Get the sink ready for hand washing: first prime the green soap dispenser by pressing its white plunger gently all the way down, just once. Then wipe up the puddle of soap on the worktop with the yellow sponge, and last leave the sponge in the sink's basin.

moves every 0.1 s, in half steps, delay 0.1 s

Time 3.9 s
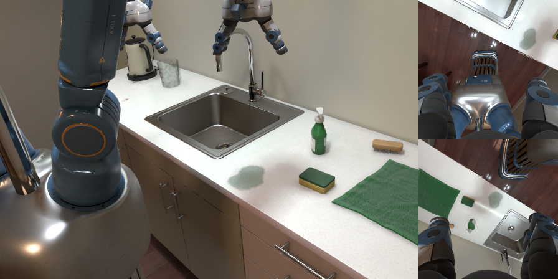C530 R512563458500600500409500541114t500428616i515570617m485570617e459498403 L442566497500600500591500459114t500572616i515429617m485429617e373498465

hold
R506506504500506500500t500505500i500494500m500494500
R517516512500516500500t500511500i500488500m500488500
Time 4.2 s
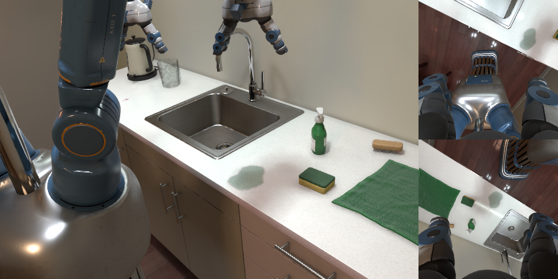C530 R513563459500600500409500542114t500429616i515569618m485569618e460498403 L442566497500600500591500459114t500572616i515429617m485429617e373498465

R528524522500524500500t500511500i500489500m500489500
R537532527502530499500t500510499i500490499m500490499
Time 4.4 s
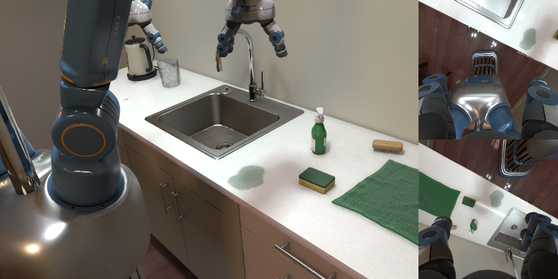C530 R516566461500600500414500550101t500437617i515561618m485561618e465500404 L442566497500600500591500459114t500572616i515429617m485429617e373498465

R538534529503534501500t500510499i500490499m500490499
R538534529503534501500t500511500i500489500m500489500
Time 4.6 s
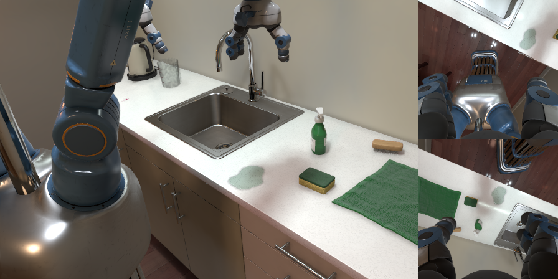C530 R520570464500600501421499561091t500442616i515556618m485556618e471503405 L442566497500600500591500459114t500572616i515429617m485429617e373498465

R538536529502534499500t500501500i500499500m500499500
R539536528502534499500t500506500i500495500m500495500
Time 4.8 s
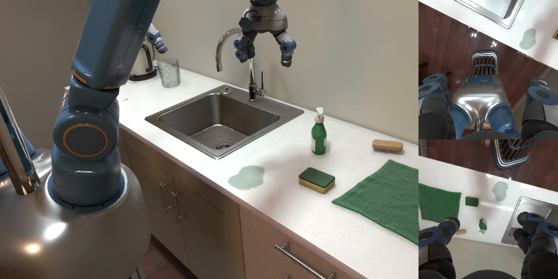C530 R524574467500600501429499571081t500447616i515551618m485551618e476506407 L442566497500600500591500459114t500572616i515429617m485429617e373498465

R538534531500534500500t500502500i500498500m500498500
R538534529500534500500t500504500i500496500m500496500
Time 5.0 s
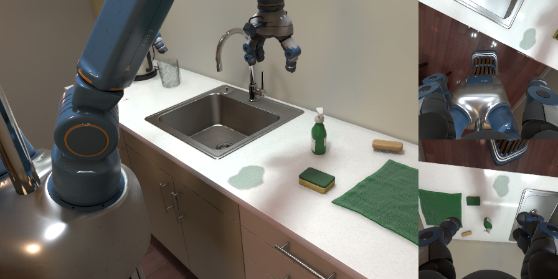C530 R528577471500600501439499579079t500448616i515550618m485550618e481510410 L442566497500600500591500459114t500572616i515429617m485429617e373498465

R538534529502534499500t500501500i500499500m500499500
R539534528502534499500t500509500i500493500m500493500
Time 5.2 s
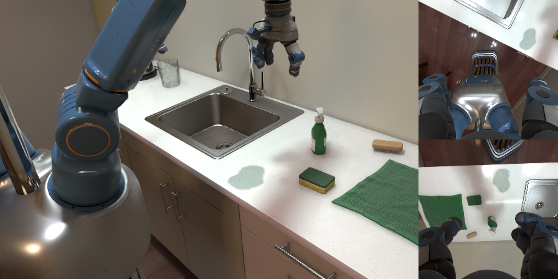C530 R533581474500600502450498587077t500449616i515549618m485549618e486513413 L442566497500600500591500459114t500572616i515429617m485429617e373498465

R539536528502534499500t500502500i500498500m500498500
R538536529502534499500t500505500i500496500m500496500
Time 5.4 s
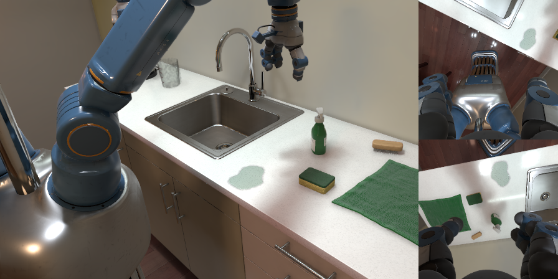C530 R537585477500600502462498592070t500453616i515546618m485546618e490517416 L442566497500600500591500459114t500572616i515429617m485429617e373498465

R538534531502534499500t500499500i500501500m500501500
R538534529502534499500
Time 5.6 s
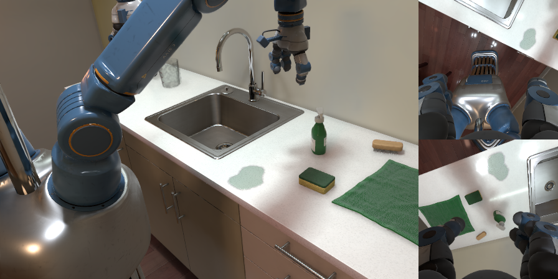C530 R541589480500600503474498597069t500454616i515546618m485546618e493521420 L442566497500600500591500459114t500572616i515429617m485429617e373498465

R538534529502534499500
R538534529503534501500
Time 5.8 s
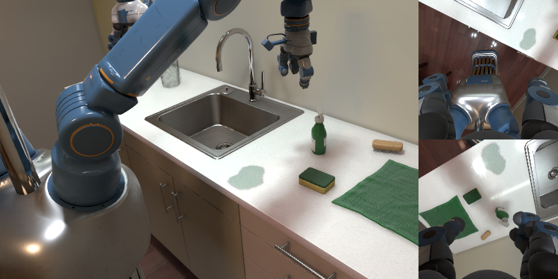C530 R546593484501600503487497599071t500453616i515546618m485546618e496526424 L442566497500600500591500459114t500572616i515429617m485429617e373498465

R539534528503534501500
R538534531502534499500
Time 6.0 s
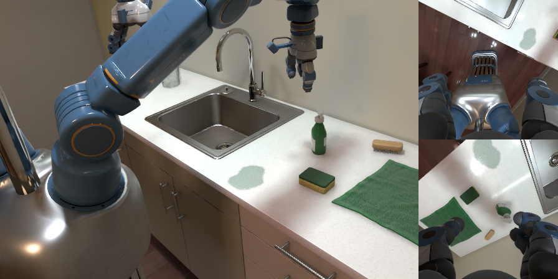C530 R550597487500600504500496600072t500452616i515547618m485547618e498531428 L442566497500600500591500459114t500572616i515429617m485429617e373498465

R538536529502534499500
R538536529502534499500
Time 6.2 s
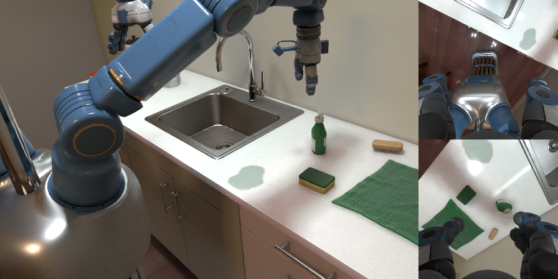C530 R554601490501600504513496599072t500452616i515547618m485547618e500536433 L442566497500600500591500459114t500572616i515429617m485429617e373498465

R537538527502534499500
R533542524502534499500
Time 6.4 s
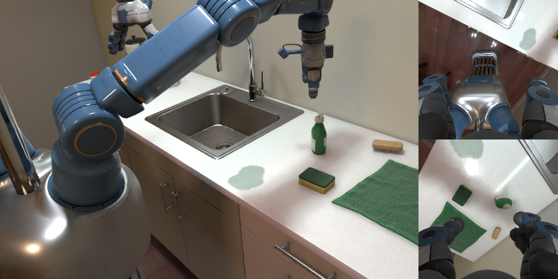C530 R558605493501600504526496596072t500452616i515547618m485547618e502543438 L442566497500600500591500459114t500572616i515429617m485429617e373498465

R528546522502534499500
R521552517500534500500
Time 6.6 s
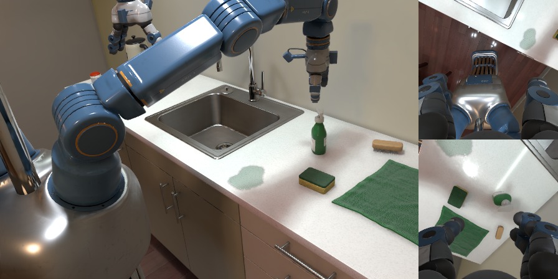C530 R562610495502600505539495592072t500452616i515547618m485547618e502550442 L442566497500600500591500459114t500572616i515429617m485429617e373498465

R511550510500530500500
R506544504502526499500
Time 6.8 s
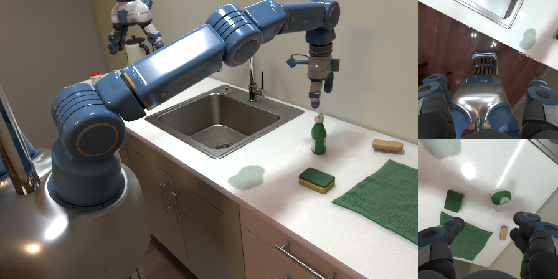C530 R563616497502600504549495587072t500452616i515547618m485547618e503555445 L442566497500600500591500459114t500572616i515429617m485429617e373498465

R504528500502516499500
hold
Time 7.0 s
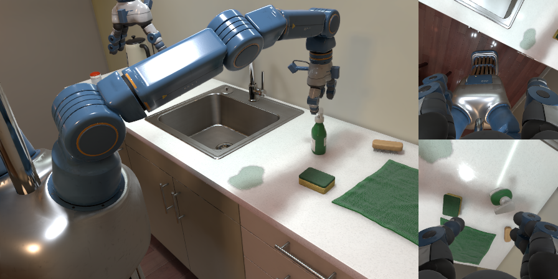C530 R563620497503600505555495583072t500452616i515547618m485547618e503556445 L442566497500600500591500459114t500572616i515429617m485429617e373498465

R500500500500502500500
hold
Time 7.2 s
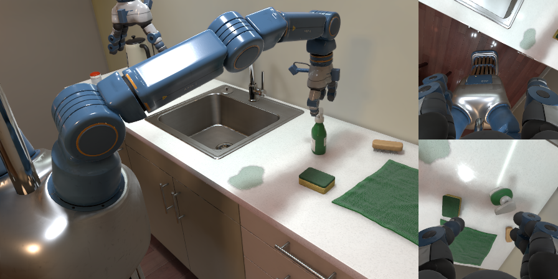C530 R564620497503600505556495583072t500452616i515547618m485547618e503557445 L442566497500600500591500459114t500572616i515429617m485429617e373498465

hold
R499510498
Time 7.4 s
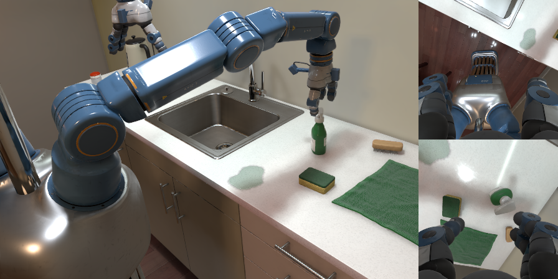C530 R564620497503600505556495583072t500452616i515547618m485547618e503557445 L442566497500600500591500459114t500572616i515429617m485429617e373498465

R499524498
R500532500
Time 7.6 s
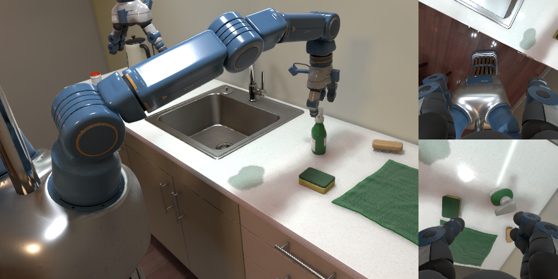C530 R563622497503600505556495583072t500452616i515547618m485547618e503557445 L442566497500600500591500459114t500572616i515429617m485429617e373498465

R500532500
R499526498
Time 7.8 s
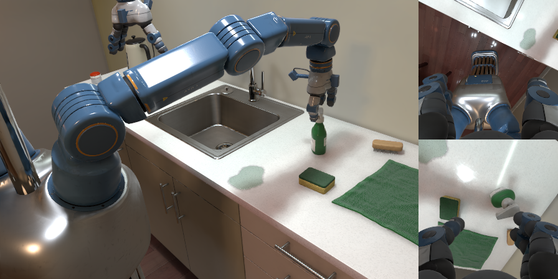C530 R564626497503600504556495583072t500452616i515547618m485547618e504559445 L442566497500600500591500459114t500572616i515429617m485429617e373498465

R499520498
R499516498
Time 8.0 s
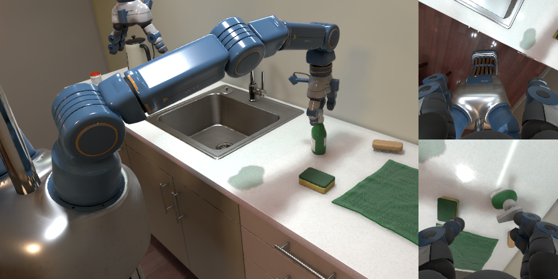C530 R564628497503600505556494583072t500452616i515547617m485547618e504560445 L442566497500600500591500459114t500572616i515429617m485429617e373498465

R498518496
R498520496
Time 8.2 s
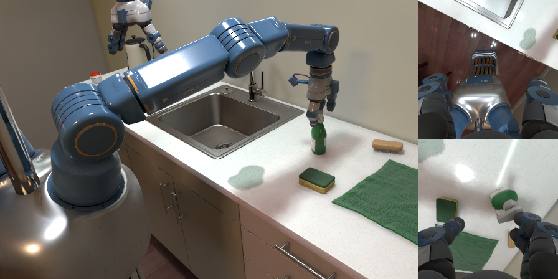C530 R563629497503600506556494583072t500452616i515547617m485547618e504560445 L442566497500600500591500459114t500572616i515429617m485429617e373498465

R498522496i500499500
R498526496
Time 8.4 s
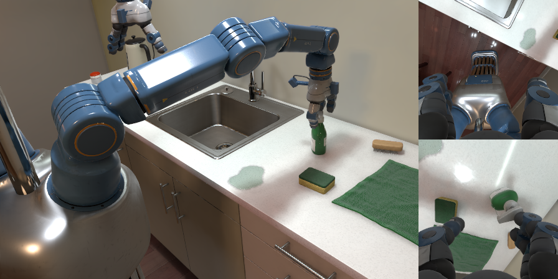C530 R563630497504600506556493583072t500452616i515548617m485547618e504560444 L442566497500600500591500459114t500572616i515429617m485429617e373498465

R497528495
R497526495
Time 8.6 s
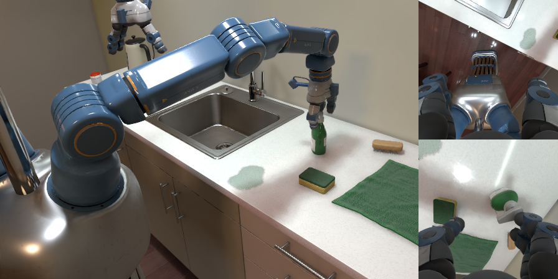C530 R563631497504600507556492583072t500452616i515548616m485547618e505560444 L442566497500600500591500459114t500572616i515429617m485429617e373498465

Ri500498502
R497522495
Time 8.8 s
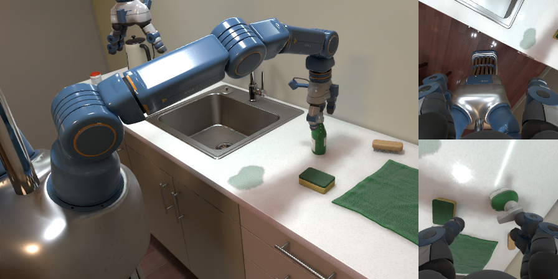C530 R564631497504600507556491583072t500452616i516548616m485547618e505559444 L442566497500600500591500459114t500572616i515429617m485429617e373498465

hold
R497522495493500503500i499498503
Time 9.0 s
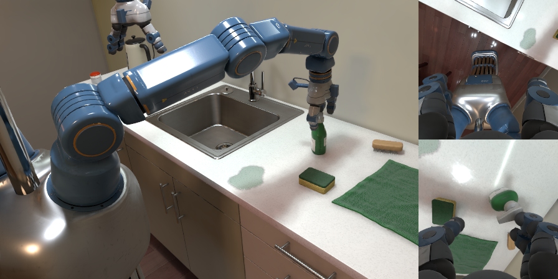C530 R564631497504600508556491583072t500452616i516548616m485547618e505559443 L442566497500600500591500459114t500572616i515429617m485429617e373498465

Ri499497503
hold
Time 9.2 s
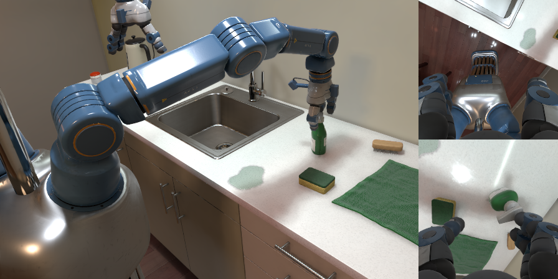C530 R564631497505600508556491583072t500452616i516548617m485547618e505559443 L442566497500600500591500459114t500572616i515429617m485429617e373498465

hold
hold
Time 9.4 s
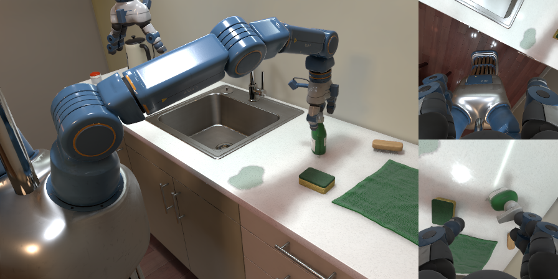C530 R564631497505600508556491583072t500452616i516547617m485547618e505559443 L442566497500600500591500459114t500572616i515429617m485429617e373498465

hold
hold
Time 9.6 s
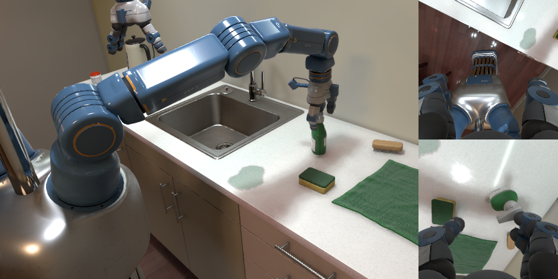C530 R564631497505600508556490583072t500452616i516547617m485547618e505559443 L442566497500600500591500459114t500572616i515429617m485429617e373498465

hold
hold
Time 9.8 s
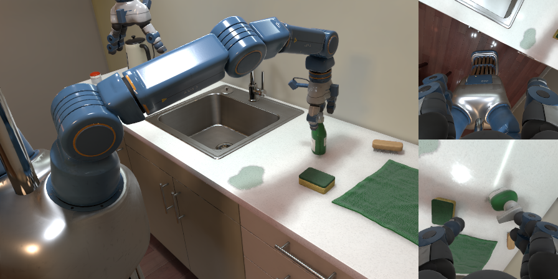C530 R564631497505600508556490583072t500452616i516547617m485547618e505559443 L442566497500600500591500459114t500572616i515429617m485429617e373498465

Ri498497502
hold
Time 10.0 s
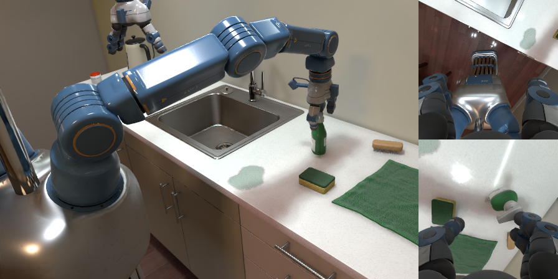C530 R564631497505600508556490583072t500452616i516547617m485547618e505559443 L442566497500600500591500459114t500572616i515429617m485429617e373498465

hold
hold
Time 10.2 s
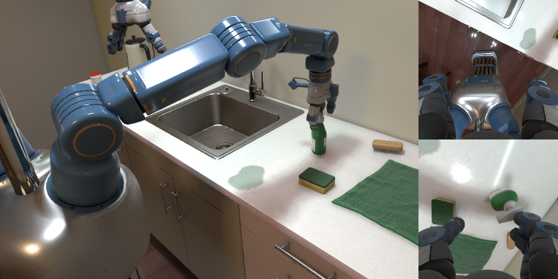C530 R564630497505600508556490583072t500452616i515547618m485547618e505559443 L442566497500600500591500459114t500572616i515429617m485429617e373498465

hold
hold
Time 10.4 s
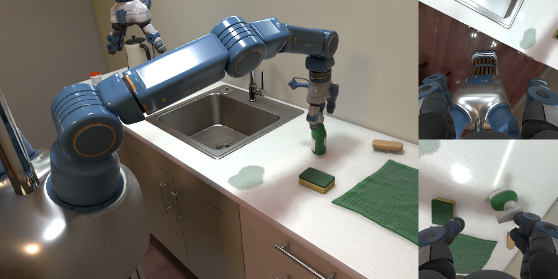C530 R564630497505600508556490583072t500452616i515547618m485547618e505559443 L442566497500600500591500459114t500572616i515429617m485429617e373498465

hold
Ri498498501
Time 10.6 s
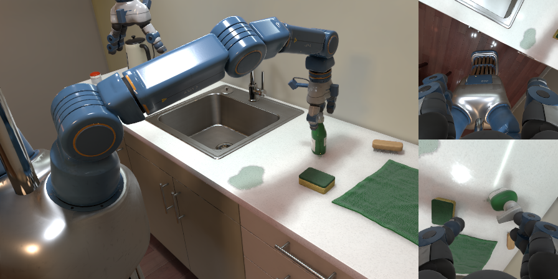C530 R564630497505600508556490583072t500452616i515547618m485547618e505559443 L442566497500600500591500459114t500572616i515429617m485429617e373498465

hold
hold
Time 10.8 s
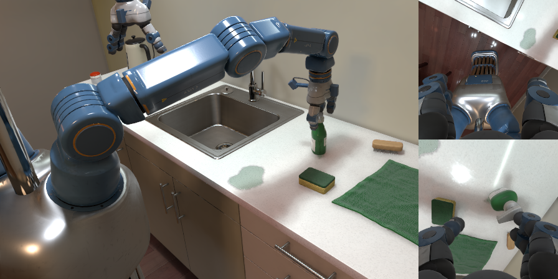C530 R564630497505600508556490583072t500452616i515547618m485547618e505559443 L442566497500600500591500459114t500572616i515429617m485429617e373498465

hold
hold
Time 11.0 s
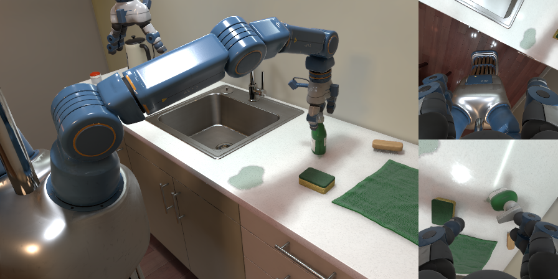C530 R564631497505600508556490583072t500452616i515547618m485547618e505559443 L442566497500600500591500459114t500572616i515429617m485429617e373498465

hold
hold
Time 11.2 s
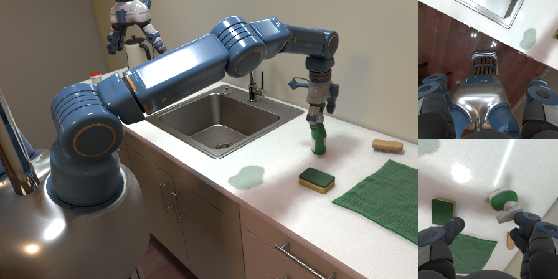C530 R564631497505600508556490583072t500452616i515547618m485547618e505559443 L442566497500600500591500459114t500572616i515429617m485429617e373498465

R497512495
R498498496
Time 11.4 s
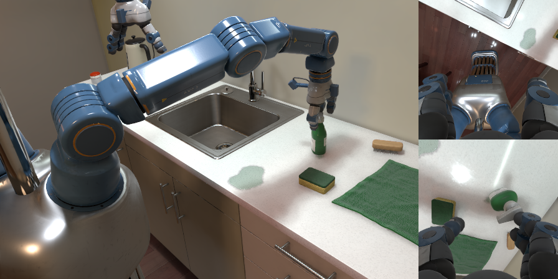C530 R563630497505600508556491583072t500452616i515547618m485547618e505559443 L442566497500600500591500459114t500572616i515429617m485429617e373498465

R499486498
R497476499
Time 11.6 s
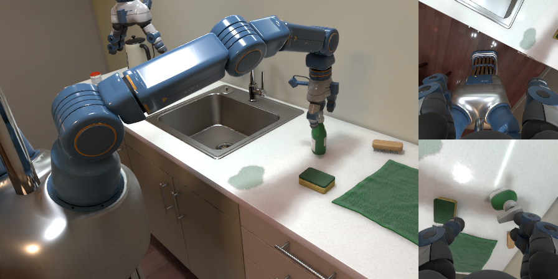C530 R564628497504600507556492583072t500452616i515547618m485547618e504558444 L442566497500600500591500459114t500572616i515429617m485429617e373498465

R497462499495504503500i499498500
R498448496496506502500
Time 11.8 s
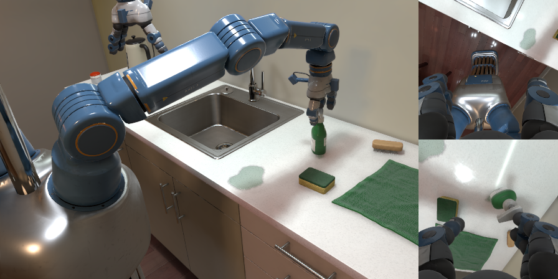C530 R564624497503600505557494582071t500452616i514546619m485547618e504557444 L442566497500600500591500459114t500572616i515429617m485429617e373498465

R494460487498506501500i501501499e500474485
R489486472498506501500e506466466
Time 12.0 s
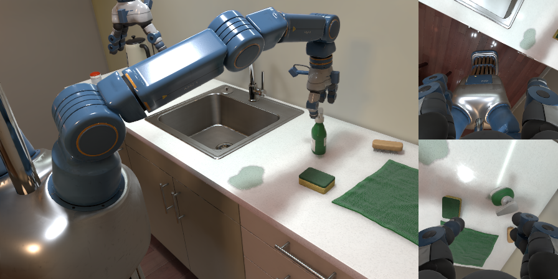C530 R563620496503600504558495581071t500452616i514545618m485547618e503554443 L442566497500600500591500459114t500572616i515429617m485429617e373498465

R484518450496506502500
R478540433498508501500
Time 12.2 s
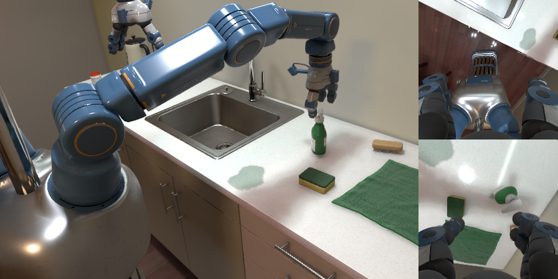C530 R561621491503600503560496580071t500452616i515546618m485547618e504550438 L442566497500600500591500459114t500572616i515429617m485429617e373498465

R473552422499510503500
R470556417499512503500
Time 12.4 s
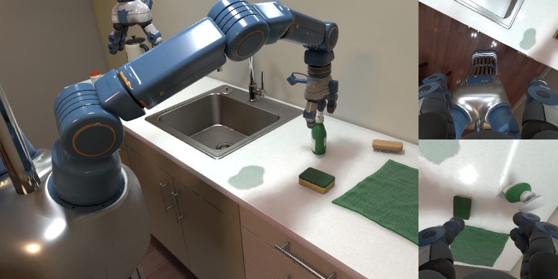C530 R558627483502600503563497577071t500452616i515546618m485547618e505545431 L442566497500600500591500459114t500572616i515429617m485429617e373498465

R471562419497512503500
R476566423496512502500
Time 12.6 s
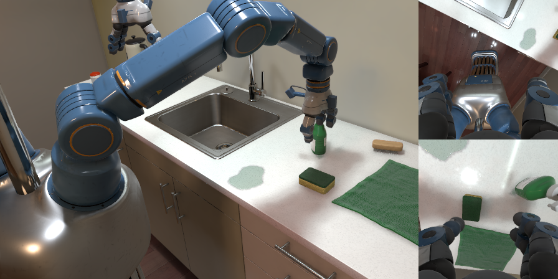C530 R555634474501600502567498574071t500452616i515546618m485547618e505542426 L442566497500600500591500459114t500572616i515429617m485429617e373498465

R487576442498510501500
R496580462499510503500
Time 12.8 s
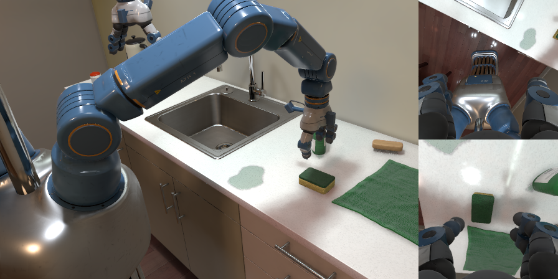C530 R553642467501600501570498571071t500452616i515546618m485547618e506543423 L442566497500600500591500459114t500572616i515429617m485429617e373498465

R501568482499508503500
R506546495498506501500
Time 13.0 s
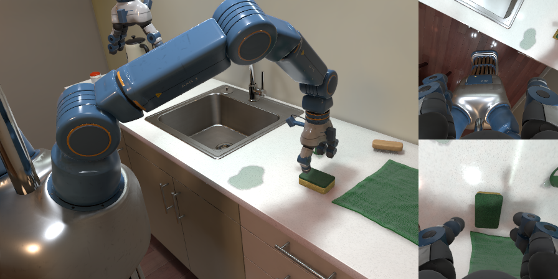C530 R554650465500600501572500569071t500452616i515546618m485547618e508548424 L442566497500600500591500459114t500572616i515429617m485429617e373498465

R504522500
hold
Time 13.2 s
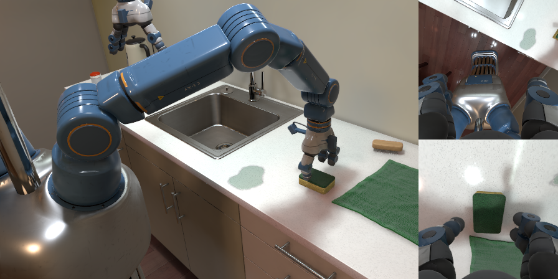C530 R554653465500600500573500568071t500452616i515546618m485547618e508550425 L442566497500600500591500459114t500572616i515429617m485429617e373498465

hold
hold
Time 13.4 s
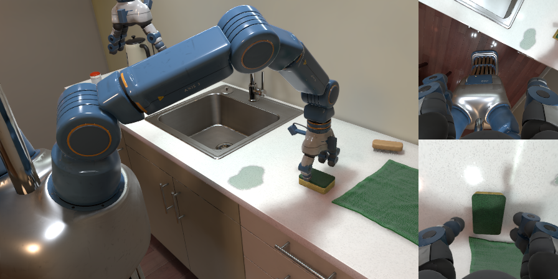C530 R554653465500600500573500568071t500452616i515546618m485547618e508550425 L442566497500600500591500459114t500572616i515429617m485429617e373498465

hold
R500516500
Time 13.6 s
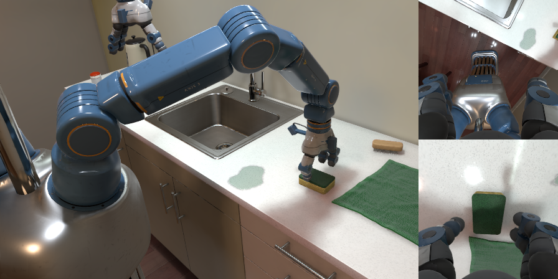C530 R554653465500600500573500568071t500452616i515546618m485547618e508550425 L442566497500600500591500459114t500572616i515429617m485429617e373498465

R500532500e508526498
R502538499
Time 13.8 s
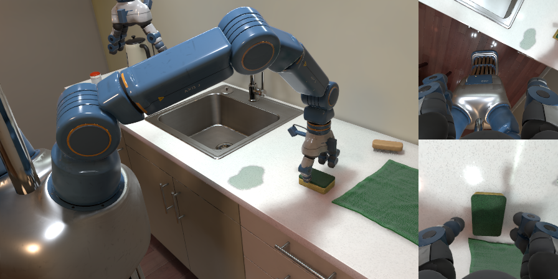C530 R554656465500600500573500568072t500452616i515546618m485547618e509553425 L442566497500600500591500459114t500572616i515429617m485429617e373498465

R502534499
R499522498
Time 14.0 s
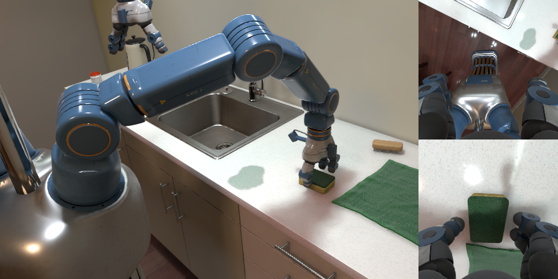C530 R554660465500600500573500568072t500452616i515546618m485547618e510556425 L442566497500600500591500459114t500572616i515429617m485429617e373498465

hold
hold
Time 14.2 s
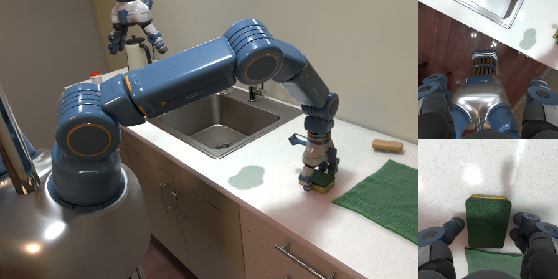C530 R554661465500600500573500568072t500452616i515546618m485547618e510557425 L442566497500600500591500459114t500572616i515429617m485429617e373498465

hold
Rt500505500i500495500m500495500
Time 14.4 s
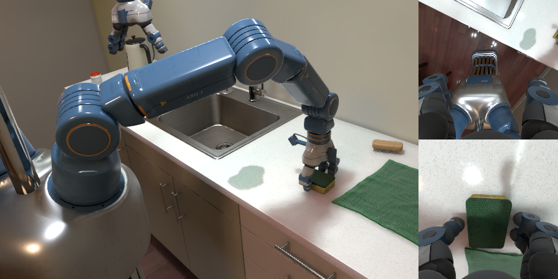C530 R554661464500600500573500568072t500452616i515546618m485547618e510557425 L442566497500600500591500459114t500572616i515429617m485429617e373498465

Rt500511500i500489500m500489500
Rt500512500i500488500m500488500
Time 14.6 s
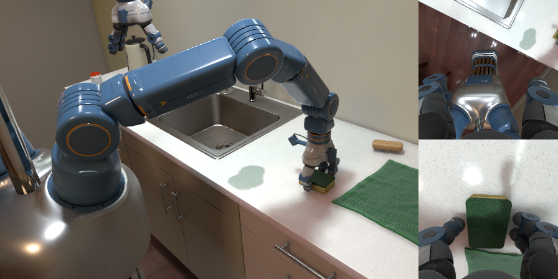C530 R554661465500600500573500568065t500456616i515543618m485544618e510557425 L442566497500600500591500459114t500572616i515429617m485429617e373498465

Rt500512500i501488500m500488500
Rt500503499i501498499m500498499
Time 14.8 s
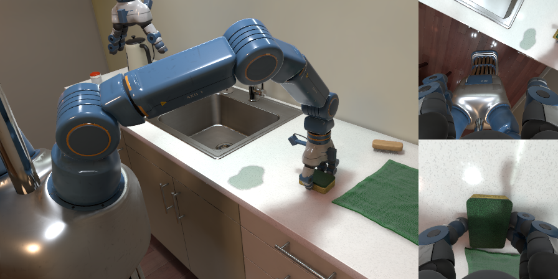C530 R554661465500600500573500568052t500462617i515537618m485537618e510557425 L442566497500600500591500459114t500572616i515429617m485429617e373498465

Rt500510497i500493498m500492498
Rt500516494i500487496m500487496
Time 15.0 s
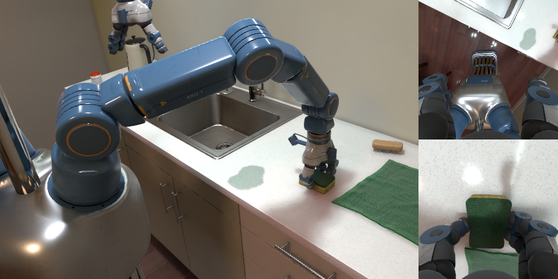C530 R554661465500600500573500568049t500464616i515536617m485536617e510557425 L442566497500600500591500459114t500572616i515429617m485429617e373498465

Rt500519493i500484496m500484496
R497492499i500486496
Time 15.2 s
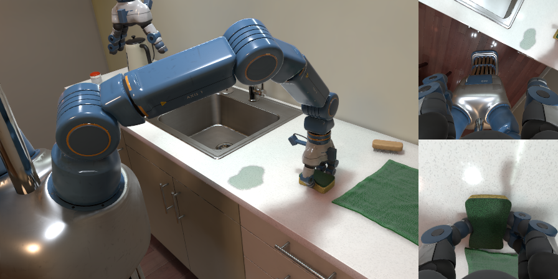C530 R554661465500600500573500568035t500472614i515530616m485530616e510557425 L442566497500600500591500459114t500572616i515429617m485429617e373498465

R494476501500498500500t500511496i500489497m500489497
R483460501t500507498i500492498m500493498
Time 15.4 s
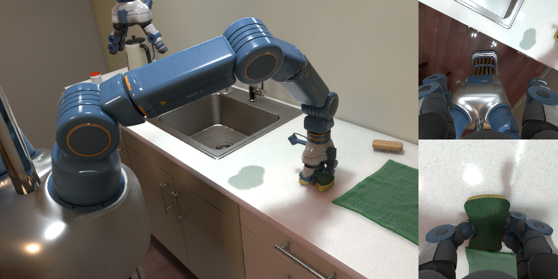C530 R554659465500600500573500569027t500476612i515526615m485526615e510555425 L442566497500600500591500459114t500572616i515429617m485429617e373498465

R463452501500496500500t500503500i500496499m500496499
R441460501500494500500t500501501i500498500m500498500
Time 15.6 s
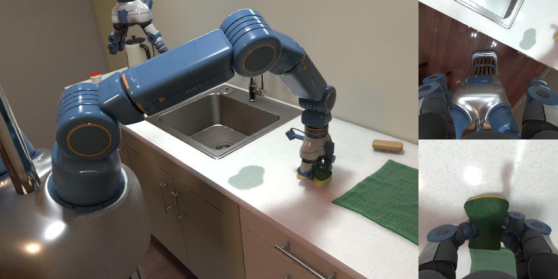C530 R550654465500600500572500570027t500476613i515525616m485526615e508549424 L442566497500600500591500459114t500572616i515429617m485429617e373498465

R418478503500494500500t500500501i500499500m500499500
R402492503500496500500t500500501i500500501m500500501
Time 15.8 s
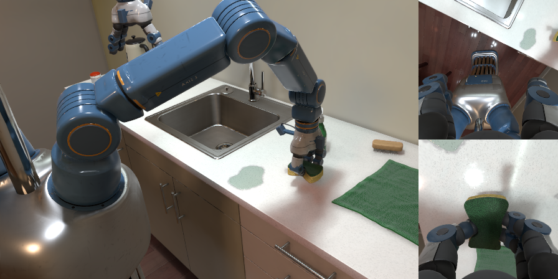C530 R542651465500600500570500571030t500474615i515526616m485527616e505542424 L442566497500600500591500459114t500572616i515429617m485429617e373498465

R396498504500494500500
R396500504500494500500t500501500i500499500
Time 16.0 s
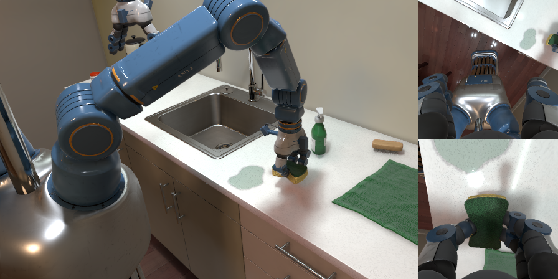C530 R530651466501600500569499573033t500472616i515528617m485528617e502536426 L442566497500600500591500459114t500572616i515429617m485429617e373498465

R396502504501494502500m500499500
R401504504499494503500t500501500e474472525
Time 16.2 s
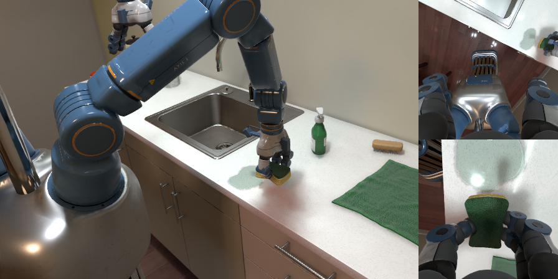C530 R519651466501600501567499574034t500471616i515529618m485529618e499532429 L442566497500600500591500459114t500572616i515429617m485429617e373498465

R411506503498494501500e476480529
R433518502500496500500i500498499
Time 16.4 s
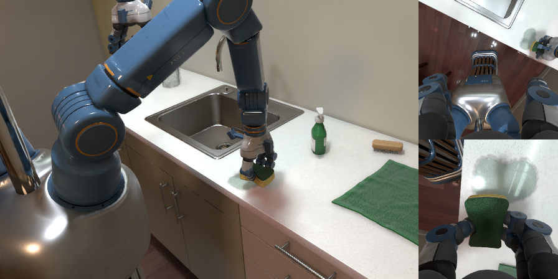C530 R509652467500600500565500576036t500470616i515529618m485529618e496529432 L442566497500600500591500459114t500572616i515429617m485429617e373498465

R456538500500496500500
R476548500
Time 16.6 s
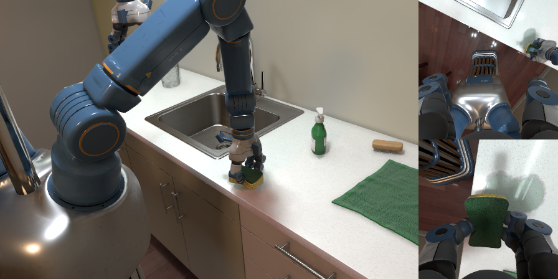C530 R504656467501600500564499577036t500470617i515529618m485529618e495531437 L442566497500600500591500459114t500572616i515429617m485429617e373498465

R489542501i500498500
R497526499t500502499
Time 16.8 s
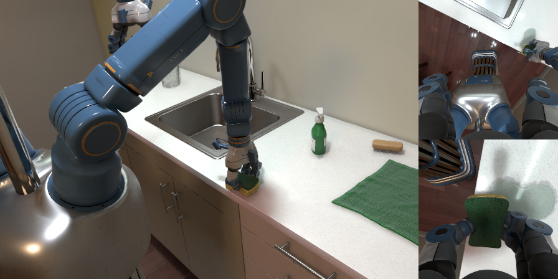C530 R502661467500600500564500577037t500470617i515529618m485529618e495534441 L442566497500600500591500459114t500572616i515429617m485429617e373498465

R500510500500498500500
Rm500498499
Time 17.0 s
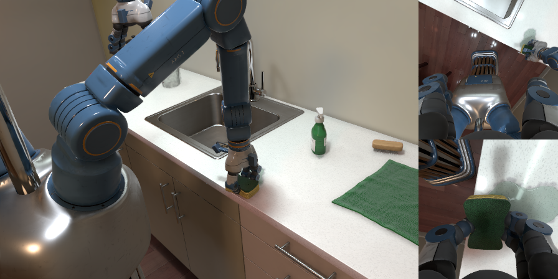C530 R502662467500600500564500577037t500470617i515530618m485529618e495535442 L442566497500600500591500459114t500572616i515429617m485429617e373498465

hold
hold
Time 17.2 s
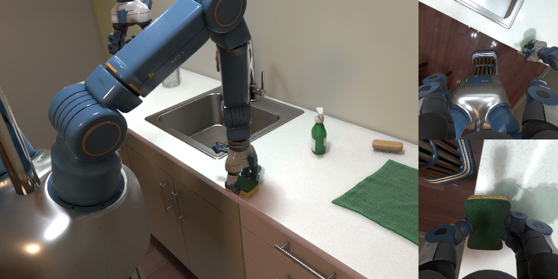C530 R502662467500600500563500577038t500469616i515530618m485530618e495535442 L442566497500600500591500459114t500572616i515429617m485429617e373498465

Rm500498500
hold
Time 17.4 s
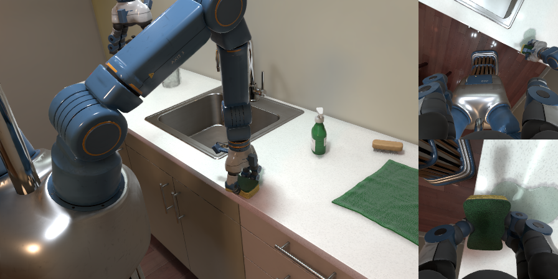C530 R502662467500600500563500577038t500469616i515530618m485530618e495535442 L442566497500600500591500459114t500572616i515429617m485429617e373498465

hold
hold
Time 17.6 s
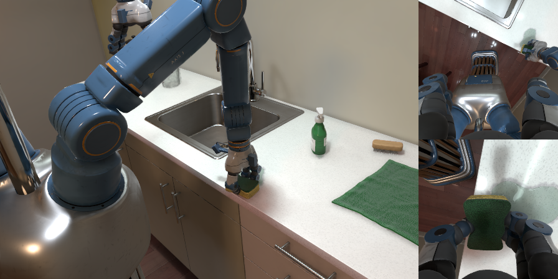C530 R502662467500600500563500577038t500469616i515530618m485530618e495535442 L442566497500600500591500459114t500572616i515429617m485429617e373498465

hold
hold
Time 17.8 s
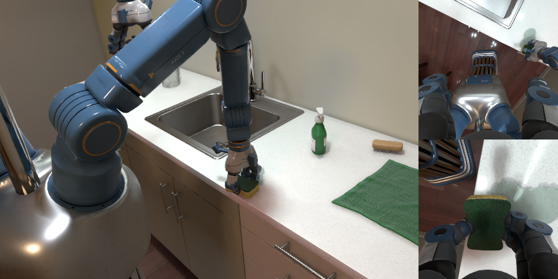C530 R502662467500600500563500577038t500469616i515530618m485530618e495535442 L442566497500600500591500459114t500572616i515429617m485429617e373498465

hold
hold
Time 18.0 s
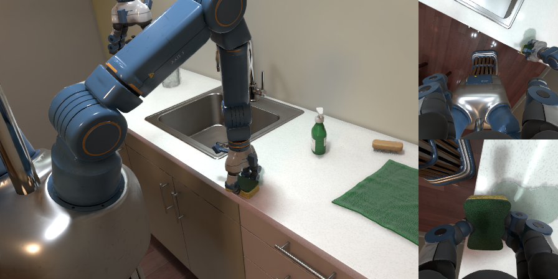C530 R502662467500600500563500577038t500469616i515530618m485530618e495535442 L442566497500600500591500459114t500572616i515429617m485429617e373498465

hold
hold
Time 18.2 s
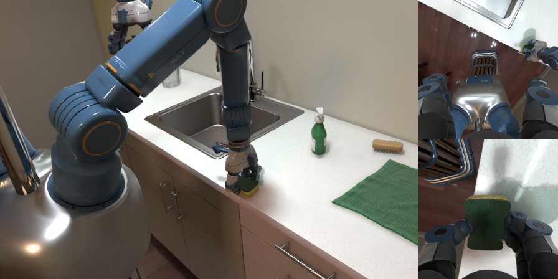C530 R502662467500600500563500577038t500469616i515530618m485530618e495535442 L442566497500600500591500459114t500572616i515429617m485429617e373498465

hold
hold
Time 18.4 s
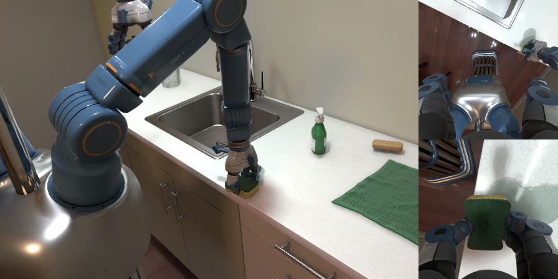C530 R502662467500600500563500577038t500469616i515530618m485530618e495535442 L442566497500600500591500459114t500572616i515429617m485429617e373498465

hold
hold
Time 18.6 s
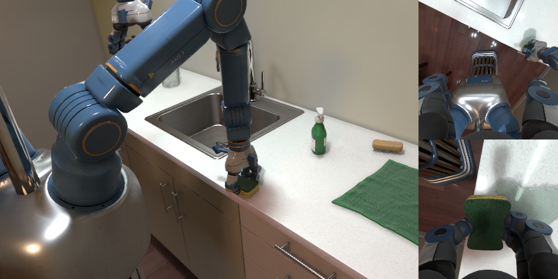C530 R502662467500600500563500577038t500469616i515530618m485530618e495535442 L442566497500600500591500459114t500572616i515429617m485429617e373498465

hold
R512502512
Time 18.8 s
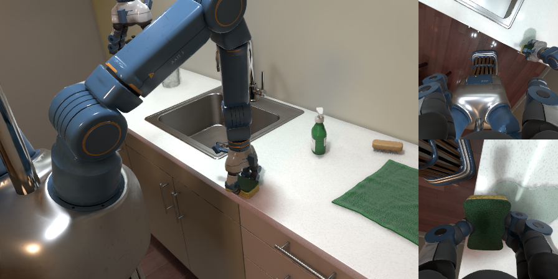C530 R502662467500600500563500577038t500469616i515530618m485530618e495535442 L442566497500600500591500459114t500572616i515429617m485429617e373498465

R524502529
R534500540
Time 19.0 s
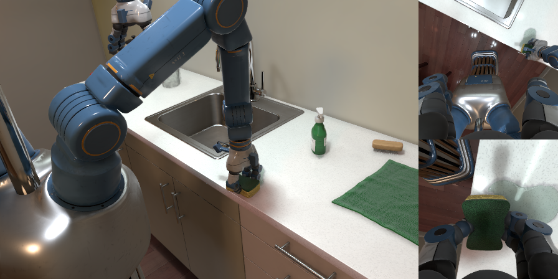C530 R505662470500600500563500577038t500469617i515530618m485530618e497536441 L442566497500600500591500459114t500572616i515429617m485429617e373498465

R539500546
R540502548
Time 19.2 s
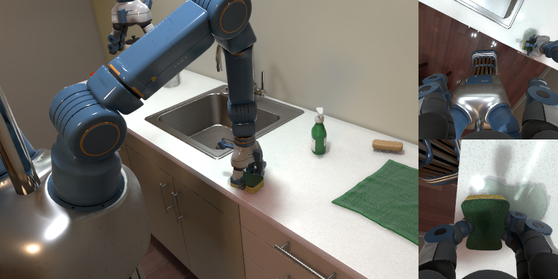C530 R509662475500600500563500577038t500469617i515530618m485530618e498539441 L442566497500600500591500459114t500572616i515429617m485429617e373498465

R540502548
R540500548
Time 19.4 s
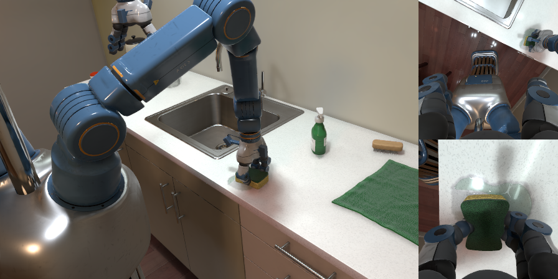C530 R513662480500600500563500577038t500469617i515529618m485530618e500542441 L442566497500600500591500459114t500572616i515429617m485429617e373498465

R539500546
R536500545
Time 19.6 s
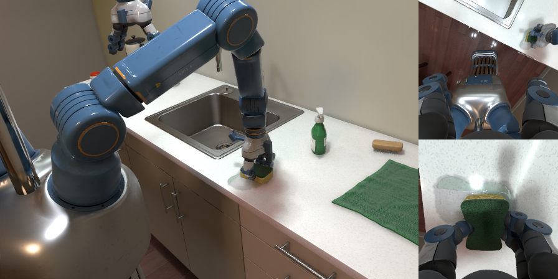C530 R517662484500600500563500577038t500469617i515529618m485530618e501545442 L442566497500600500591500459114t500572616i515429617m485429617e373498465

R535500543
R534500541
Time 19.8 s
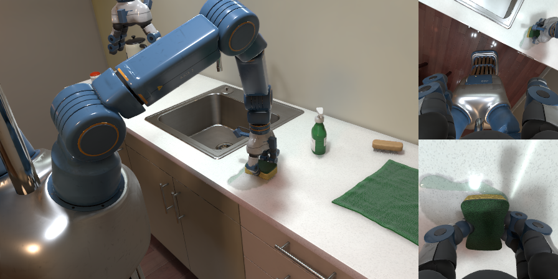C530 R520662489500600500563500577038t500469617i515529618m485530618e501548443 L442566497500600500591500459114t500572616i515429617m485429617e373498465

R534500540
R531500539
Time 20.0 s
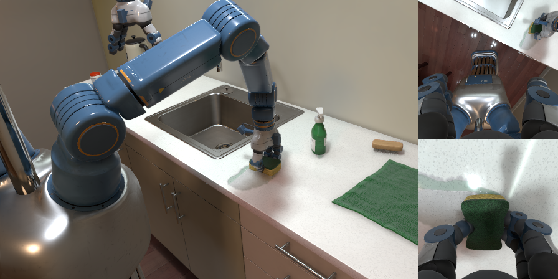C530 R524662493500600500563500577038t500469617i515529618m485530618e502551445 L442566497500600500591500459114t500572616i515429617m485429617e373498465

R530498537
R524482529
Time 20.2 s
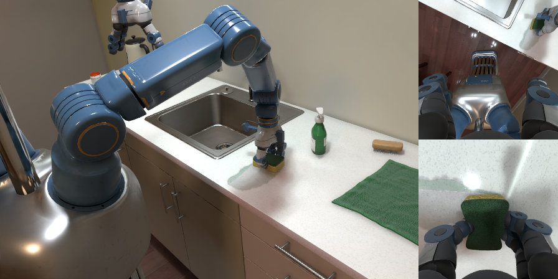C530 R527662497500600500563500577038t500469617i515529618m485530618e502555447 L442566497500600500591500459114t500572616i515429617m485429617e373498465

R516468521
R522474529e501514506
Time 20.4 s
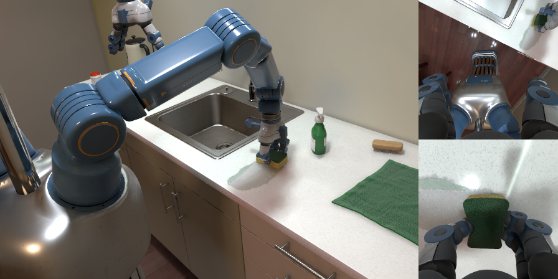C530 R529659500500600500563500577038t500469617i515530618m485530618e502554447 L442566497500600500591500459114t500572616i515429617m485429617e373498465

R530492541
R524518533
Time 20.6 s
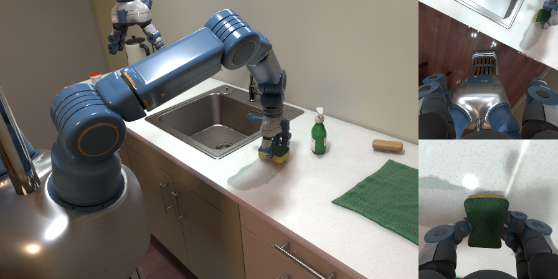C530 R532657504500600500563500577038t500469617i515530618m485530618e502559449 L442566497500600500591500459114t500572616i515429617m485429617e373498465

R508532516
R479524498
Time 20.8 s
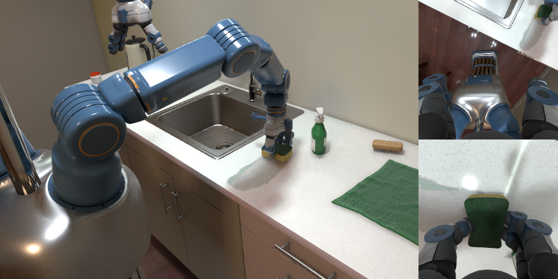C530 R534661506500600500563500577038t500469617i515530618m485530618e501563451 L442566497500600500591500459114t500572616i515429617m485429617e373498465

R455506488
R438502480
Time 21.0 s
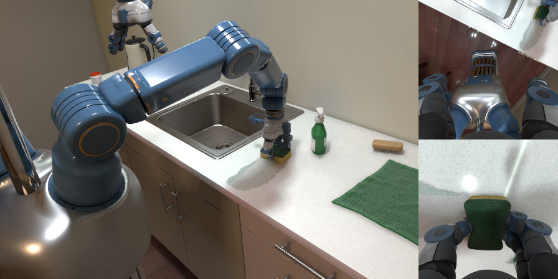C530 R529662505500600500563500577038t500469616i515530618m484530618e501560451 L442566497500600500591500459114t500572616i515429617m485429617e373498465

R434502475
R438502467
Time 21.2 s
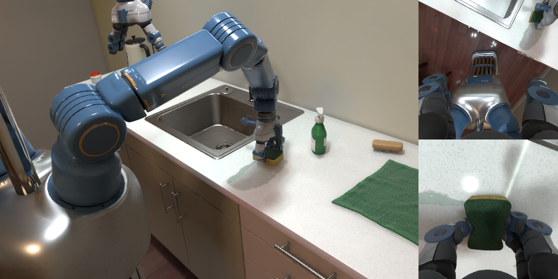C530 R522662503501600500563499577038t500469616i515530618m484530618e500555450 L442566497500600500591500459114t500572616i515429617m485429617e373498465

R445502457
R452502449
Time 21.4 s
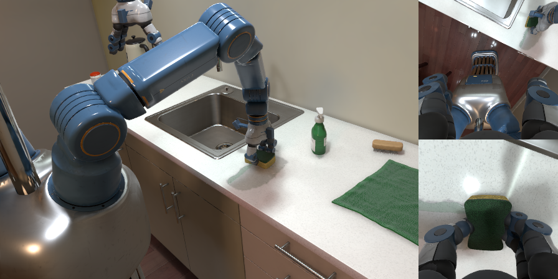C530 R516662499501600500563499577038t500469616i515530618m484530618e499550449 L442566497500600500591500459114t500572616i515429617m485429617e373498465

R455502446
R457502445
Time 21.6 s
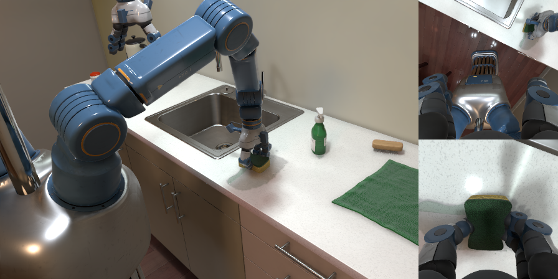C530 R512662493501600500563499577038t500469616i515530618m485530618e498546448 L442566497500600500591500459114t500572616i515429617m485429617e373498465

R457502445e495470485
R458500447e494472487
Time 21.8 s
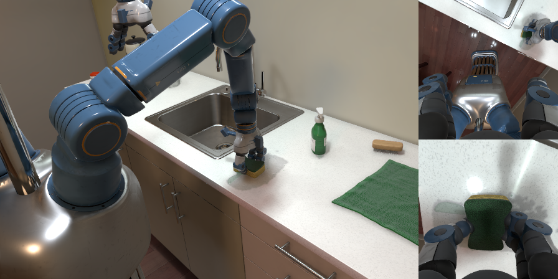C530 R507662488501600500563499578038t500469616i515530618m485530618e497542447 L442566497500600500591500459114t500572616i515429617m485429617e373498465

R462498451e489472494
R471482465
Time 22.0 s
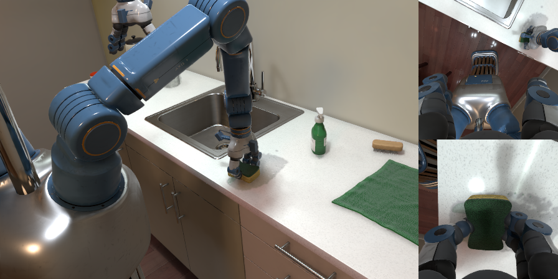C530 R503662482501600500563499577038t500469616i515530618m485530618e496539446 L442566497500600500591500459114t500572616i515429617m485429617e373498465

R478468475
R468474469
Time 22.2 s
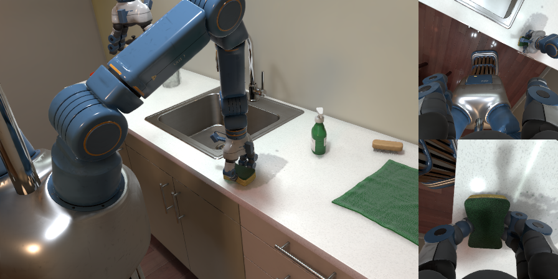C530 R500658480500600500563500577038t500469616i515530618m485530618e494535444 L442566497500600500591500459114t500572616i515429617m485429617e373498465

R456494457 L499498498
R463518467
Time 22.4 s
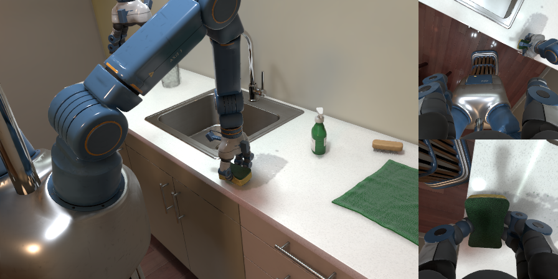C530 R496657475500600500563500577038t500469616i515530618m485530618e491532445 L442566497500600500591500459114t500572616i515429617m485429617e373498465

R483532486
R506524508
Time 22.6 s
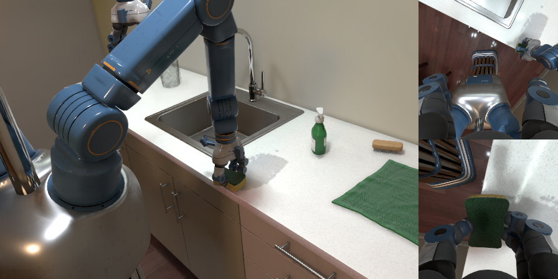C530 R493661473500600500563500577038t500469616i515530618m485530618e490533449 L442566497500600500591500459114t500572616i515429617m485429617e373498465

R521508526 L500500500
R529502535 L493492508500496500500
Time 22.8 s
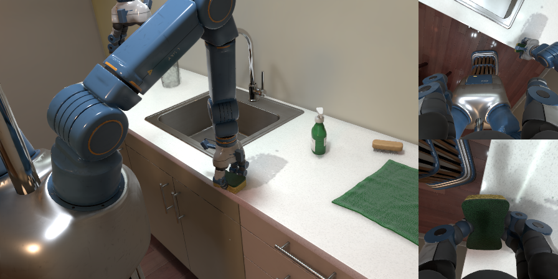C530 R495662476500600500563500577038t500469616i515530618m485530618e492535448 L442566497500600500591500459114t500572616i515429617m485429617e373498465

R533502538 L482484524500492500500
R532502540 L472474539500488500500
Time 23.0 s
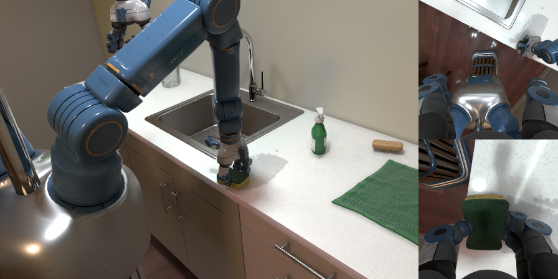C530 R499662480500600500563500577038t500469616i515530618m485530618e494537447 L440564499500600500592500462114t500572616i515429617m485429617e372498465

R532502540 L464464552500484500500
R534500540 L460460556500480500500
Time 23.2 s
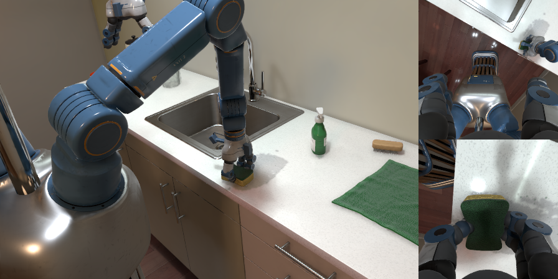C530 R502662484500600500563500577038t500469616i515529618m485530618e495540447 L437560505500600500595500467114t500572616i515429617m485429617e369498467

R533500538 L461462553500480500500
R530500537 L467470544500486500500
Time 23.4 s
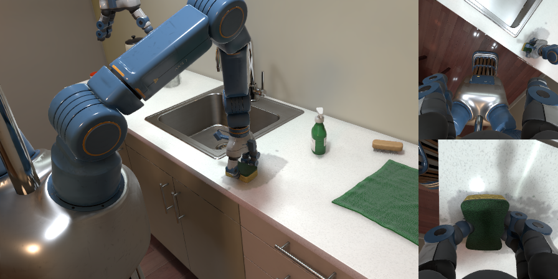C530 R505662488500600500563500577038t500469616i515530618m485530618e496542447 L432556511500600500597500475114t500572616i515429617m485429617e368498468

R526502532 L478478530500490500500
R516500521 L490490516
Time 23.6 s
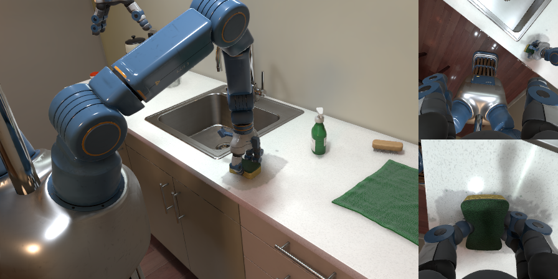C530 R508662491500600500563500577038t500469616i515530618m485530618e497544448 L429553514501600500598499479114t500572616i515429617m485429617e367498469

hold
hold
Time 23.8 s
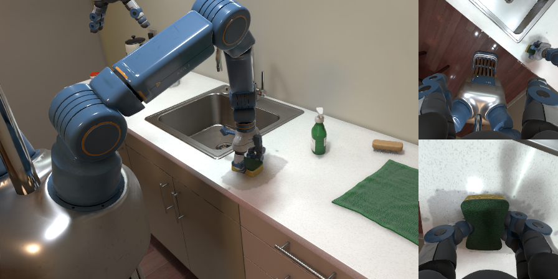C530 R509662492500600500563500577038t500469616i515530618m485530618e497545448 L429553515500600500598500479114t500572616i515429617m485429617e367498469

hold
hold
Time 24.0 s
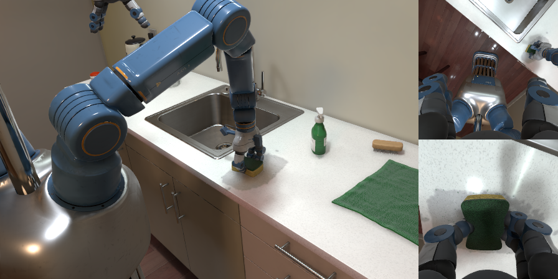C530 R509662492500600500563500577038t500469616i515530618m485530618e497545448 L429553515500600500598500479114t500572616i515429617m485429617e367498469

hold
hold
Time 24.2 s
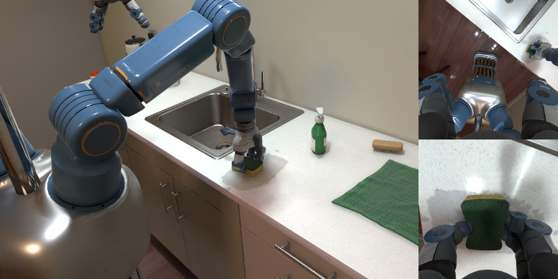C530 R509662492500600500563500577038t500469616i515530618m485530618e497545448 L429553515500600500598500479114t500572616i515429617m485429617e367498469

hold
hold
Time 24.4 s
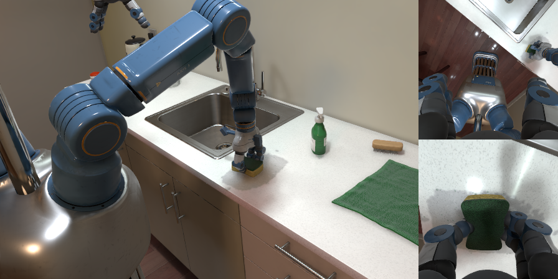C530 R509662492500600500563500577038t500469616i515530618m485530618e497545448 L429553515500600500598500479114t500572616i515429617m485429617e367498469

hold
hold
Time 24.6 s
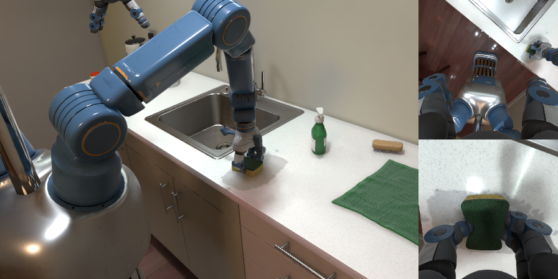C530 R509662492500600500563500577038t500469616i515530618m485530618e497545448 L429553515500600500598500479114t500572616i515429617m485429617e367498469

hold
hold
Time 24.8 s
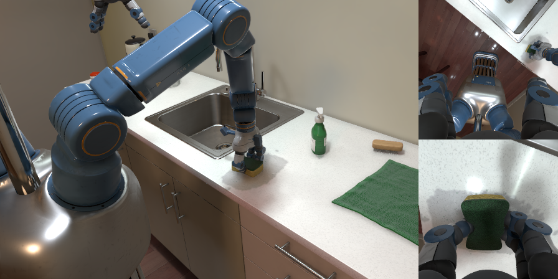C530 R509662492500600500563500577038t500469616i515530618m485530618e497545448 L429553515500600500598500479114t500572616i515429617m485429617e367498469

hold
hold
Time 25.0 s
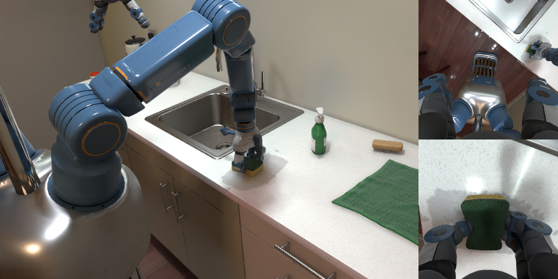C530 R509662492500600500563500577038t500469616i515530618m485530618e497545448 L429553515500600500598500479114t500572616i515429617m485429617e367498469

hold
hold
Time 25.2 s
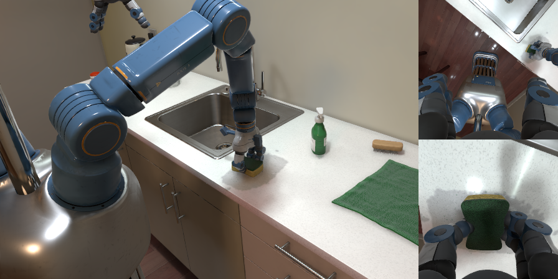C530 R509662492500600500563500577038t500469616i515530618m485530618e497545448 L429553515500600500598500479114t500572616i515429617m485429617e367498469

hold
hold
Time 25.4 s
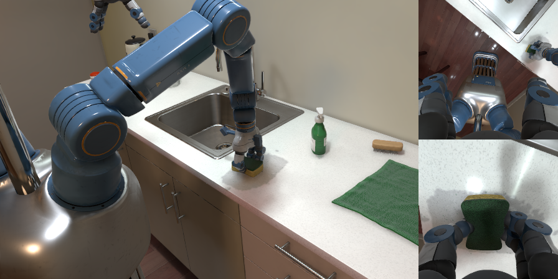C530 R509662492500600500563500577038t500469616i515530618m485530618e497545448 L429553515500600500598500479114t500572616i515429617m485429617e367498469

hold
hold
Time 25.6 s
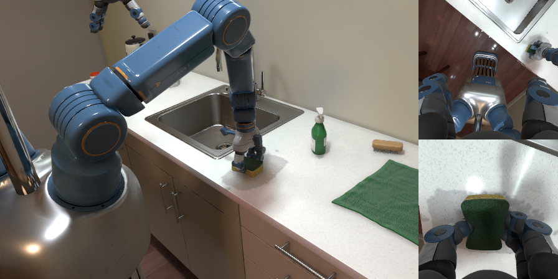C530 R509662492500600500563500577038t500469616i515530618m485530618e497545448 L429553515500600500598500479114t500572616i515429617m485429617e367498469

hold
hold
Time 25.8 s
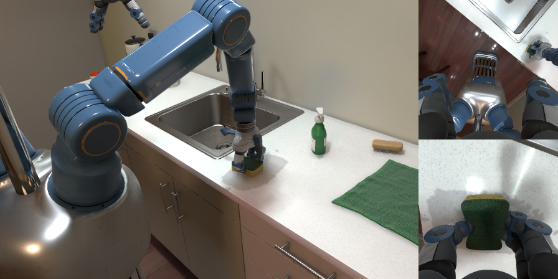C530 R509662492500600500563500577038t500469616i515530618m485530618e497545448 L429553515500600500598500479114t500572616i515429617m485429617e367498469

hold
hold
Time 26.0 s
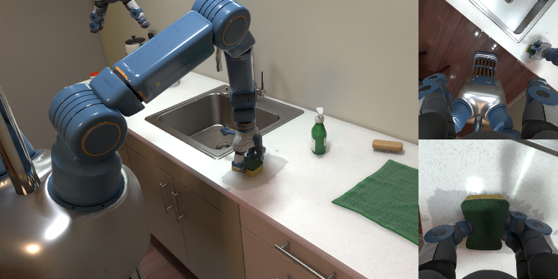C530 R509662492500600500563500577038t500469616i515530618m485530618e497545448 L429553515500600500598500479114t500572616i515429617m485429617e367498469

hold
hold
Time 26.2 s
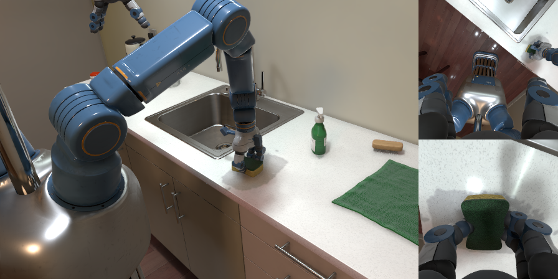C530 R509662492500600500563500577038t500469616i515530618m485530618e497545448 L429553515500600500598500479114t500572616i515429617m485429617e367498469

hold
hold
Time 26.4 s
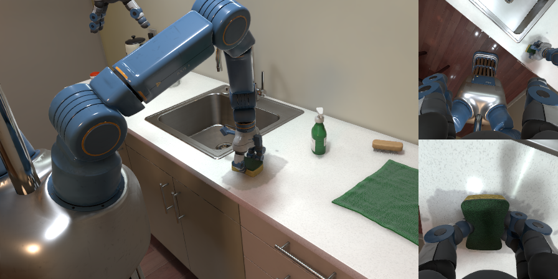C530 R509662492500600500563500577038t500469616i515530618m485530618e497545448 L429553515500600500598500479114t500572616i515429617m485429617e367498469

hold
hold
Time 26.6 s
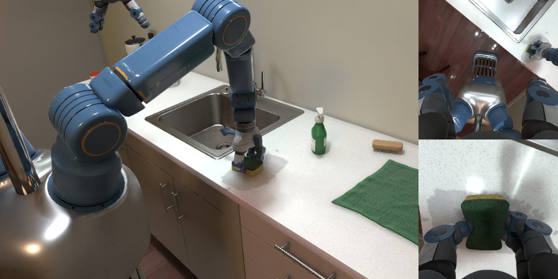C530 R509662492500600500563500577038t500469616i515530618m485530618e497545448 L429553515500600500598500479114t500572616i515429617m485429617e367498469

hold
hold
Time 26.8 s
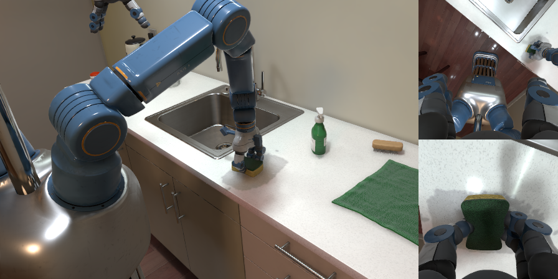C530 R509662492500600500563500577038t500469616i515530618m485530618e497545448 L429553515500600500598500479114t500572616i515429617m485429617e367498469

hold
hold
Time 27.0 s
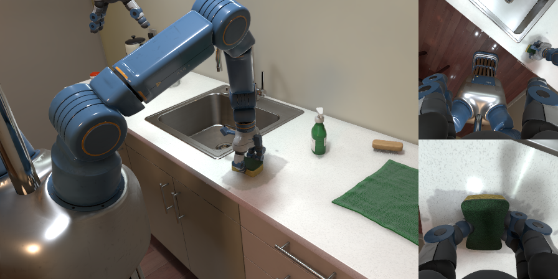C530 R509662492500600500563500577038t500469616i515530618m485530618e497545448 L429553515500600500598500479114t500572616i515429617m485429617e367498469

hold
hold
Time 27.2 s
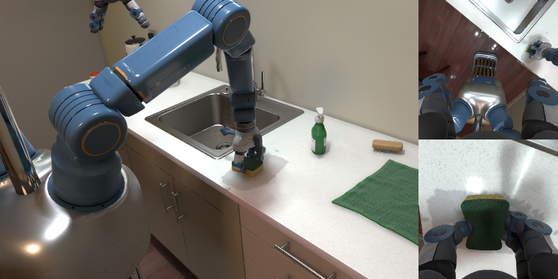C530 R509662492500600500563500577038t500469616i515530618m485530618e497545448 L429553515500600500598500479114t500572616i515429617m485429617e367498469

hold
hold
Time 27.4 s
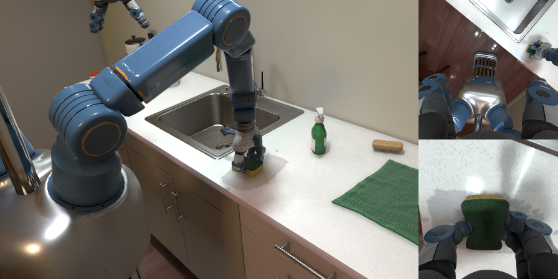C530 R509662492500600500563500577038t500469616i515530618m485530618e497545448 L429553515500600500598500479114t500572616i515429617m485429617e367498469

hold
hold
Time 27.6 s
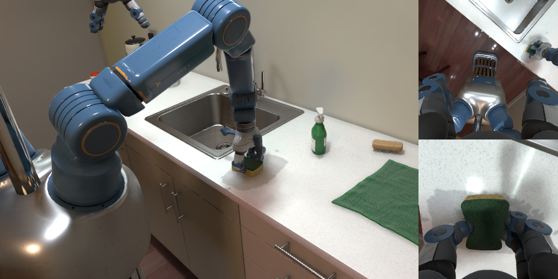C530 R509662492500600500563500577038t500469616i515530618m485530618e497545448 L429553515500600500598500479114t500572616i515429617m485429617e367498469

hold
hold
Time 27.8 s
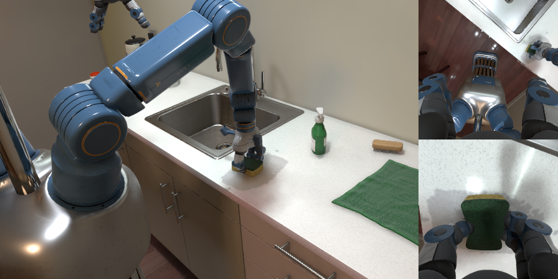C530 R509662492500600500563500577038t500469616i515530618m485530618e497545448 L429553515500600500598500479114t500572616i515429617m485429617e367498469

R503486501
R501470502500498500500
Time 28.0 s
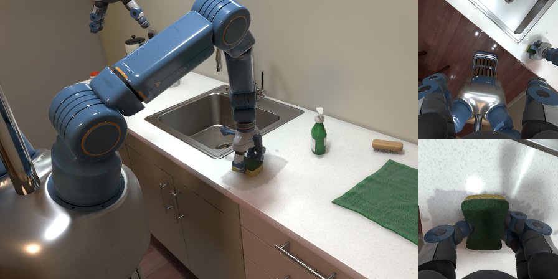C530 R509661492500600500563500577038t500469617i515530618m485530618e497544448 L429553515500600500598500479114t500572616i515429617m485429617e367498469

R498450510502494499500e497470479 L499498498
R494436520502492499500
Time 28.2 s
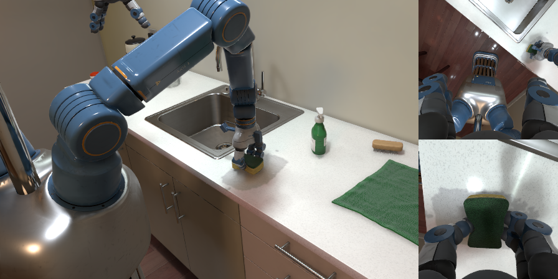C530 R509656493501600500562499579038t500469617i515530618m485530618e497541446 L429553515500600500598500479114t500572616i515429617m485429617e367498469

R488446541502492499500
R483464563502492499500
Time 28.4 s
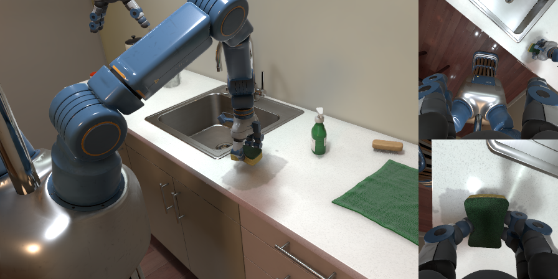C530 R508650497501600501559499581038t500469617i515530618m485530618e495538446 L429553514500600500598500479114t500572616i515429617m485429617e367498469

R479482583502492499500
R476494592502492499500
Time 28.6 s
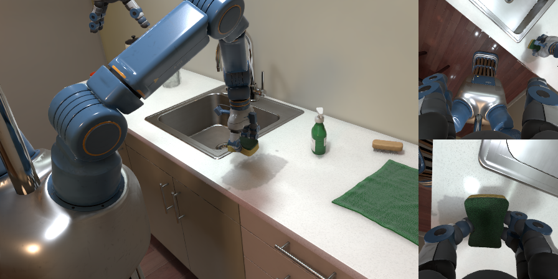C530 R506647506501600502557498582038t500469617i515530618m485530618e494540450 L429553515500600500598500479114t500572616i515429617m485429617e367498469

R475498595502490499500
R474498596502490499500
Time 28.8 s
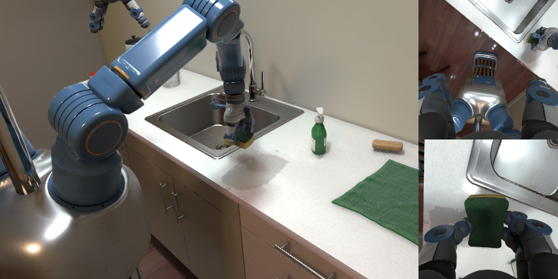C530 R503647516501600502554497584038t500469617i515530618m485530618e492544456 L429553515500600500598500479114t500572616i515429617m485429617e367498469

R474498596502490499500
R474500596502490499500
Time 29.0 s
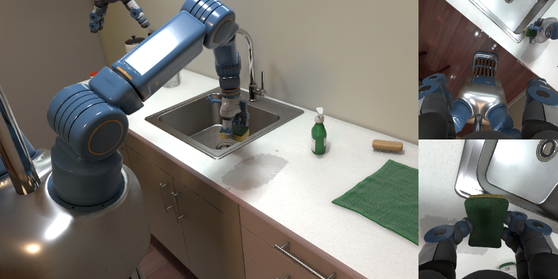C530 R500647527501600503550497586038t500469617i515530618m485530618e489549463 L429553515500600500598500479114t500572616i515429617m485429617e367498469

R475500595504492498500
R475498595504492498500
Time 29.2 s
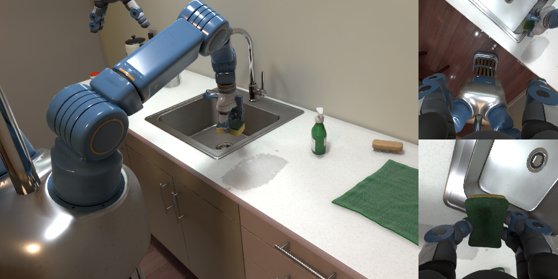C530 R498647538501600503548496588038t500469617i515530618m485530618e485555469 L429553515500600500598500479114t500572616i515429617m485429617e367498469

R476498590504490498500
R479498583504490498500
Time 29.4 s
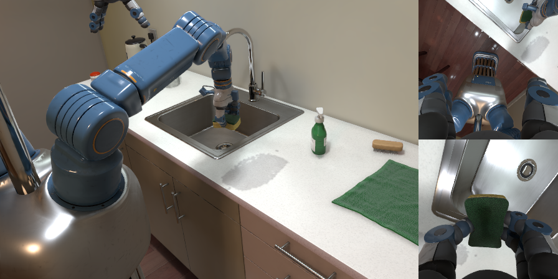C530 R495647548502600504544495590038t500469617i515530618m485530618e479563475 L429553515500600500598500479114t500572616i515429617m485429617e367498469

R485498562
R490498540502498499500
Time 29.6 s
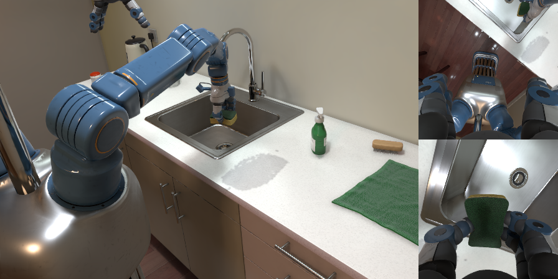C530 R493647555502600505542495591038t500469617i515530618m485530618e473571480 L429553515500600500598500479114t500572616i515429617m485429617e367498469

R498498519
hold
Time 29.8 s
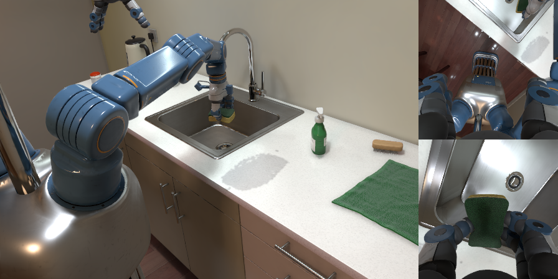C530 R492647557502600505542495591038t500469617i515530618m485530618e470575482 L429553515500600500598500479114t500572616i515429617m485429617e367498469

hold
hold
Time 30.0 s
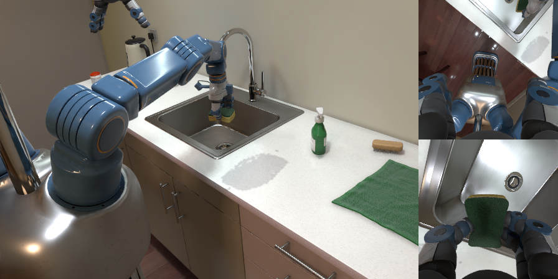C530 R493647557502600505542494591038t500469617i515530618m485530618e470575482 L429553515500600500598500479114t500572616i515429617m485429617e367498469

R500500500
R500504500 L500504500
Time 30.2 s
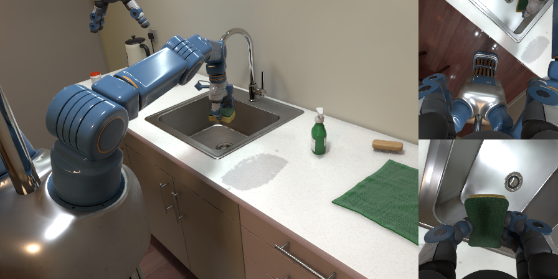C530 R493647557502600505542494591038t500469617i515530618m485530618e470575482 L429553515500600500598500479114t500572616i515429617m485429617e367498469

R500514500e502518499 L500514500e502516499
R500526500e502528499 L499526498e500530500
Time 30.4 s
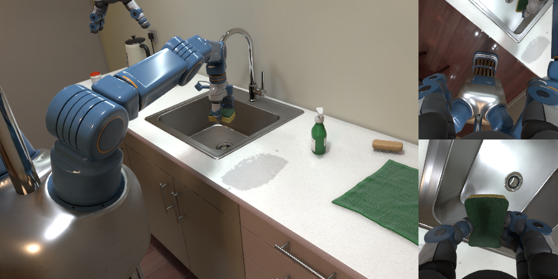C530 R493648558502600506542494591038t500469617i515530618m485530618e470576482 L429555515500600500598500479114t500572616i515429617m485429617e367499469

R499536498e502538499 L499536498e500540500
R500540500e500542500 L500542500e500542500
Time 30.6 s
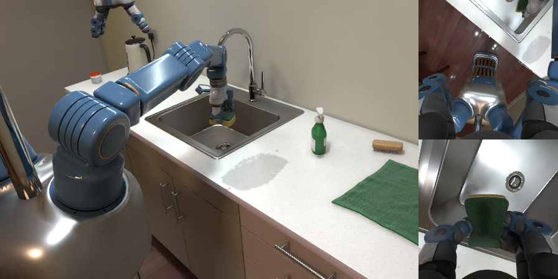C530 R493653557502600505542494591038t500469617i515530618m485530618e470580482 L429559515500600500598500479114t500572616i515429617m485429617e367503469

R500552500e498550501 L499552498e501542502
R500550500e498548501 L499550498e500540500
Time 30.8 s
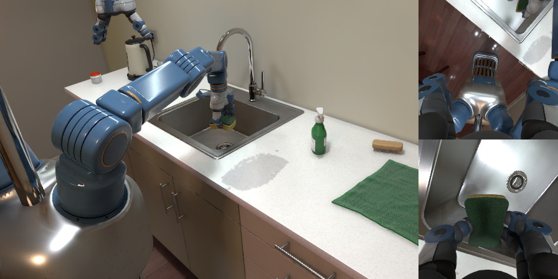C530 R493658557502600505542494591038t500469617i515530618m485530618e470586482 L429564515500600500598500479114t500572616i515429617m485429617e367508469

R500542500e500542500 L500542500e500540500
R500538500e500540500 L499538498e500540500
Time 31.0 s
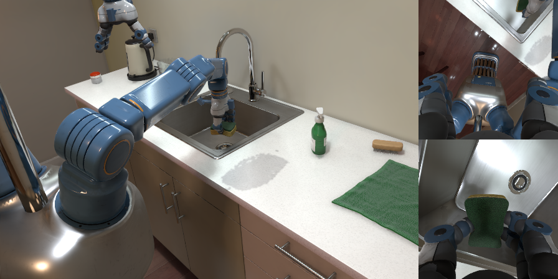C530 R493663557502600505542494591038t500469617i515530618m485530618e470591482 L429569515500600500598500479114t500572616i515429617m485429617e367512469

R500536500e500538500 L499538498e500540500
R500538500e500538500 L500538500e500540500
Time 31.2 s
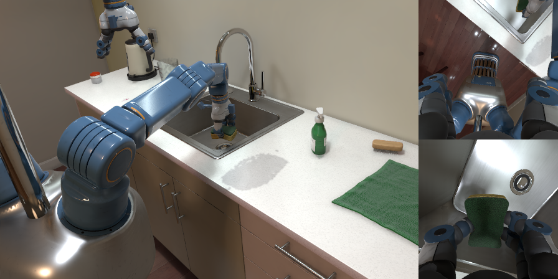C530 R493668557502600505542494591038t500469617i515530618m485530618e470595483 L429574515500600500598500479114t500572616i515429617m485429617e367517469

R500536500e500538500 L500538500e500540500
R499538498e500540500 L499540498e500540500
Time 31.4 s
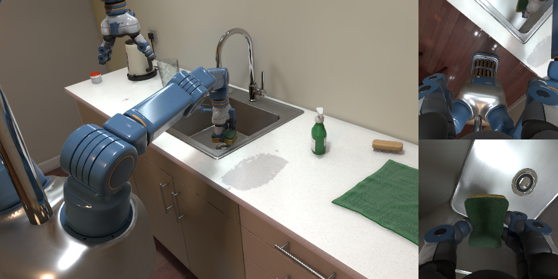C530 R493672558502600505542494591038t500469617i515530618m485530618e470600483 L429578515500600500598500479114t500572616i515429617m485429617e367521469

R499538498e502538499 L499538498e500540500
R500540500e500540500 L499538498e500540500
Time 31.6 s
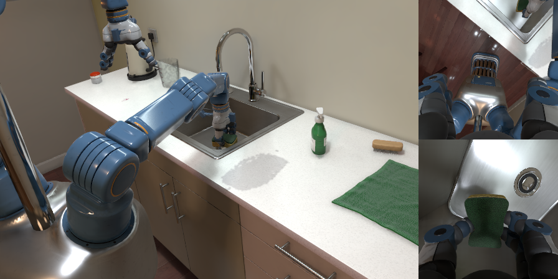C530 R493677557502600505542494591038t500469617i515530618m485530618e470604482 L429583515500600500598500479114t500572616i515429617m485429617e367525469

R500540500e500540500 L500540500e500540500
R500540500e500540500 L500540500e500540500
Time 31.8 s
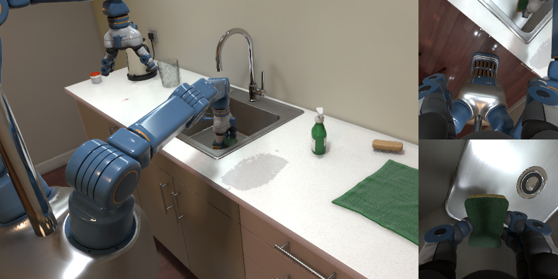C530 R493681557502600505542494591038t500469617i515530618m485530618e470608483 L429587515500600500598500479114t500572616i515429617m485429617e367530469

R500538500e500540500 L499538498e500540500
R500536500e500538500 L499538498e500540500
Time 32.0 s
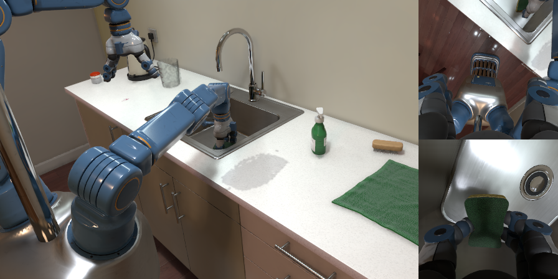C530 R493685557502600505542494591038t500469617i515530618m485530618e470613483 L429591515500600500598500479114t500572616i515429617m485429617e367534469

R497536499e502538499 L499538498e500540500
R497538499e502538499 L500538500e500540500
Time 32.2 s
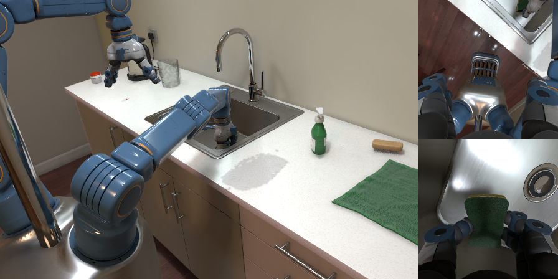C530 R492690558502600505542494591038t500469617i515530618m485530618e470617482 L429596515500600500598500479114t500572616i515429617m485429617e367539469

R502540499e500540500 L500538500e500540500
R502536499e500538500 L500536500e500540500
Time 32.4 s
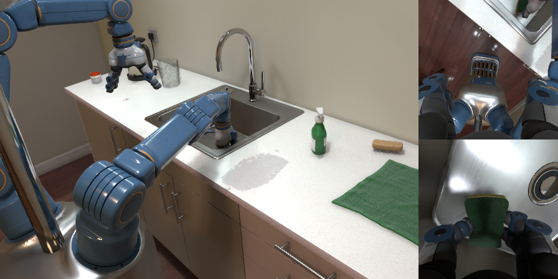C530 R493694557502600505542494591038t500469617i515530618m485530618e470621482 L429600515500600500598500479114t500572616i515429617m485429617e367543469

R500530500e502532499 L499530498e500540500
R500518500e502522499 L499520498e500532500
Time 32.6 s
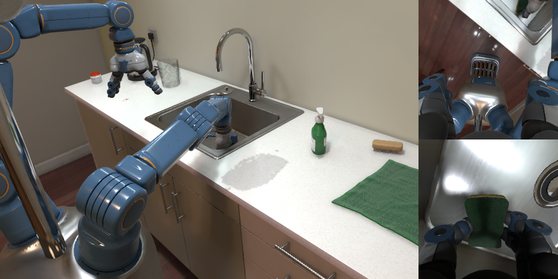C530 R493698557502600505542494591038t500469617i515530618m485530618e470625482 L429604515500600500598500479114t500572616i515429617m485429617e367547469

R500508500e502510499 L499508498e500516500
hold
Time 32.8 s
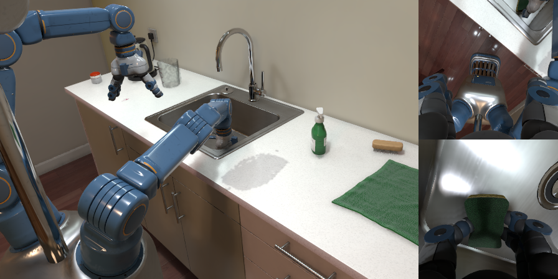C530 R493698558502600506542494591038t500469617i515530618m485530618e470626482 L429605515500600500598500479114t500572616i515429617m485429617e367550469

hold
L500502500
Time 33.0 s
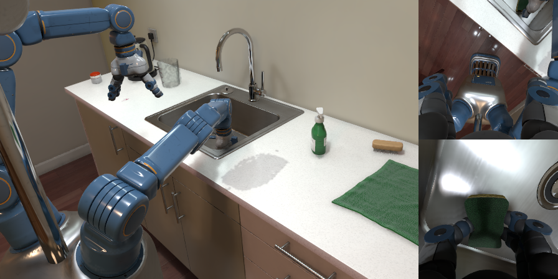C530 R493698558502600506542494591038t500469617i515530618m485530618e470626482 L429604515500600500598500479114t500572616i515429617m485429617e367549469

hold
R497500499m500498499
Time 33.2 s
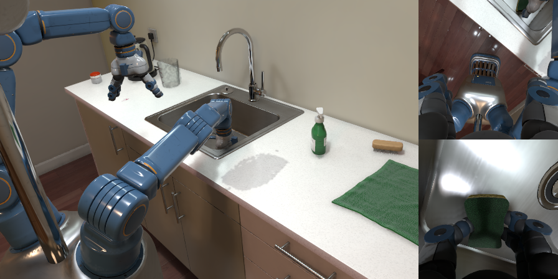C530 R493699558502600505542494591038t500469617i515530618m485530618e470627482 L429605515500600500598500479114t500572616i515429617m485429617e367549469

Rt500499500i500502500m500502500
Rt500488501i500513501m500513501
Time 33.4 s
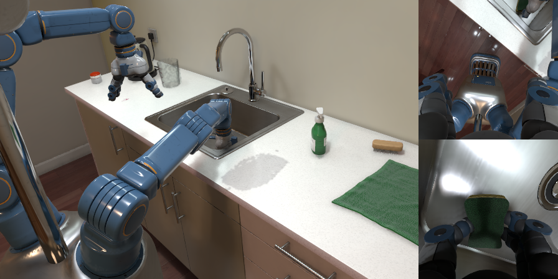C530 R492699557502600505542494591039t500468617i515530618m485531618e470626482 L429605515500600500598500479114t500572616i515429617m485429617e367549469

Rt500479500i500520500m500520500
Rt500479499i500520499m500521499
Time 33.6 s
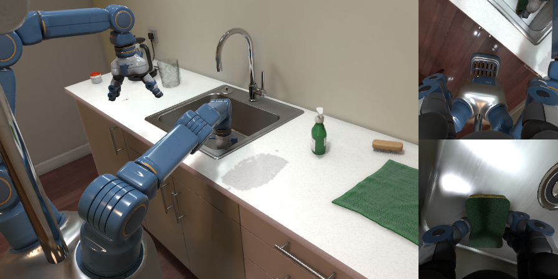C530 R493699557502600505542494591056t500460617i515539619m485539619e470626482 L429605515500600500598500479114t500572616i515429617m485429617e367549469

Rt500483498i500516498
Rt500492498i500509498
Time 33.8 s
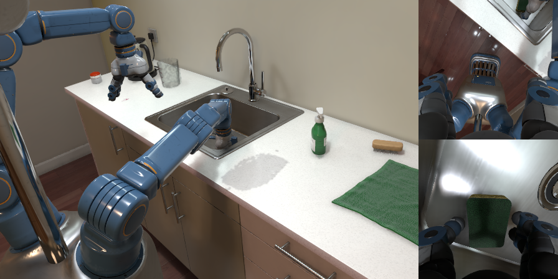C530 R493699557502600505542494591078t500448617i515549618m485550618e470626482 L429605515500600500598500479114t500572616i515429617m485429617e367549469

Rt500497499m500504499
R500498500
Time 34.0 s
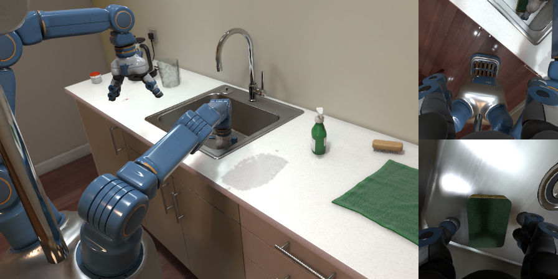C530 R493699557502600505542494591085t500445616i515553617m485553618e470626482 L429605515500600500598500479114t500572616i515429617m485429617e367549469

R500486500
R500468500
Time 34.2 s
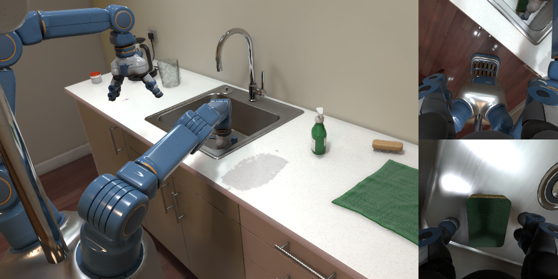C530 R493698558502600505542494591085t500445616i515553617m485553617e470626482 L429605515500600500598500479114t500572616i515429617m485429617e367549469

R500440500
R500416500
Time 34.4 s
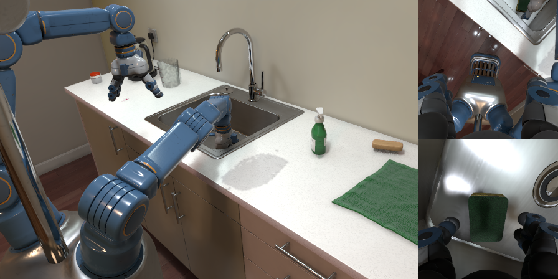C530 R493692558502600505542494591086t500445616i515553617m485553617e471622482 L429605515500600500598500479114t500572616i515429617m485429617e367549469

R499400498
R501394497
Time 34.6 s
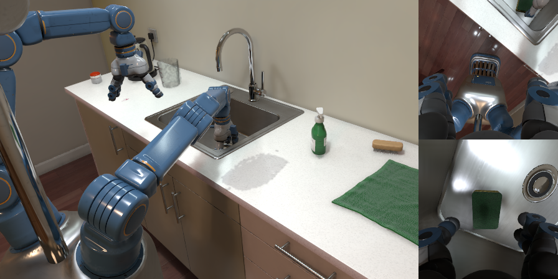C530 R493681558502600506542494591086t500445616i515553617m485554617e471615481 L429605515500600500598500479114t500572616i515429617m485429617e367549469

R499392498
R499392498
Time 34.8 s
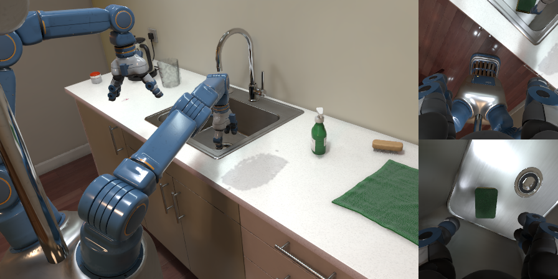C530 R493669557502600506542494591086t500445616i515553617m485554617e470610480 L429605515500600500598500479114t500572616i515429617m485429617e367549469

R497392495502498499500
R495394489
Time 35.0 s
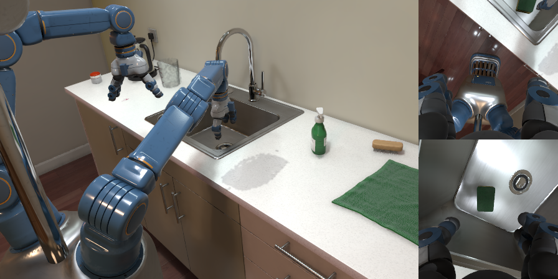C530 R492657557502600506541493591086t500445616i515553617m485554617e469605480 L429605515500600500598500479114t500572616i515429617m485429617e367549469

R488406470
R480424452498500501500
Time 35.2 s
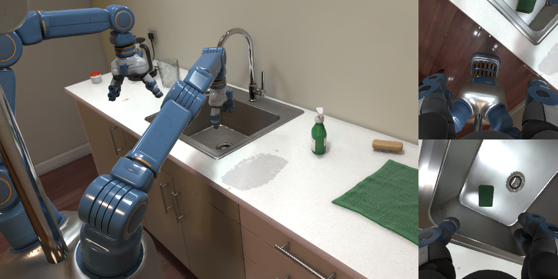C530 R491647555502600507541493591086t500445616i515554617m485554617e469598476 L429605515500600500598500479114t500572616i515429617m485429617e367549469

R481448449e527426444
R483470459e521450460
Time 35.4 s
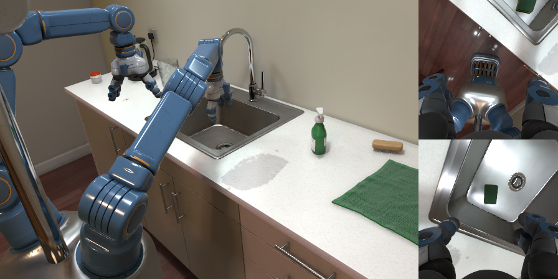C530 R489640549502600506541493591086t500445616i515554617m485554617e472588470 L429605515500600500598500479114t500572616i515429617m485429617e367549469

R492488477e511474475
R496494491e504490494
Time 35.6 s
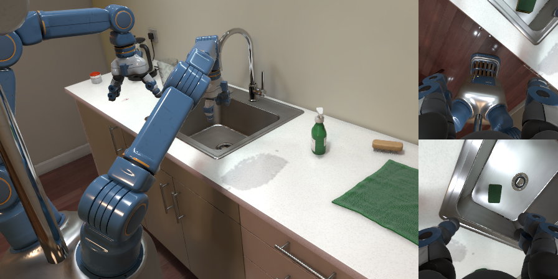C530 R488639546502600506541494591086t500445616i515554617m485554617e473585467 L429605515500600500598500479114t500572616i515429617m485429617e367549469

hold
R500500500
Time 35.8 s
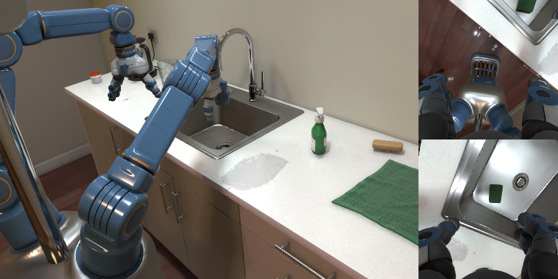C530 R488639546502600506541494591086t500445616i515554617m485554617e473585466 L429605515500600500598500479114t500572616i515429617m485429617e367549469

hold
hold
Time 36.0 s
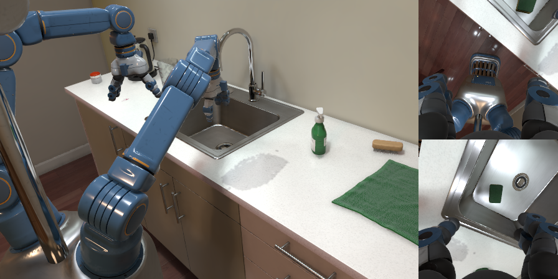C530 R488639546502600506541494591086t500445616i515554617m485554617e473585466 L429605515500600500598500479114t500572616i515429617m485429617e367549469

hold
hold
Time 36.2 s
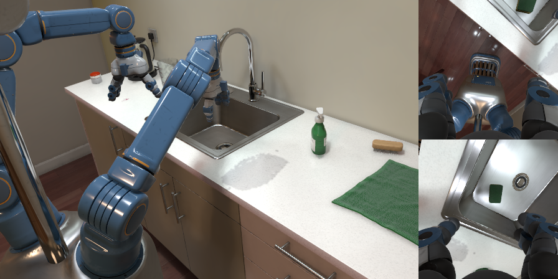C530 R488639546502600506541494591086t500445616i515554617m485554617e473585466 L429605515500600500598500479114t500572616i515429617m485429617e367549469

hold
hold
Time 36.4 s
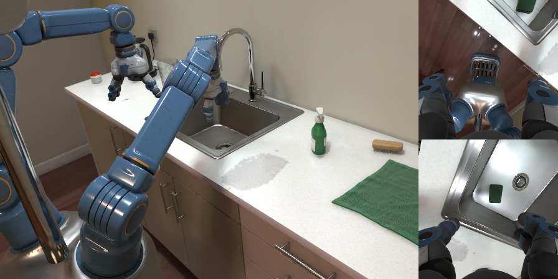C530 R488639546502600506541494591086t500445616i515554617m485554617e473585466 L429605515500600500598500479114t500572616i515429617m485429617e367549469

hold
hold
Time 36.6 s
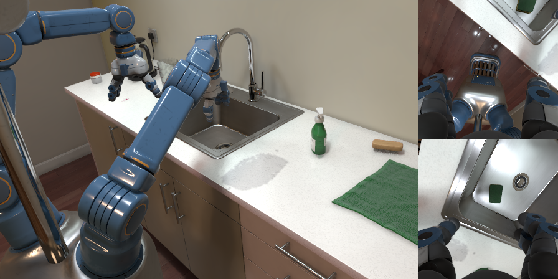C530 R488639546502600506541494591086t500445616i515554617m485554617e473585466 L429605515500600500598500479114t500572616i515429617m485429617e367549469

hold
hold
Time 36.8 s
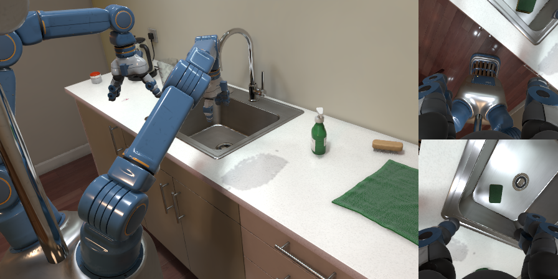C530 R488639546502600506541494591086t500445616i515554617m485554617e473585466 L429605515500600500598500479114t500572616i515429617m485429617e367549469

hold
hold
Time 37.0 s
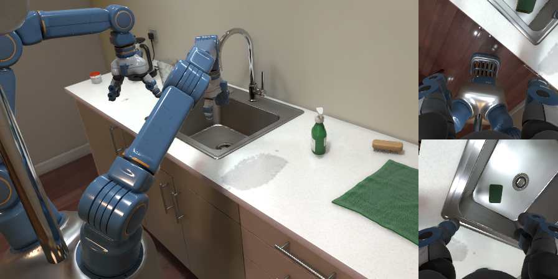C530 R488639546502600506541494591086t500445616i515554617m485554617e473585466 L429605515500600500598500479114t500572616i515429617m485429617e367549469

hold
hold
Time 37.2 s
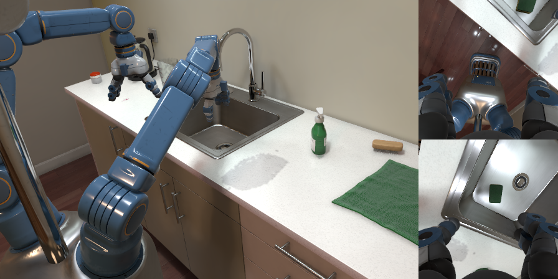C530 R488639546502600506541494591086t500445616i515554617m485554617e473585466 L429605515500600500598500479114t500572616i515429617m485429617e367549469

done
